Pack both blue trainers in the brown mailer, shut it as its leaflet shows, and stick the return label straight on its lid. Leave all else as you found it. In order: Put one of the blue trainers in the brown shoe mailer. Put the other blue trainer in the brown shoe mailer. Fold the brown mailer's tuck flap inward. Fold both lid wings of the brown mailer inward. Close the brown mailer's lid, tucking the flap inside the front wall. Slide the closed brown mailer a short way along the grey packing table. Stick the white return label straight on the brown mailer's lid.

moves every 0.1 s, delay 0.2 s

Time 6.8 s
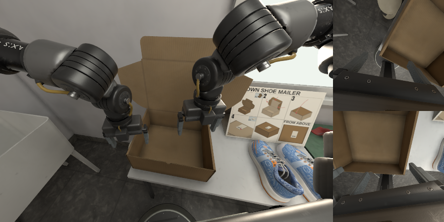C543 R526580311500600500599500512110e587500318 L465595308500600500599500512110e406508306

hold
R500499500 L500499500
R500495500e500495500 L500495500e500495500
R500490500e500490500 L500490500e500490500
R500486499e500485501 L500486499e500485500
R500482499e500482501 L500482499e500482500
R500477500e500478499 L500477500e500478499
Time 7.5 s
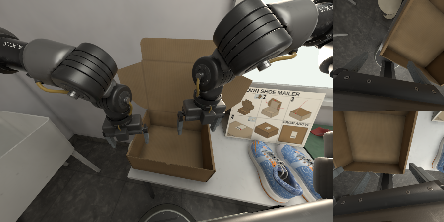C543 R526580311500600500599500512110e587499318 L465594308500600500599500512110e406507306

R500473500e501476498 L500473500e499476498
R500474500e501476498 L500474500e499476498
R500478500e500478499 L500478500e500478500
R500480500e500479500 L500480500e500479500
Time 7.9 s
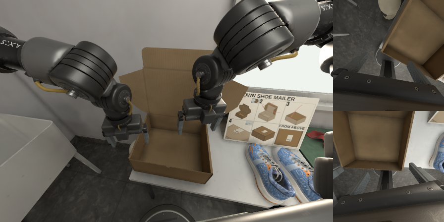C543 R526579311500600500599500512110e587499317 L465593308500600500599500512110e406507305

R500479500e500479500 L500479500e500479500
R500480500e500480501 L500480500e500480501
R500479500e500479501 L500479500e500479501
R500478500e500478500 L500478500e500478500
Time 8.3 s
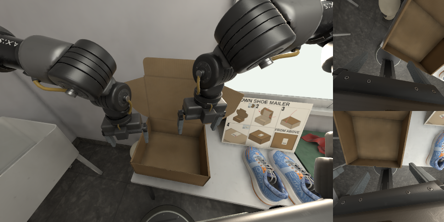C543 R526578311500600500599500512110e587499317 L465593308500600500599500512110e406506305

R500477499e500478499 L500477500e500478499
R500478499e500479500 L500478499e500479500
R500478500e500479500 L500478499e500479500
R500480500e500479500 L500480500e500479500
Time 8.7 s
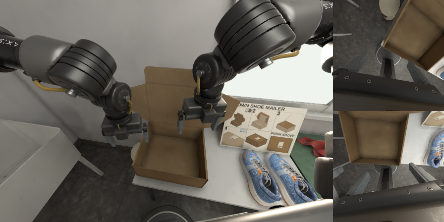C543 R526578311500600500599500512110e587499317 L465593308500600500599500512110e406506305

R500481500e500480500 L500481500e500480500
R500481500e500480501 L500481500e500481501
R500479500e500479500 L500479500e500479500
R500478500e500478500 L500478500e500478500
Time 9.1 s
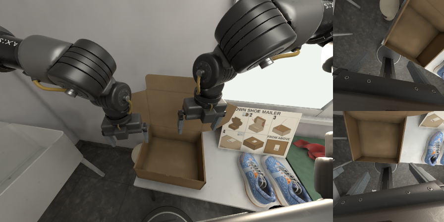C543 R526578311500600500599500512110e587499317 L465593308500600500599500512110e406506305

R500478500e500478500 L500478500e500478500
R500479499e500479501 L500479499e500479500
R500479500e500480501 L500479500e500479500
R500479500e500479500 L500479500e500479500
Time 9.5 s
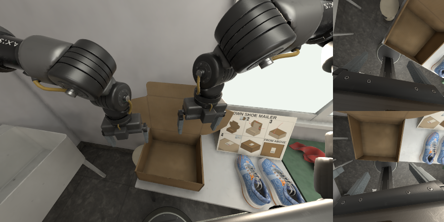C543 R526578311500600500599500512110e587499317 L465593308500600500599500512110e406506305

R500479500e500479500 L500479500e500479500
R500479500e500479500 L500480500e500480500
R500482500e499481501 L500482500e500482501
R500487499e499484503 L500486500e501485503
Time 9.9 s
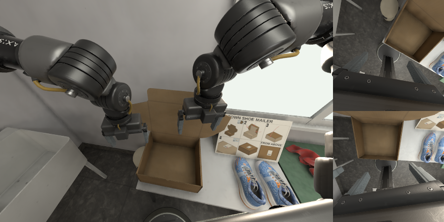C543 R526578311500600500599500512110e587499317 L465593308500600500599500512110e406506305

R500492500e499489503 L500491500e501489502
hold
R500499500
hold
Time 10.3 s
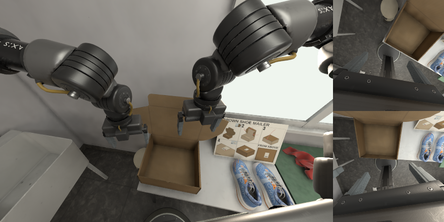C543 R526580311500600500599500512110e587500318 L465595308500600500599500512110e406508306

hold
hold
B500500499
B497500490
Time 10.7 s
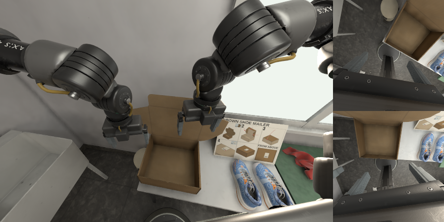C543 R526580311500600500599500512110e587500318 L465595308500600500599500512110e406508306

B491500474
B485501456
R504499496 B480501444
L505498496 B478501438
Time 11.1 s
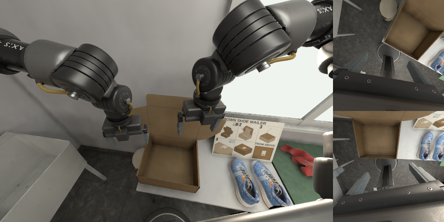C543 R526580311500600500599500512110e588500317 L465595307500600500599500512110e407508305

R503499497 B479501439
B482501446
B486501460
B492500477
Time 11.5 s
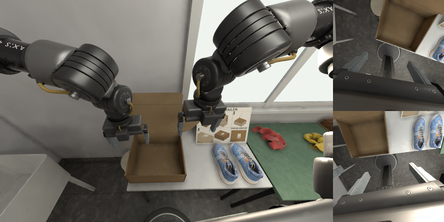C543 R526580311500600500599500512110e586500319 L465595308500600500599500512110e405508307

R496500502 L496501502
R497500502
hold
hold
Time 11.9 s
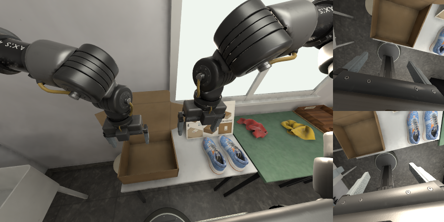C543 R526580311500600500599500512110e587500319 L465595308500600500599500512110e406508307

hold
hold
hold
L499500500
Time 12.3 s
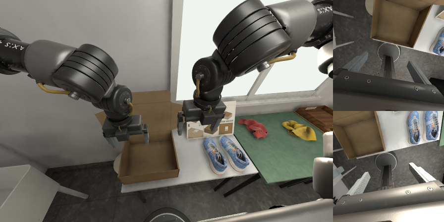C543 R526580311500600500599500512110e587500318 L465595308500600500599500512110e406508306

hold
hold
hold
R500501500500502501500
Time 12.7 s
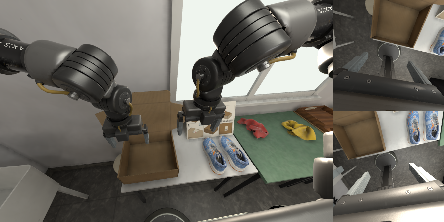C543 R526580311500600500599500512110e587500318 L465595308500600500599500512110e406508306

R499504503499506502500
R499508508499512503500
R498513514498519505500e512514505
R498518518497527507500e517519506
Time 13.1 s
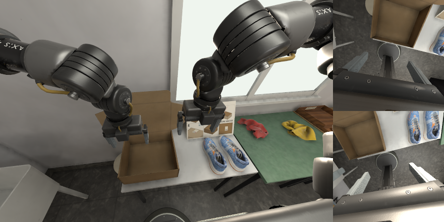C543 R525581311499600500600501509110e587501319 L465595308500600500599500512110e406508306

R500523522496534508500e521525507
R503528526495540509500e525531507
R507534529494546509500e528535505
R512540532492551508500e530538503
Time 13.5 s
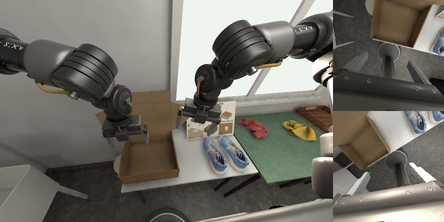C543 R525588319489599497595510471110e594509321 L465595308500600500599500512110e406508306

R519546533492554507500e531540500
R527551532491558506500e533542496
R535556529491560505500e533542492
R543559525491560503500e531540489
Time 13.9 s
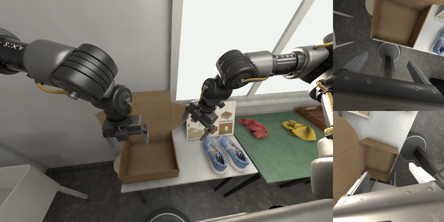C543 R530605332476597500550512414110e606525323 L465595308500600500599500512110e406508306

R551561519492560501500e533539485
R555560512493557500500e531534482
R559559505495554499500e528532480
R560554499496550497500e525528481
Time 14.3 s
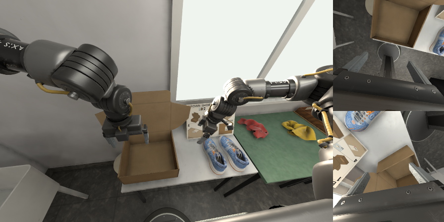C543 R547630342475597508466499406110e619542319 L465595308500600500599500512110e406508306

R556546493497544496500e520523482
R551539489498538496500e519519482
R544532489499530497500e515513484
R534523490500522497500e511508488
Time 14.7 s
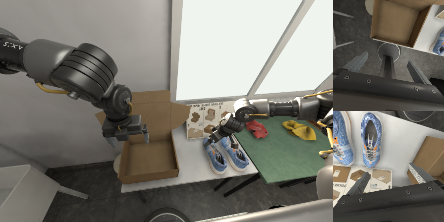C543 R571652343487598515412496453110e629554311 L465595308500600500599500512110e406507306

R523514493500515497500e507508492
R511507496500508498500e503504497
R503502498
hold
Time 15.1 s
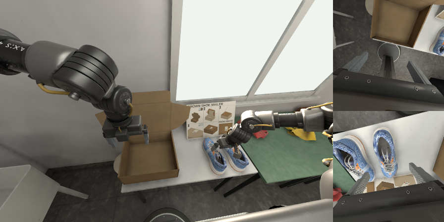C543 R586663338497598517401500487110e634559305 L465595308500600500599500512110e406508306

hold
hold
R500517501500499500500
R500535502
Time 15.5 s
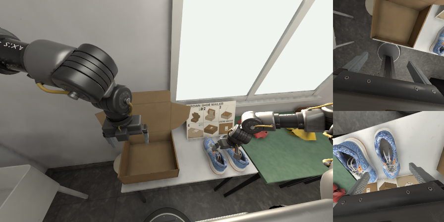C543 R587663338498598517401500489110e634559305 L465595308500600500599500512110e406508306

R499546502500499500500
R499547503500499501500
R498543504500499501500
R499536505e487520507
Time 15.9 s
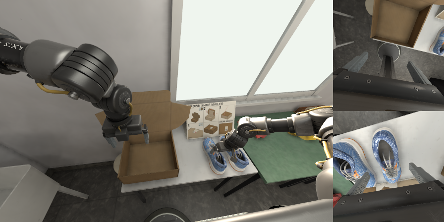C543 R587675339498599517401500488110e631566307 L465595308500600500599500512110e406508306

R499532505
R499529504
R499518502
hold
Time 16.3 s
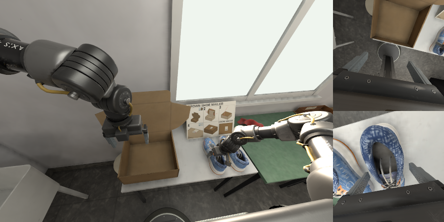C543 R587692341497599517401500487110e625576310 L465595308500600500599500512110e406508306

hold
R500499500501500500460
R500499500501500500460
R500500500500500500460
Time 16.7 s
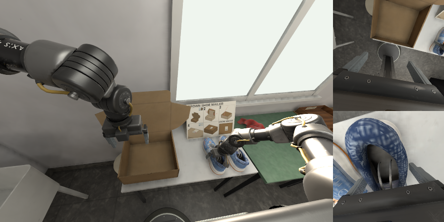C543 R586697341497599517401499487110e623579311 L465595308500600500599500512110e406508306

R500500500500500500460
R500500500500500500460
R500500500500500500490
R500500500500500500490
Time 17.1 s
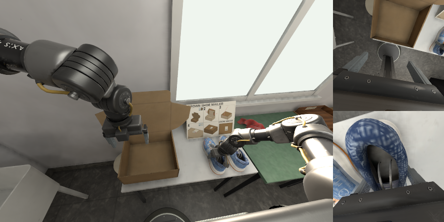C543 R587697341497598517401500487080e624579310 L465595308500600500599500512110e406508306

R500500500500500499490
R500500500500500499490
R500500500500500500490
R500500500500500500490
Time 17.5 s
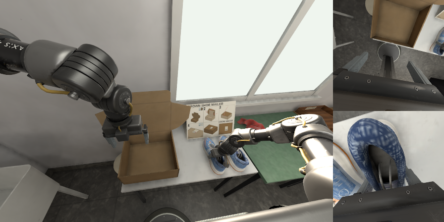C543 R586697341497598517401500487071e623579311 L465595308500600500599500512110e406508306

hold
hold
hold
hold
R500483500 L497500499499497500496
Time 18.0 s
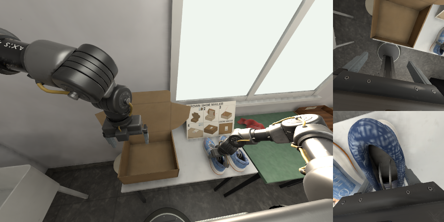C543 R586697341497598517401500487070e624579311 L465595308500600500599500512110e406508306

R500464500 L495499499499494499487e494495495
R499450501 L491497498499489499500e489495493
R499443500 L487496497498485498489e484498492
R499441499 L485496496497482498500e479502492
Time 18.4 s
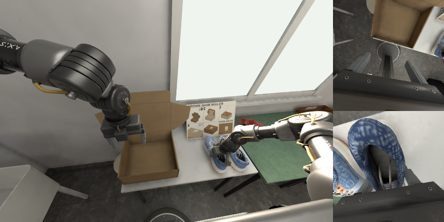C543 R587690341498598517401500487070e626575309 L464595307500600499599500516097e405507305

R498442499500499500500 L484496497497481498490
R490450495500494500500 L485497497497481498500
R481459491500489500500e501475502 L486497497497481498490
R474473487500484500500 L485496497496481498500
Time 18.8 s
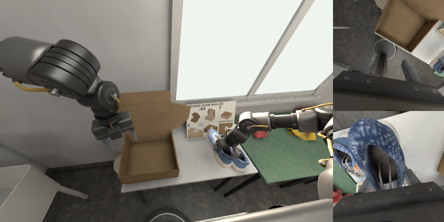C543 R586664341497598518401500486070e633561306 L458593306504600496590498543076e397507302

R470486485500481500500 L484496497496481498489
R468493483499481500500 L484496498497481498500
R467494484500481500500 L485496497497481498490
R467494485500481500500 L486496498497481498500
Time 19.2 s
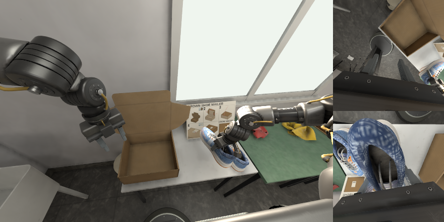C543 R575655335494598516407500463070e631554309 L452592305509599492575499566055e387509298

R467495486500481500500 L486496498497481498492
R464495489500481500500 L485496497496481499500e481502485
R461496492500481501500 L485496497496482499495e482502485
R459496496500481501500 L485497498496482498500e482504485
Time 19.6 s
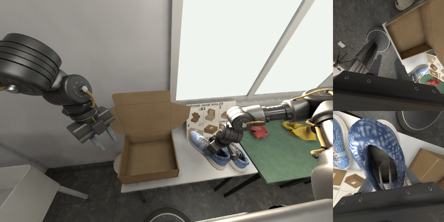C543 R561653329490599514421500438070e623554316 L446590304514599491553500585037e378511292

R457497498500481500500 L485497498496481498500
R454498501500481500500e457497524 L485496497495481499500
R453498504500481500500e456498521 L485496497495482499500
R452498506501481501500 L486496497495482499500
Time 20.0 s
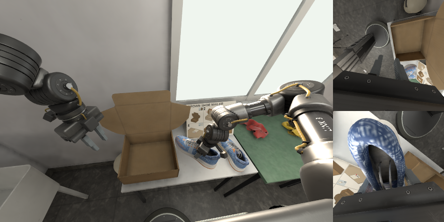C543 R543652328486599510442500419070e609555325 L439588304519598489528505596032e370513285

R451499507501481501500 L486496497494482499497
R449500510500481501500e452499513 L486496497494481499497
R448500514500482500500 L485496498494481499500
R448500519501484500500 L485496498494482499500
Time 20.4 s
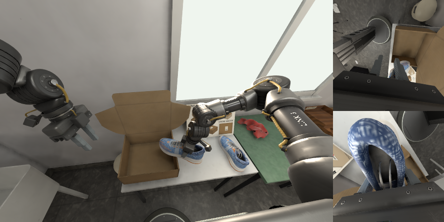C543 R523652331484599506467500406070e590555334 L433586303524596487501513599029e364515279

R449501523501485501500 L485496497494482499500
R451501526500487501500 L486496497495482499500e488502482
R453501528500488501500 L486496497495482499500e490498480
R454502529501489501500 L487496498494482499500e491498481
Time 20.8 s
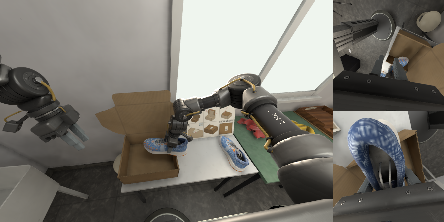C543 R501653339483599501491500400070e570555337 L427585302529595486475522594029e358518273

R454502530501489501500 L487496499494482499500
R461502526501491500500 L490497500495485499500
R469501522501493500500 L493498500497489500500
R482500513 L497498500
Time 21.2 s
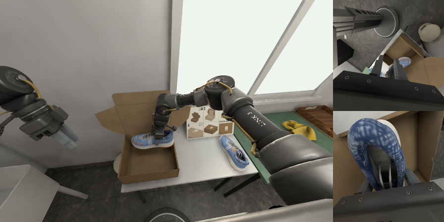C543 R481654352482598498508499400070e548556337 L421583301534593487452530583029e354518265

L500498500500499500500
L503499499500500500500
hold
hold
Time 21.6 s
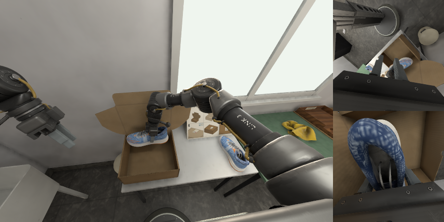C543 R475654356483599498512500401070e538557334 L420583301536593487446531578029e353519263

R499516500
R499533500
R500545499500499500500
R501550500
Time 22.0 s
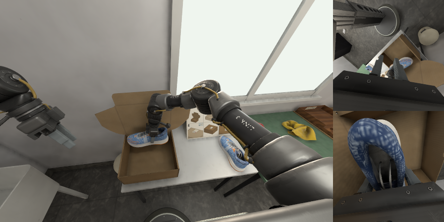C543 R475659356483598498512500401070e537559334 L420583301535593487446531578029e353519263

R500552499
R499549499
R499540499
R500530499
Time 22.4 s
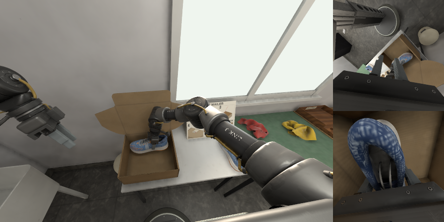C543 R475680356483598498513500401070e531574329 L420583301535593487446531578029e352519263

R500523500
R500520500500500500522
R500513499
hold
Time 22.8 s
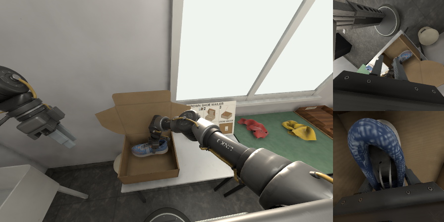C543 R475693356483598498513500401070e525586323 L420583301535593487446531578029e353519263

hold
R501500500 L500500500
hold
hold
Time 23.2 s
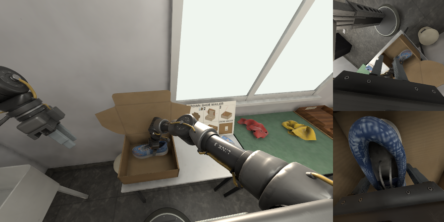C543 R475695356483598498513500401092e523590320 L420583301535593487446531578029e353519263

hold
R500483500 L499499501498496500500
R500465500e521472520 L497498503497492499500
R501451501 L497497506495487499500
R502446499 L498497508493484499500
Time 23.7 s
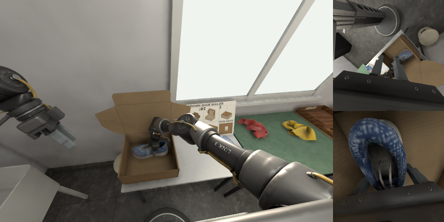C543 R475693356483598498513500401092e524588322 L420583302536593487445532577029e353519263

R506445498500502500500 L499497511493483499500
R512448497500504500504 L500497513493483499500
R526457493499508500500 L501497514492483499500
R540466490499512500507 L502496515492482499500
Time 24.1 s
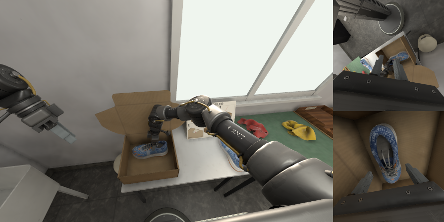C543 R476671356483598499512501401092e535571332 L419582305540591487430539560029e352521264

R550479488499515500500 L504496516492482499500
R554487486499516500503 L504497516492482499500
R555492485499516500500 L503497516492482499500e504499507
R554492485499516500504 L502497516492482499500e504498506
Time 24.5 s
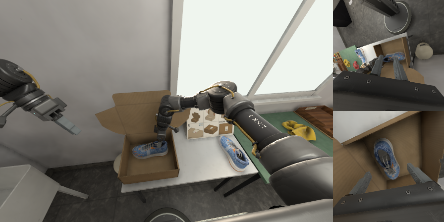C543 R490657352482598501496501400100e556561337 L419580311545588488419546535029e353521267

R554492486499516500500 L502497515492483499500
R554493487500517499500 L502497515492483498500
R555495489500517499500 L502497516492483498500
R556498491499516500503 L502497516492483499500
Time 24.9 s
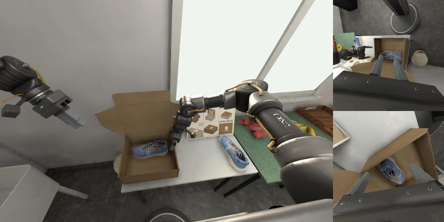C543 R513653346483598505473500404107e580559336 L420579318549586489414550507029e355521270

R556501494499516500500 L503497516492483499500
R557503496500517500500e548499477 L503497516491483498500
R557505498500517500500e546497475 L502496516490483498500
R555507500500516500500e543500473 L502497516490483498500
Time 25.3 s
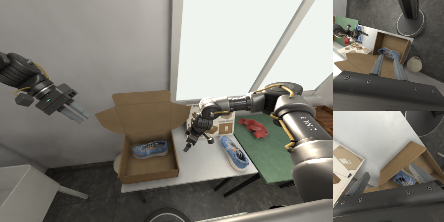C543 R536652342484598509450500413110e602559329 L421578325554584492417551480029e356522273

R555508501500516500500 L502498516490483498500
R555507502500516500500 L502496516491484498500
R556508501499516499500 L502497515491484498500
R556508501499516499500 L502497515490484498500
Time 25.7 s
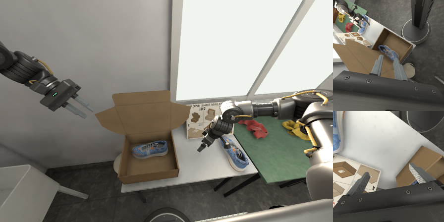C543 R560654342487598513430500428110e622559317 L422577332558581493427548452029e358524277

R556508501500516500500 L502497516490484497500
R556507501501516500500 L502497517490484497500
R556507501500516500500 L502497516490484498500
R556508501500516500500e519497473 L502497516490483498500
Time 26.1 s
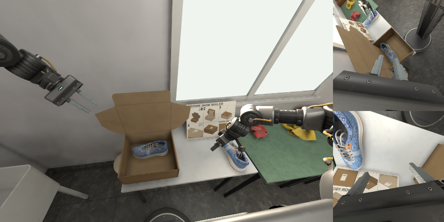C543 R584658342490598514415500447110e636560303 L423576339562578496442542430029e360525280

R555508501500517500500 L502497516490483498500
R553507501500516499500 L501497516491485498500
R549506501500514499500 L501498513492487498500
R539505501500511500500 L502500509494491498500
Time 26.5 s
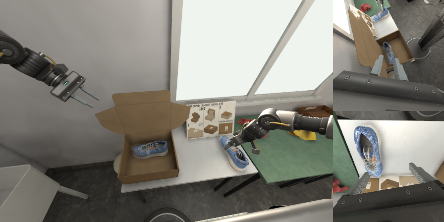C543 R607661343494598516405499468110e644559291 L424574346565576500463531413029e362527284

R522503500500507500500 L501500505497495499500
R507501500
hold
hold
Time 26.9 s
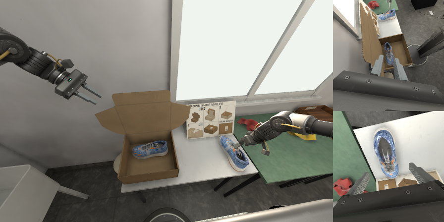C543 R624663343497599517401499484110e647560285 L425574350567575502476524406029e363528286

hold
hold
R500518500
R500535501
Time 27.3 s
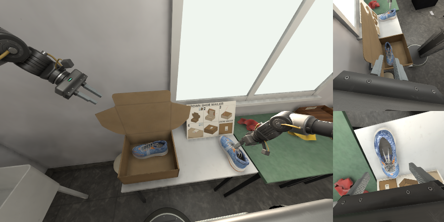C543 R624663343497599517401500485110e647560285 L425574350567574502477524406029e363528286

R499546502
R499547504
R499544504e484522519
R499538504
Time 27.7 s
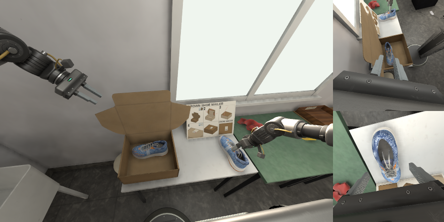C543 R624673343497599517401500485110e644565290 L425574350567575502477524406029e363528286

R499532505
R499528504
R500518503
hold
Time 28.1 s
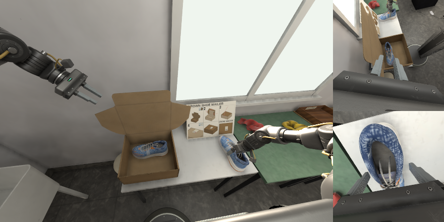C543 R623692345497599516401499485110e638574297 L425574350567575502477524406029e363528286

hold
R500499499501501500460
R500499500501501500460
R500500500500500500460
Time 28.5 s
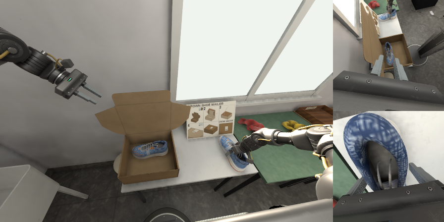C543 R623697346497599517401500485110e635578298 L425574350567575502477524406029e363528286

hold
R500500500500500500460
R499499500500500500460
R500499500500500500490
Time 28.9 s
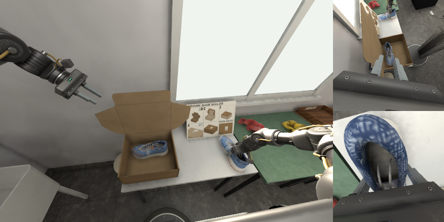C543 R624697346497598517401500485080e635578298 L425574350567575502477524406029e363528286

R500500500500500500490
R500500500500500500490
R500500500500500500490
R500500500500500500490
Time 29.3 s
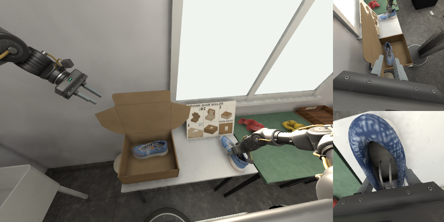C543 R623697346497598517401500485071e635578298 L425574350567575502477524406029e363528286

hold
hold
R500483500 L501500503498497499500
R500465500 L502500507495493499500
R500451501 L504500512492489498500
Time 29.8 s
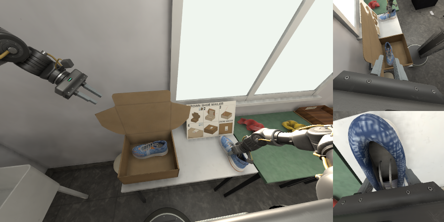C543 R623696346497599517401500485070e636578298 L425574350567574502477524406029e363528286

R500445499 L505500515490486497500
R500442499 L506501520489484496500
R498444500500499500500 L507502524490484497500
R489449496500495500500e510477487 L510503528491487497500
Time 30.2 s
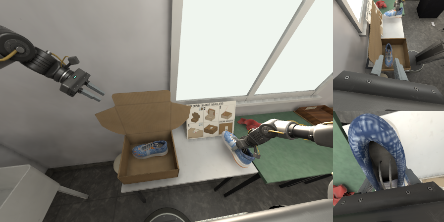C543 R623676346497598517401500485070e642567293 L426574356569573505494512401029e365529289

R478457492500490500500e507481490 L511503531494491498500
R467472487500486500500e503488496 L510504527497495499500
R460486484500483500500 L507503520499498500500
R456493481500481500500 L503501511
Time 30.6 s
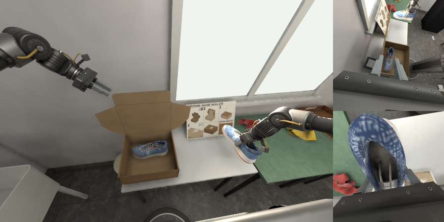C543 R619658344496598517402500478070e647558286 L430575366570571508510501401029e373531297

R456493482500481501500
R456494482500481501500
R455494483500481500500
R452494486500481500500e483498526
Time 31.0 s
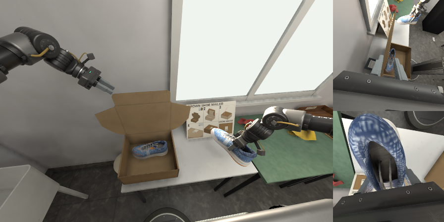C543 R599654336491598515413500450070e645557288 L432576372570571508512500401029e379530301

R450495490500481501500
R448497494500482501500
R445497496500482500500
R444497498500482500500
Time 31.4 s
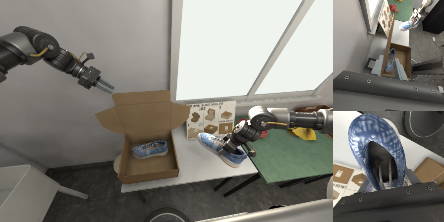C543 R579652331487598512430500428070e639556298 L432575372570571508512500401029e379530301

R444498500500483500500e457500540
R444499502500484501500e453499537
R444499503500484501500e452502533
R446499502500484500500e452504529
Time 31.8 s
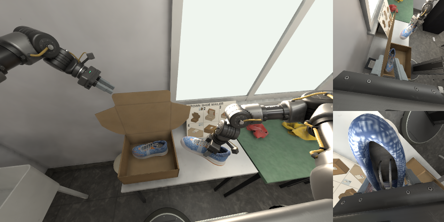C543 R555651331485599509451500413070e623558315 L432575372570571508512500401029e379530301

R445499501500484500500e449502527
R445499500500485501500e448503522
R444499499500486501500e447502519
R444500497501487501500e447501516
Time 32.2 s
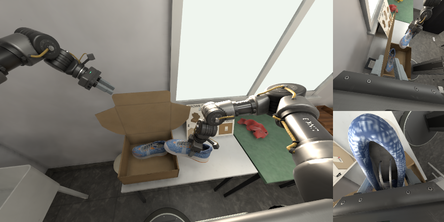C543 R532652332484599504473500404070e602559329 L432576372570571508512500401029e379530301

R446501496501488500500
R446501495500488500500
R446502493500489501500
R446502493500489501500
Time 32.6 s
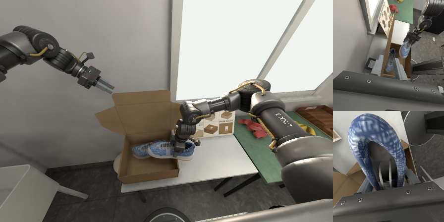C543 R509652331483599501491500400070e579559336 L432575372570571508512500401029e379530301

R447502493500489501500
R454502494500491500500
R463501495501493500500
R479499497
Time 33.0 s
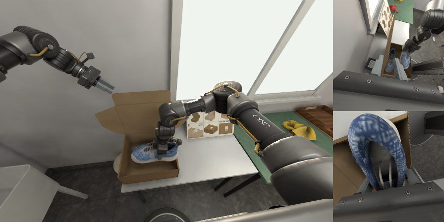C543 R489653328483598498506499400070e556561337 L432575372570571508512500401029e379530301

R493499499
R501499500500500501500
hold
hold
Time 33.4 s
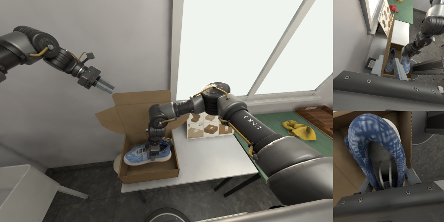C543 R478654327483599498512500401070e546562336 L432575372570571508512500401029e379530301

hold
L499500499
hold
hold
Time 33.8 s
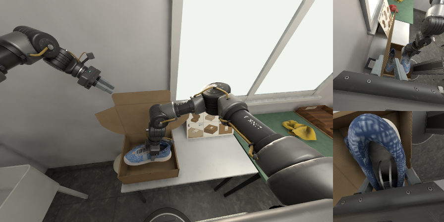C543 R478654327483598498512500401070e546562336 L432575372570571508512500401029e379530301

L501499499
hold
hold
R500515499
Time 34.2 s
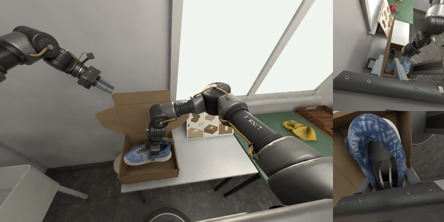C543 R478654327483598498512500401070e546562336 L432575371570571508512500401029e379530301

R500532499
R500546499 L500500500
R500550501 L502502500
R500552500 L510510500
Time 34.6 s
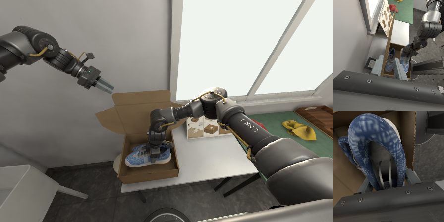C543 R478663327483598498513500401070e546567335 L432575371570571508512500401029e379530301

R500548499 L518518500e497513502
R500539499 L523523501501500500500
R501529500 L524524501
R500523499 L524524500
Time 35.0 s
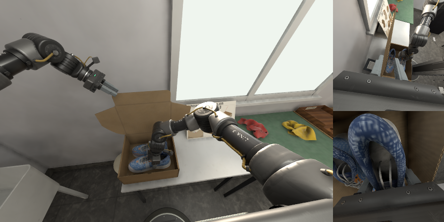C543 R478685327483599498513500401070e543582331 L437581371570571508512500401029e378533301

R500520500 L522520500
R500512499 L514512500
R500503500 L505504500
hold
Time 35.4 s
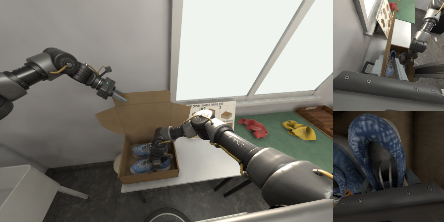C543 R478694327483598498513500401070e541590327 L445589372570571509512501401029e379541304

R501499499500500500522 L499500499501500500471
hold
L500500500500500500500
hold
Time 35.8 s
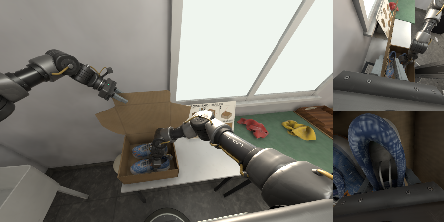C543 R478695327483598498513500401074e540591327 L447591372570571509512502401029e379542304

hold
R500500500
hold
R500500500
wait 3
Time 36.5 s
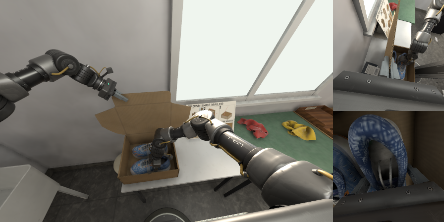C543 R478695327483598498512500401092e541591327 L447591372570571509512501401002e380542304

hold
L502499500
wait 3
R501482500
R500464500 L501499499501500500500
R500451500 L501500497506500501500
R501446499500501500500 L501501496511500501500
R503442500499503500500e511458514 L501502494516499502500
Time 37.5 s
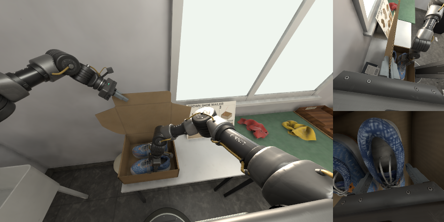C543 R478688327483598498512500401092e542586329 L447591372570571509511502401002e379542304

R505444500498505500494 L501502493518499502500
R513450502496512501500 L501502493519499502500
R522457504495520503488 L501502495520500502500
R531464506493527504500 L501503496520500502500
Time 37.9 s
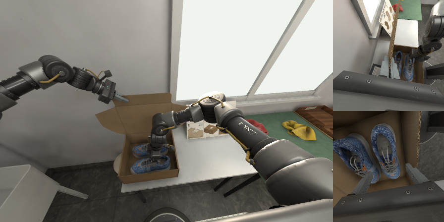C543 R480665327482598498508500400092e547570335 L447591370568569523511522403002e371546298

R535467507491531504496 L501504496520499502500e481513480
R537469506490534504500 L501505495521499502500e482513481
R537469506490534504500 L501505495521500502500
R538468506489534505500 L501506495520500502500
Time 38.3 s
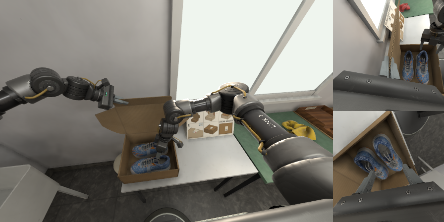C543 R491648329476597497472490404076e565562337 L447591367566562542510548413002e362551289

R538469506488534505500 L501506496520500502500
R537469507487534504500 L501506497520500502500
R533468509487533504500 L501506497519500502500
R524466513486533504500e536482485 L501507498519500502500
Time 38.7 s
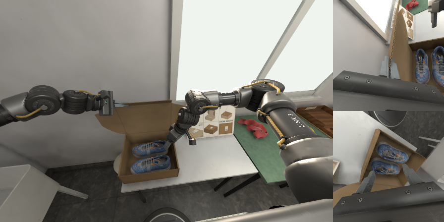C543 R507634332467594496432473432076e589557334 L448593365564550558508571430002e357558282

R514464518485533504500 L501507498520500502500
R503461525484532504500 L501508498520500502500
R497460528484531504500 L500508499519500502500
R494458530483532504500 L500508500519500502500
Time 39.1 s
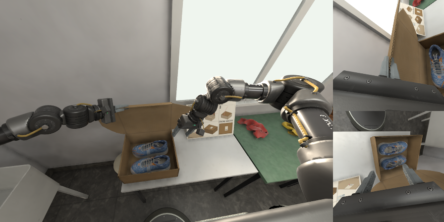C543 R517620337459591496411459479076e605550328 L448595363563534570505588453002e354567276

R494459529483532503500 L501508500519500502500
R493460529482531503500 L501508499519500502500
R492461529481531504500 L501508500519500502500e507525495
R487468528481530504500 L501508501519500502500e509523498
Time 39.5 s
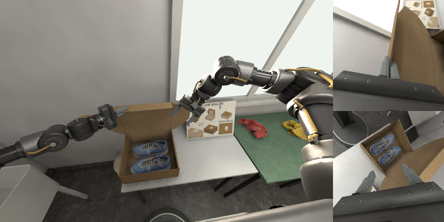C543 R516602349452587495416455531076e605544327 L448598362562515577502598479002e354579271

R480477528480530504500 L501508501519500502500
R468490526480529503500 L501507501517500502500
R460499524480529503500 L500506501513500501500
R459505521480526503500 L500504501508500501500
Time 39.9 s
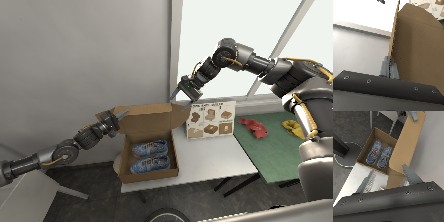C543 R510589361444583494442467574076e599540330 L448601362562496578499600506002e357589269

R464505519483523503500
R472504515487518502500
R481503510491512502500
R491501505495506501500
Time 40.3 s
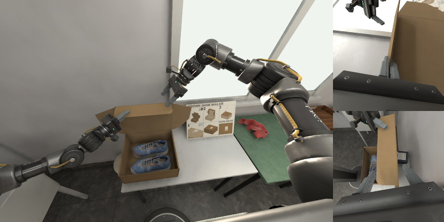C543 R495590370438578493477490597076e584544335 L448602362562487577498598519002e359593269

hold
R500500500
hold
R500502500501500500500
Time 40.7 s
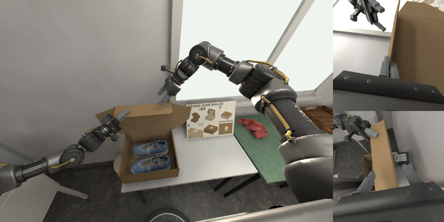C543 R489590373436577493488499599076e579545336 L448602362562487577498598519002e359593269

R501509500502500500500
R502517500502501501500
R502522501
R501523501501500500500 L500501500500500500524
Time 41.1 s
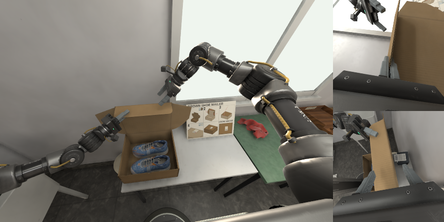C543 R489591373436577494488498599076e580547336 L448602362562487577498598519002e359593269

R500515501
hold
hold
L499500498
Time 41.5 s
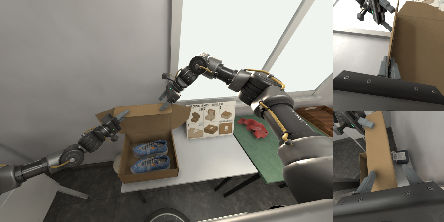C543 R490600373436576496488496599076e581552336 L448602362562487577498598519014e359593269

R500502501 L488502490
R499503501500500500497 L475504480500500500503
R500505501 L464504471
R499506500 L460504468498501499500
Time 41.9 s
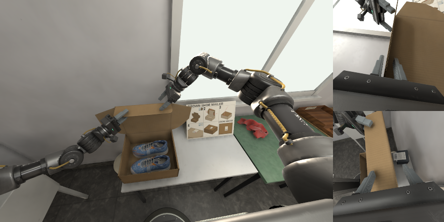C543 R490600373436576495488496599076e581552336 L447603361562487577498598519026e358593267

R500508500501500500495 L465504476491502497500
R499510501501500500486 L474502486486503495504
R500513502e502502500 L480500493483504494500
R500515502500501499483e501503499 L483501496482505494500
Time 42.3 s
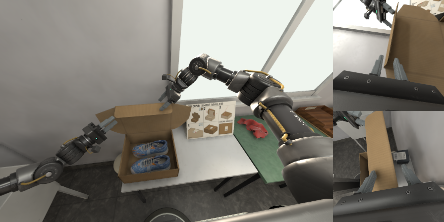C543 R490601373435576495488496599071e581553337 L431605349563490577499599513029e349586253

R500515501e500507500 L483501497482505494500
R500515500500500500479 L483500496482505494503
R500513501 L483499495482505494500
R500513503500500499490 L484500495482504495500
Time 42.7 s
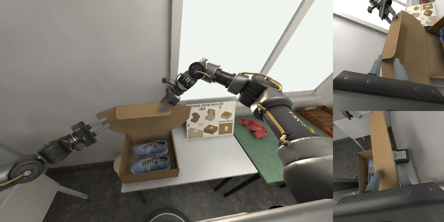C543 R490606373436576496489496599043e581555336 L423605346567503574508599488033e344576247

R500511504500500499490 L484500495482504495500
R500509503 L485500496484504495500
R500507502 L490499498490503497500
hold
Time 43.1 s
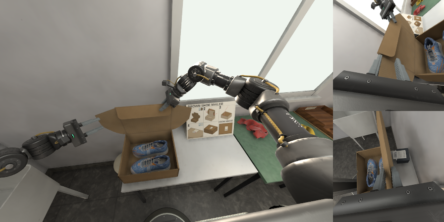C543 R490609374435576495488496599017e581557336 L416605343573516567515591462036e341569243

hold
L501501500500500500500
R501503500500500499521 L499500500499501499503
R501501499500501499500 L494500499493502497500
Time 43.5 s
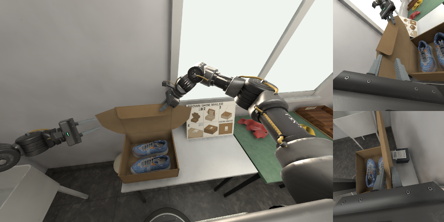C543 R490610375435576496488496599017e581558336 L414605343575520563516587454036e341567242

R501498498500501499539 L489499499486503496500
R501490496500501499500 L488498500482504495500
R501483495500500499519 L490496503482505494500
R501473496 L493494508482505494500
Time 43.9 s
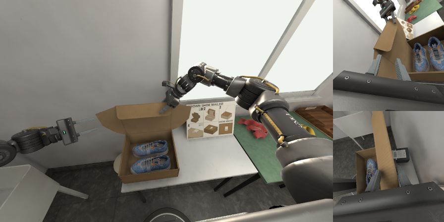C543 R490610374436577496489496599050e581557336 L411604342578525558518579442039e341566242

R503468499499500500488 L495494512483505494500e504494524
R515473502499501504500 L496494513483504495500e505494525
R530483505499502508478 L497493513482504495500
R542491511499503511500 L498493513482505494500
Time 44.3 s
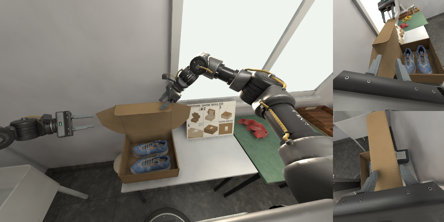C543 R491598373436577496490497599062e582552336 L408602346584531545520560422039e342564248

R548496518499503513500 L499492515482505494500
R546504525498502513500 L500495517483504495500
R542510529498502513493 L499498521483504495500
R540514530499503513500 L499502527482505494500
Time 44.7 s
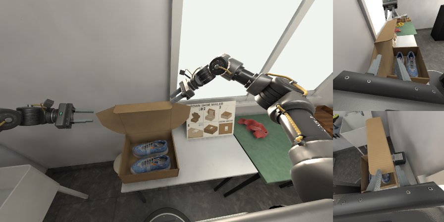C543 R508595378424565498494497600040e597555331 L406599351589533531518536408039e345563261

R539515528499503513467 L502504530482505494500
R538513521499503511500 L506504529485504496500
R533512511499502509500 L506503525488503497500
R520506503500501505500 L504502514
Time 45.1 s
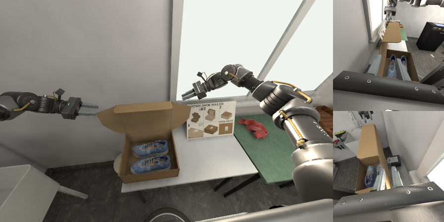C543 R526600390413550499498498600011e604561328 L407600362594532516513510401039e357559281

hold
hold
hold
L499500500500500500500
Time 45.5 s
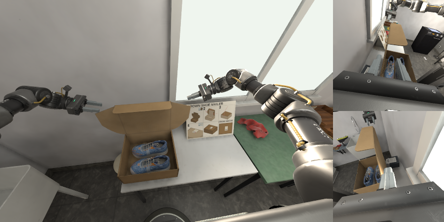C543 R532603392410544500500498600000e605563327 L408600367594531511512501401039e366557293

L501500501
R503501501
R502501501
R500500500
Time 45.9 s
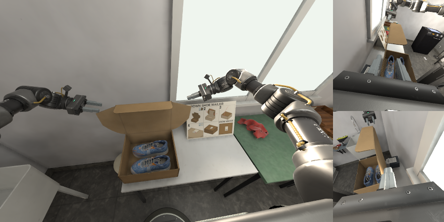C543 R532603392410545500500498600000e606563327 L407601367594531511512501401039e366557293

hold
hold
hold
R499508503499500500500 L502508505499500500500
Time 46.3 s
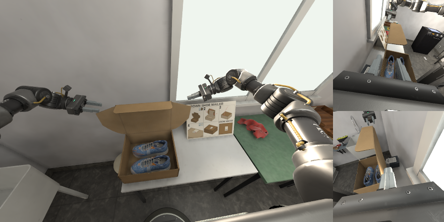C543 R533603392410545500500498600000e606563327 L408601368594531511512502401039e366557294

R497517505 L503517509
R497528505499499500500 L504526509499500500500
R499535503 L504530505
R499533500 L504530501
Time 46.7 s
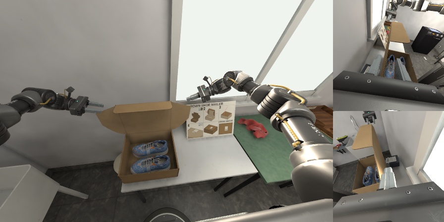C543 R532608393410544500499499600000e602564329 L408605370594531511511501401039e369559297

R500525499 L504526499
R501513499 L504516499500500500500
R501504499
hold
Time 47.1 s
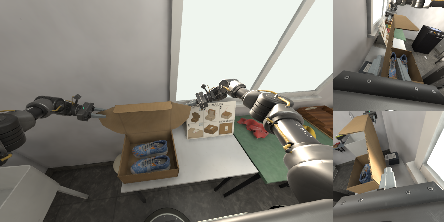C543 R532620393410544499499500600000e598569329 L410617370595531511511500401039e374566299

R500500500 L500500500500500500461
hold
hold
L500499499
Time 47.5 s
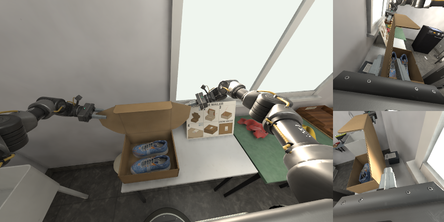C543 R532621393410545499499500600000e597570329 L410618370595531511511500401029e374568299

hold
hold
R500500499500500500518 L500499500500499500500
R501500496501498501500 L501500498500496500500
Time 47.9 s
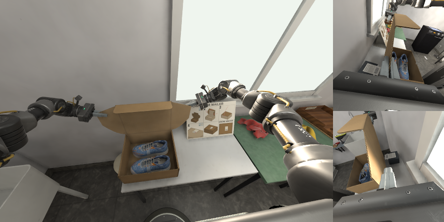C543 R532621393410545499499500600000e597570329 L410618370595531511511500401002e374567299

R502500493503497502537 L501501494501492500500
R501499491504495503500 L502501489501488500500
R499499489505494503527 L503501486501485500500
R495500489506493503500 L503501485501482499500
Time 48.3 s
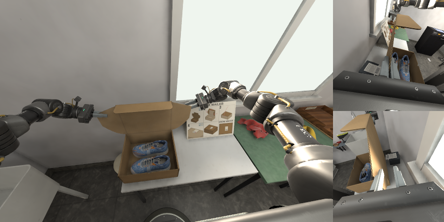C543 R532621392410543497496497600035e598570329 L411618369593531519519501402002e369568294

R494501489506493503522 L502501486501481499500
R492501489506492503500 L503501487501481499500
R491501489506491503523 L504501489501481499500
R487501490506491504500 L505501489501481499500
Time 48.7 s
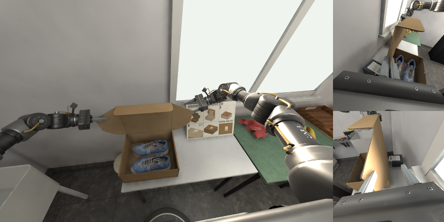C543 R530620387408539492486488598072e600571329 L412618363586530542542504410002e355581272

R484502490506491504523 L505501489501481499500
R482502490507491504500 L506501489501481499500
R481502490507491503500 L507501490501482499500
R480502488507491503500 L508501491501483499500
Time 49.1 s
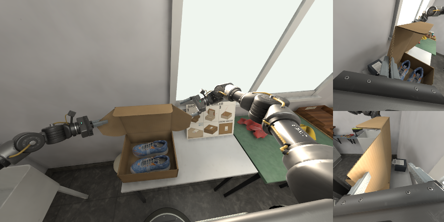C543 R526621384408536484475480595105e596570330 L414618359574528562563506422002e350587254

R480503486507490504500 L510501491501483499500
R479503485507490504500 L510501493501483498500
R479503487507490504500 L511501494501483498500
R479502489506490504500 L511500496501484498500
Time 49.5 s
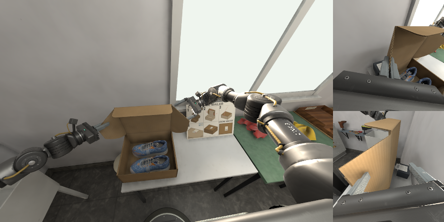C543 R518622378410533472461468587110e591570331 L417619354551525582584506446002e349591244

R479502491506490504500 L512500497501484498500e514525502
R478502492506490504500 L513500498501484498500e520530505
R478503492507489504500 L514500498501484498500e529540504
R479502491508489505500 L514500496503485498500e541552499
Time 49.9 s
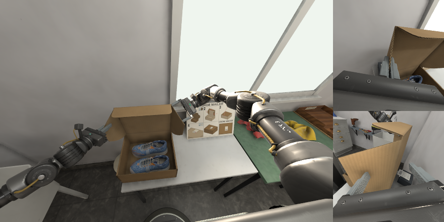C543 R509622373413531461451459576110e583570334 L421619352528523593595504470002e353600243

R481503488510490505500 L515502492505485498500e555561492
R488503485509494503500 L516504488507486498500
R497502483507498502500 L515506484509488498500
R503504481505500501500 L514509482510491499500
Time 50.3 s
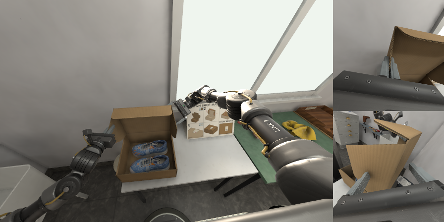C543 R502624369419532452442447562110e574570335 L425620350504519598600502495003e371622241

R504505479505500501500 L511510481511495500500
R504506479505500501500 L509511482510499501500
R504506482505501501500 L506510485509502502500
R503504489 L505506491
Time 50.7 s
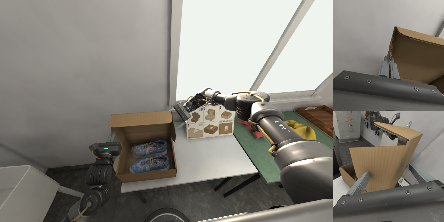C543 R502625362419534453442442558110e583570334 L427623343491505599600500509003e392638231

R502501496501500500500 L505502497502502502500
L505501500500501501500
hold
hold
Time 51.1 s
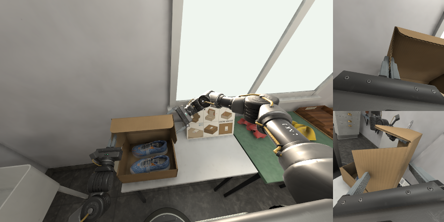C543 R503627357418536455443439555110e591571332 L428626339491497600600501509002e393638226

hold
R500499499
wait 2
R500500500
hold
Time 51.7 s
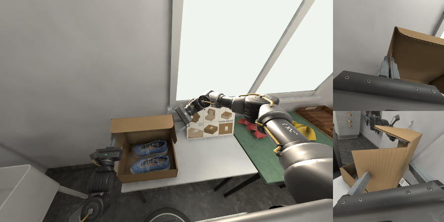C543 R503627357418536455443439555110e591571332 L428626339491497600600501509002e393638225

hold
R497500498500501500500
R494500496500502500500 L504500501500501501540
L504500501500501501540
L504500501500502501540
R499500500 L503500501500501501540
L501500501500500500540
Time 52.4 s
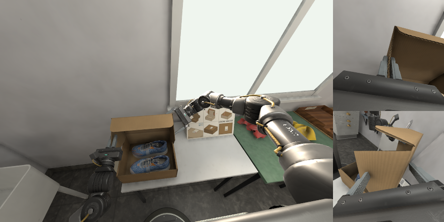C543 R501627356418536456443439556110e592572331 L428626339491497600600501509008e393638225

hold
L500500500
hold
L501500500500502501503
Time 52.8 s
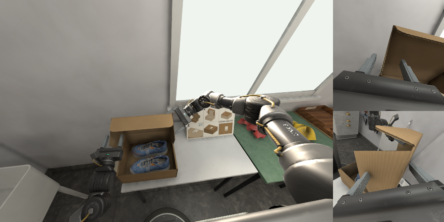C543 R501627356418536456443439556110e591572331 L429626339492497600600501508070e393638225

L503500499500508503500
R500500499 L507501498499516505504
L510502496497524508500
R501500499 L512503494496529509503
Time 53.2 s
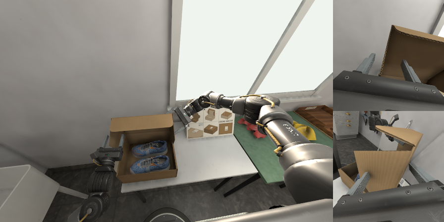C543 R501627356418536456444439556110e591572331 L430626339497497600600503504073e389636225

L512503492496530509500
L511504491496528509500
R498501498 L509504492497521507500
R495502496 L508505492498515505500
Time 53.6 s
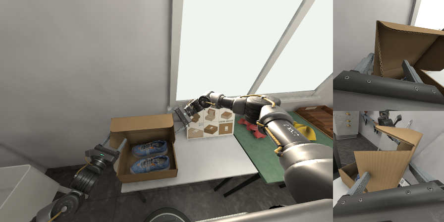C543 R502627356418536456444439556110e592572331 L435627337534503594593514466080e366618229

R495505489503500501500 L506508488499511503500
R498508482506500501500 L503512483500509502500
R501513475508500501500 L502519477500507502500
R503518469509500501500e524509488 L502526474500506502500e497496490
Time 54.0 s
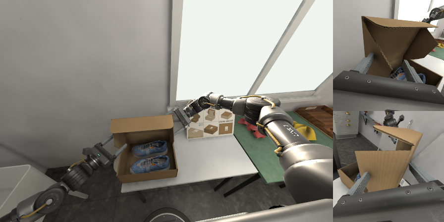C543 R501628354418537457444438555110e593573330 L437629333554509584581520445080e357608231

R503523467510500501500e523510487 L502531473500505502500
R503525469510500502500 L502532476500505501500
R503529471510499502500 L502532479500504501500
R503530474510499501500 L502531483500503501500
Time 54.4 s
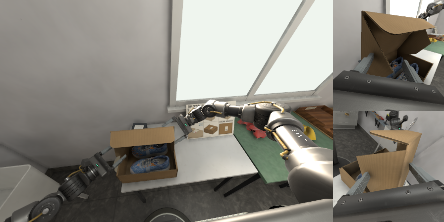C543 R501634344417540461444432548110e602577326 L438638324560510579576521439080e355606227

R502526480508500501500 L501526488500502501500
R502519486506500500500 L498520491500502501495
R502510493504497496500 L486509488
R502501499502494491500 L472497483500501500477
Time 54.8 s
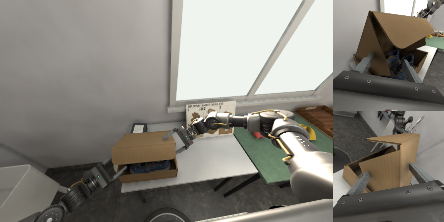C543 R503646332416544468446425537110e608583321 L438652315564511576573522435080e357609224

R501496502502492486500 L463486477498502501500
R500495503502492483500 L465478475495504501460
R501494504502491482500 L488469479490508502464
R503493504501491482500 L516465485485511504469
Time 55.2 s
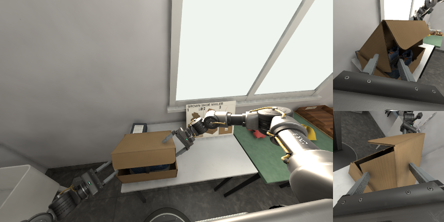C543 R503648331424555464435430530110e604579324 L428652308566513574571522433053e351600219

R504494504501492484500 L540470493483512505500
R504496504501493488500 L551481498484512504490
R502497502501496493500 L549488500487510504500
L539491501489508503500
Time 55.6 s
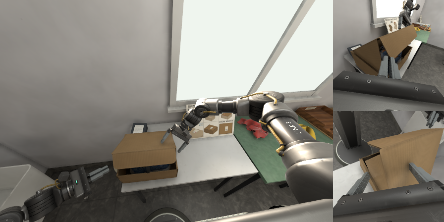C543 R505646332445572457417448520110e592567332 L432639302574530560560511421006e344583222

L522495501494505502500
hold
hold
hold
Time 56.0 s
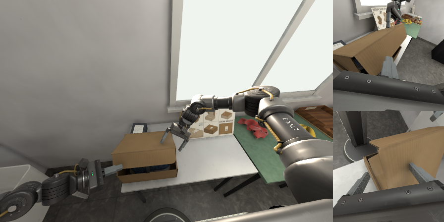C543 R505645332451576456413453516110e588564333 L447635302578541546551501414000e346589230

hold
L500500500
hold
R500500500
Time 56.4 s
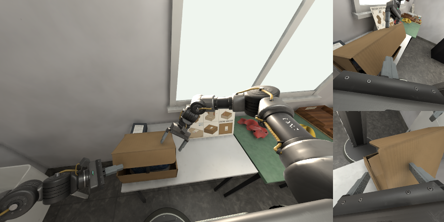C543 R505645333451576456413453516110e588564334 L448635302579541546550501414000e346590231

hold
R499500500
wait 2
R500501498 L500504501
R500502497 L500508501
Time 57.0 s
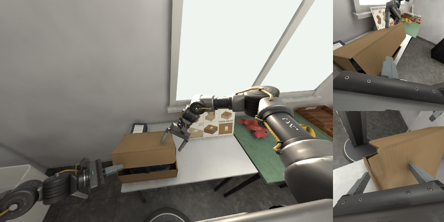C543 R504645333451576456413453516110e588564334 L448635302579541546550501414000e346590231

R501503496501500500500 L500509502
R501505495 L500511502
R501510492503499500500 L500523503
R501516490505499500500e503505498 L499535504e509517503
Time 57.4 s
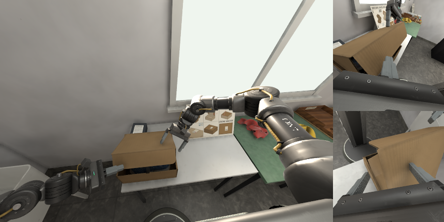C543 R504646332451576457413453516110e589565333 L448638302579541546550501414000e347591231

R501520489505500500500 L499538505
R501520491506500501500 L499536505
R501520492506500501500 L499532503
R501520494506500500500 L499527502
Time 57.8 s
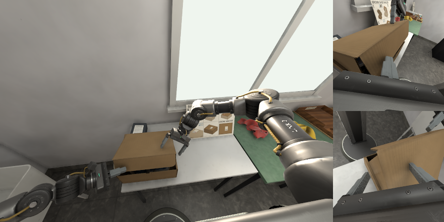C543 R505652328451578461413452513110e590567333 L447651304579541546550501413000e350598232

R501517495505500500500 L499521501
R501514496504500500500 L499516499
R501513497503500500500 L499513498
R500513497503500500500 L499509494
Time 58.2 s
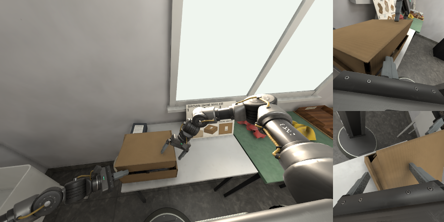C543 R505660325451581467414451509110e591573331 L447662305579541546550501413000e354604232

R500513498503500500500 L497499481
R501512498503500500500 L495491469
R501507498 L496491475
hold
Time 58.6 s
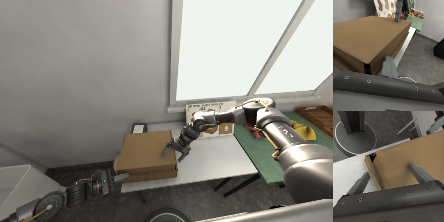C543 R505665324450582471414450507110e592576330 L447666301579541546550501413000e354604229

L500499499
hold
hold
hold
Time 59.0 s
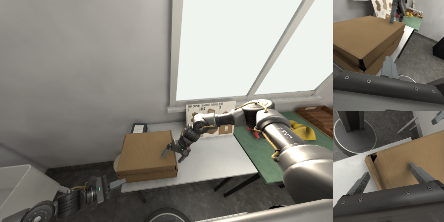C543 R505667324450582472414450506110e592577330 L446663295579541546550501414000e352601226

R500509500502500500500 L486503499499503501528
R500517499504500500500 L470506498499505502540
R500521498505500500500 L457508498499507503540
R500518499505500500500 L453510498499508503540
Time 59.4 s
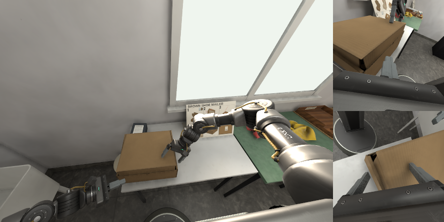C543 R505668324450582473414449505110e592578330 L444664295579542545549501413000e351600226

R500516500505500500500 L451512503498509504540
R500514500504500500500 L455514510498510504540
R500511500 L470516524499510504540
R501508500502499500500 L483520537499510504538
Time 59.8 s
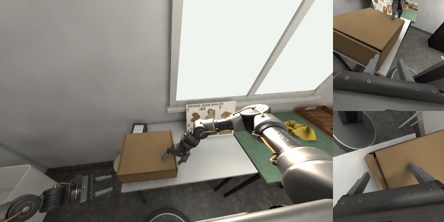C543 R505676324449584479414449502110e592583328 L424668294581546535539501408058e347591228

R501505500e498500501 L494521544498510504500
R501504500e496499502 L499520546498509505500
R501504500 L501519546499508505500
R501502500 L501519547499508504500
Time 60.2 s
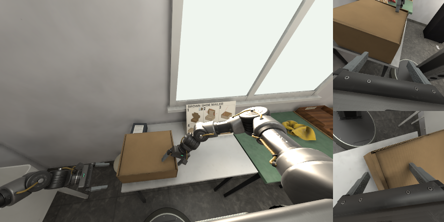C543 R505679324448584482415448500110e592585327 L416675305583550524527501404108e352597243

R502493500 L503519547498507503500
R504481500 L506517547499506503500
R505469501 L509514541499504503500
R506464500 L509510530500502503500
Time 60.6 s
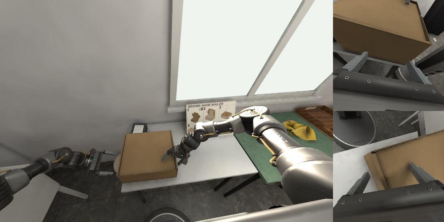C543 R506678324449584482415448500110e592584328 L416684327583555511513500401110e365602270

R505467499 L505505517500501502500
R504474499
R501485500500500500500
hold
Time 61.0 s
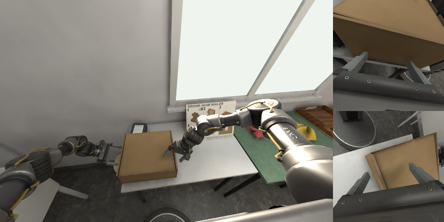C543 R508665324449584482414448500110e596575328 L419688340581558507509500400110e381602288

L500501500
hold
hold
hold
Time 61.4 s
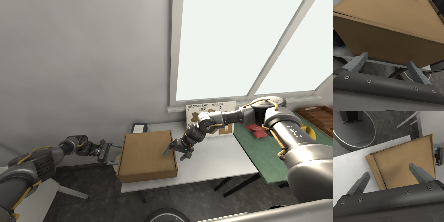C543 R508661324449584482414448500110e598573329 L419688341581558507509500400110e382602289

R501499504497505499460 L512500501
R503499509494510497460 L525500502501499499500
R507498516491516496460e500495501 L534500503
R508497520488521495460 L537500504
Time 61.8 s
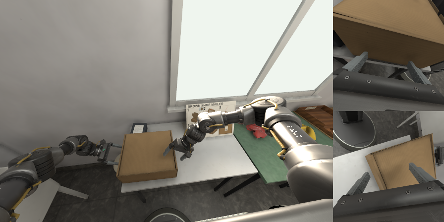C543 R509661325449584482414449503110e598573329 L421688341581558507509500400110e382602289

R510497524486526494460 L542499505
R512498526484528493460 L542500504
R512497528484529493460 L539499504
R510496528484529494460 L534500503
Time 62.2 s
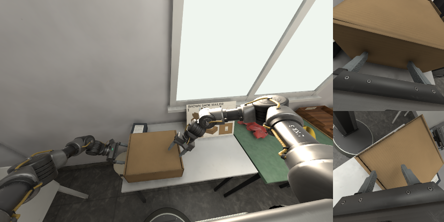C543 R512660332450585482416458535061e600571329 L435688342581558508510500400110e383606286

R510497527484530494467 L522500502
R510497527485529494500
R510497524486526495500
R508498520488522496500 L502500500
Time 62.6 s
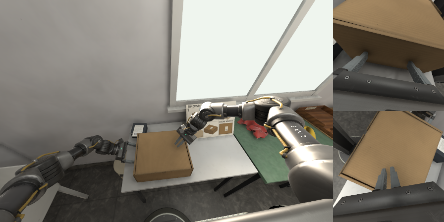C543 R516659344451585483438479575004e600572328 L447688343581557508510501400110e386609286

R506498516491518497500
R504499511494513498500e498497502
R503499506497507499500e499495502
R501499502499502499500e498500501
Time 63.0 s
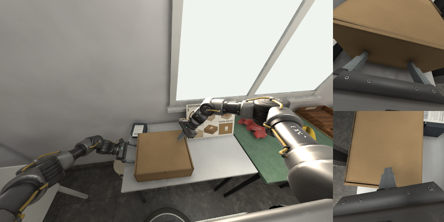C543 R520658353450585485465497594000e599572328 L448688343582557508510501400110e386609286

Re499501500
hold
hold
L489496500502499501495
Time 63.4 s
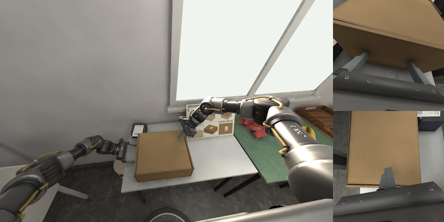C543 R520657355451586485471500596000e598572329 L448688343582557508510501400110e386609286

L478492500506499502477e477492487
L475493503513497505500
L480494507521496507471
L482494510527495509500
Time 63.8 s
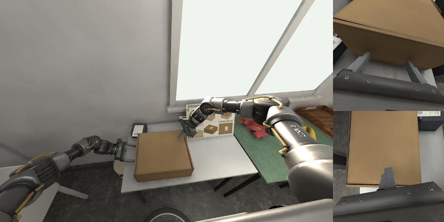C543 R520657354451586485471500596000e598571329 L443687343581558511510505401091e381608284

L481493512530494510465
L481492513531494510500
L482492514532494511482
L486495518533493511500
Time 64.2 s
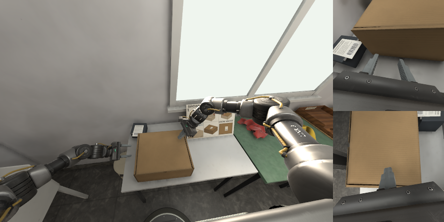C543 R520657355451586485471500596000e599571329 L435684348572559538514541410048e371609270

L492499521533493510500
L498502526532493510500
L502503528531494511500
L504504526529494510500
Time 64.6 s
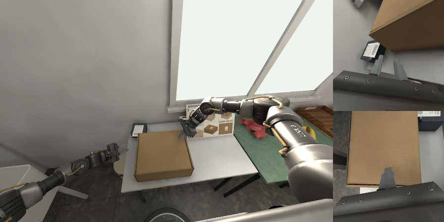C543 R520657355451586485471500596000e599571329 L430682355559544568512579439030e370615259

L505504523525495508500
L510505519518496506500
L514506517511497504500
L511505511505499502500
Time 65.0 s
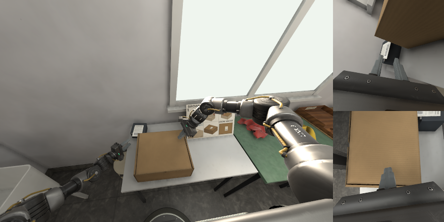C543 R520657354451586485471500596000e598571329 L430683366549519585503597476030e384627259

hold
hold
hold
hold
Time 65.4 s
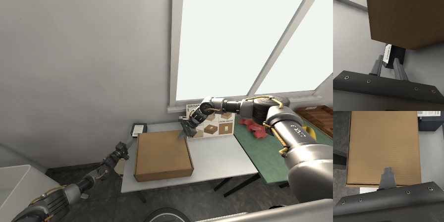C543 R520657354451586485471500596000e598571329 L434684370546512588500599487030e393630263

hold
L505501507
L508502514
L510502518
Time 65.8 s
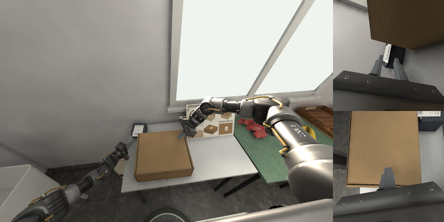C543 R520657355451586485471500596000e598571329 L434684370546512588500599486030e394630263

L509502518
L509502517
L508501516
L505501510
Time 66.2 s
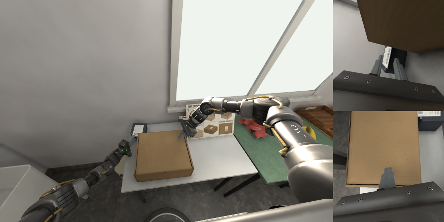C543 R520657354451586485471500596000e598571329 L438686377546512588500599486030e401631269

L502500504
hold
L500500499500500500470
hold
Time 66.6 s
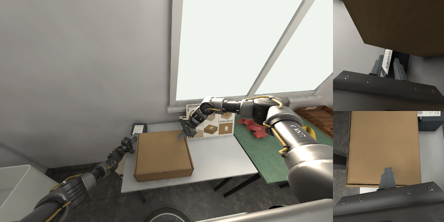C543 R520657354451586485471500596000e598571329 L440686381546512588500599486030e406630274

hold
hold
hold
hold
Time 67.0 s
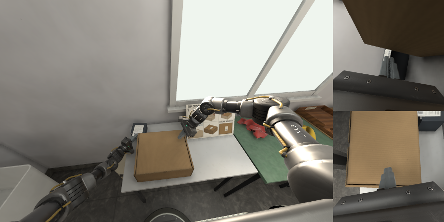C543 R520657355451586485471500596000e598571329 L440686381547512588500599487000e406630274

L499491500
L499480499
L499472497499499500500
L499470494
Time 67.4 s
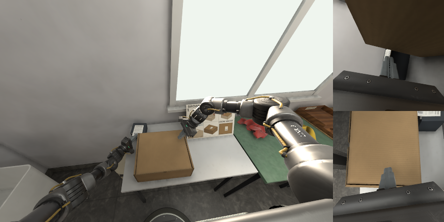C543 R520657354451586485471500596000e598571329 L440684381547512588500599487000e404630273

L500462491498499500500e462486489
L501453489496498500500
L503449486495498499500
L508449483495498499500
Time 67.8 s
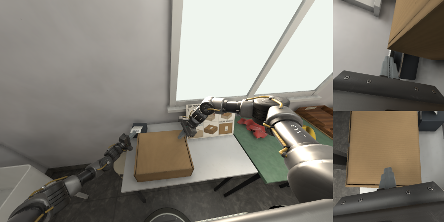C543 R520657355451586485471500596000e598571329 L440671379545514588500599485000e390626269

L518457478494498500500
L529466473494498500500
L539479470494498499500
L544491469494499499500
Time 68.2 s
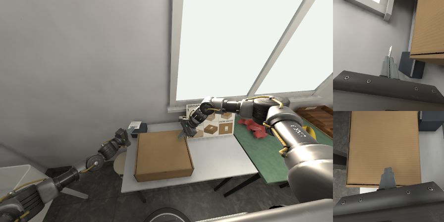C543 R520657355451586485471500596000e599571329 L443651372542521588501597476000e376619263

L546497469495499499500e519516498
L546500469495499499500
L546501469495499500500
L547501469494499500500
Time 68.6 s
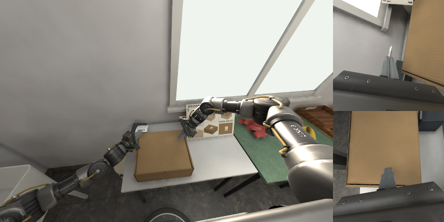C543 R520657354451586485471500596000e598571329 L460646359540529587502595468000e380623261

L546500469494498499500
L545500470495498499500
L540501473496499500500
L532500478496499500500
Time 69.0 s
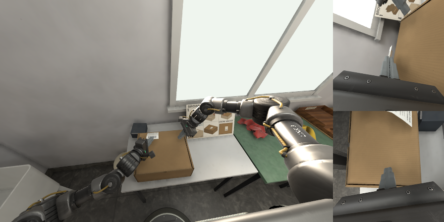C543 R520657355451586485471500596000e598571329 L480646346538536585504592460000e395633258

L518500488
hold
hold
hold
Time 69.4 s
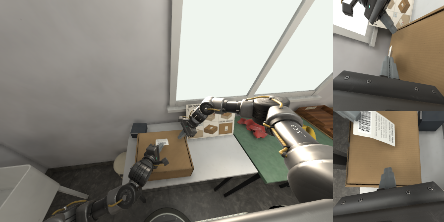C543 R520657355451586485471500596000e598571329 L493646337537540584504589455000e410640254

hold
hold
L501509500499500500500
L500518500
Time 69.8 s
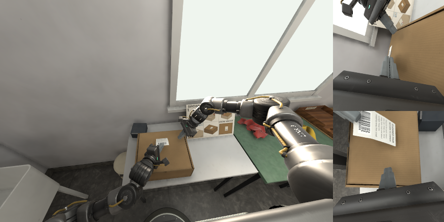C543 R520657354451586485471500596000e598571329 L493646336537540584504589455000e410640254

L500522499497500500500
R497500500 L500521497495500499500e495498501
R483502498 L500521496492500499500
R467505497 L500520495489500499500
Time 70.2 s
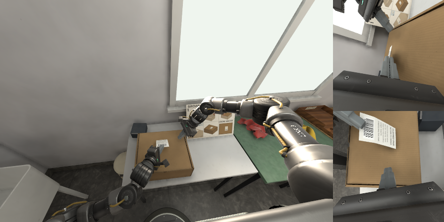C543 R520657354451586485471500596000e598571329 L493652337537542583505588453000e410641253

R456507496 L500519496486500498500
R453509497 L500519497485500498500
R461511497 L500516498487500499500
R472514497 L500512498489501499500
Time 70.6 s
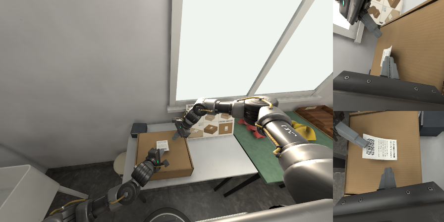C543 R508659354451586485471500596000e589574331 L494661335538553576506580440000e407639255

R479516498 L501506499
R483516498 L500502499497500500500
R489511498
hold
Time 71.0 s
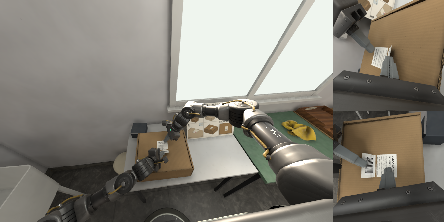C543 R495665353451586485471500596000e577579333 L494666334539563567507570429000e406638256

hold
hold
hold
hold
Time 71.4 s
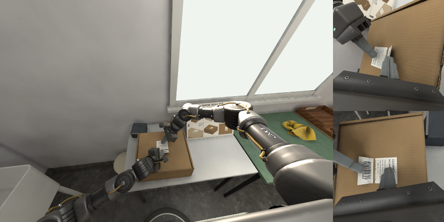C543 R492668352451586485471500596000e574581332 L494666334539564566507570429000e407638257

R500502500
R500504500
R500506500
R500506500
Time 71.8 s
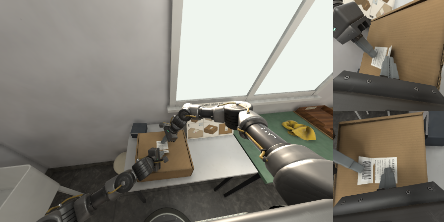C543 R492668352451586485471500596000e574582332 L494666334539564566507570429000e407638257

R500500500 L500500500500500500500
hold
hold
hold
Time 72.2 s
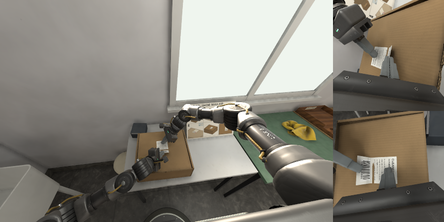C543 R492669352451586485471500596000e574582332 L493666334539564566507570429000e407638257

hold
R500499499
L500499500500500500520
R500500500 L500498501
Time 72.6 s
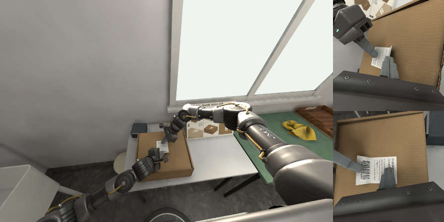C543 R492669352451586485471500596000e574582332 L493666334539564566507570429000e407638257

R500502500 L500497502
L500496504
L499496504
L498493496
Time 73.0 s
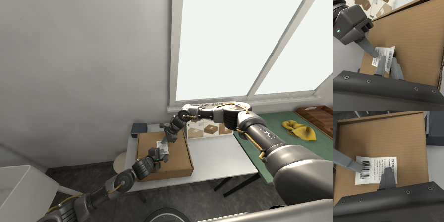C543 R492669352451586485471500596000e574582332 L493665335539564566507570429020e407638257

L495489483500500500513
R500496496 L486486478
R501490490 L473486483500500500521
R501490483 L461486493
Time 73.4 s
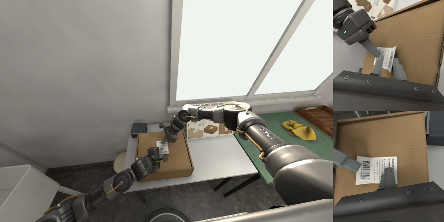C543 R492669352451586485471500596000e574582332 L492662332539564566507570429033e405638256

R503497477 L452487500500500500528
R502505481 L447487505e447468505
R501511491 L444487507500500500528
R500510498 L445488507
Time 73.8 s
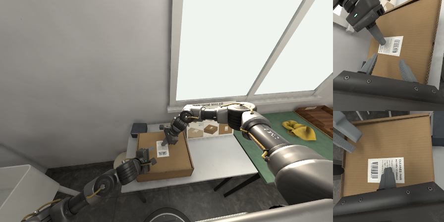C543 R493667346451586485471500596000e578582332 L478656329539564567507570429068e391633252

L446488506
L459491504
L481495502
L497499501
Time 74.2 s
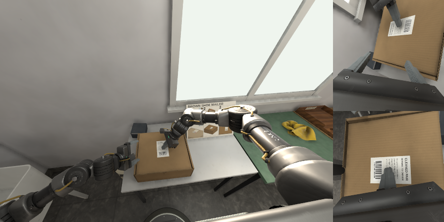C543 R493670343451586485471500596000e579585331 L454651331539563567508570429096e370618252

R500501500
hold
hold
R500493494 L485497502499500500514
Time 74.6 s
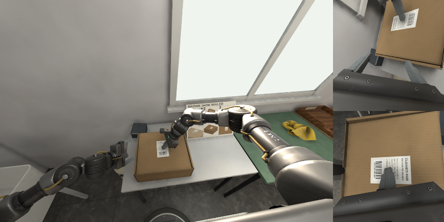C543 R493670343451586485471500596000e579585331 L449650332539564567507570429096e366614252

R500487488500499501500 L473494504
R501490481 L478494503
R503500476 L492498500
R502508482
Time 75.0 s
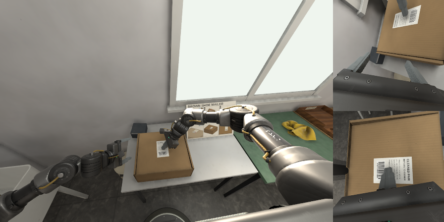C543 R493667341450585485471500596000e581584330 L444648333539564566507569428104e362610251

R501513494
R500510500
hold
hold
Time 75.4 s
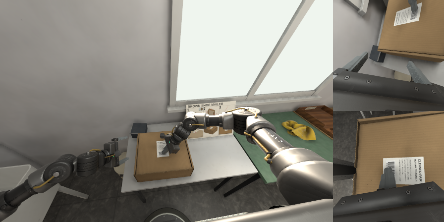C543 R493669335450585485470500596000e583587329 L442648333539564566507569428110e360608251

hold
hold
R504486501
R509471501500500500518e512479505
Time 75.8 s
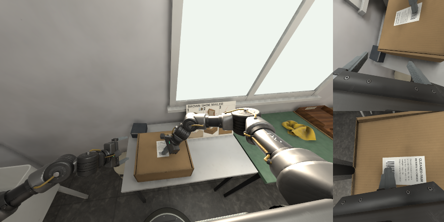C543 R494670334450585485470500596000e583587329 L442648333539564566507569428110e361608251

R521463501
R534466499500500500540
R544471498499500500531
R549476498499500500540
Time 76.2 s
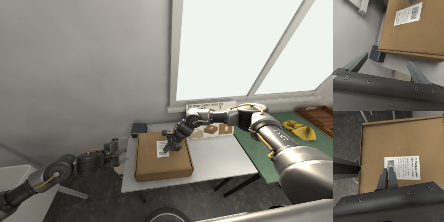C543 R498661334450585485471500596012e589580330 L442648333539564566508569428110e361608250

R551480498500500500528
R550480498500499500539
R550480498e541478479
R549480498499500500527
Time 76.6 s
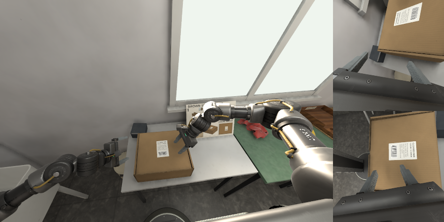C543 R517650334450585485471500596068e608572324 L442648333539564566507569428110e360608250

R542483498
R534487499
R519493500
hold
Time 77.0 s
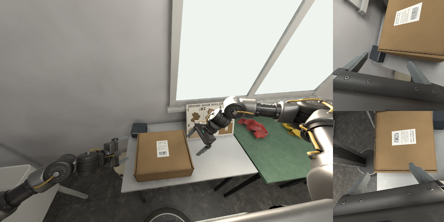C543 R538641333450585485471500596109e624564314 L442648333539564566507569428110e360608251

R499500500
hold
R500500500
hold
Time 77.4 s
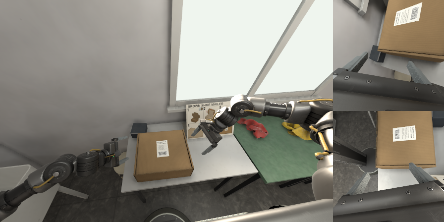C543 R543639333450585484471500596109e627562312 L442648333539564566507569428110e360608250

hold
hold
hold
hold
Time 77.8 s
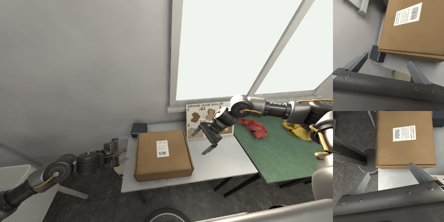C543 R543639333450585484471500596109e627562312 L442648333539564566507569428110e360608251

hold
hold
hold
hold
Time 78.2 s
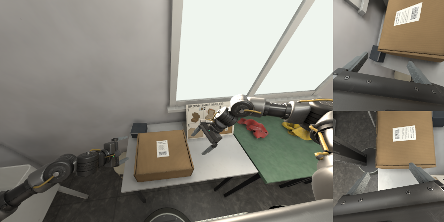C543 R543639333450585484471500596109e627562312 L442648333539564566507569428110e361608251

hold
hold
hold
hold
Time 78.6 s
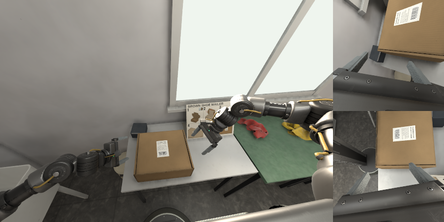C543 R543640333450585484471500596109e627562312 L442648333539564566507569428110e361608251

done
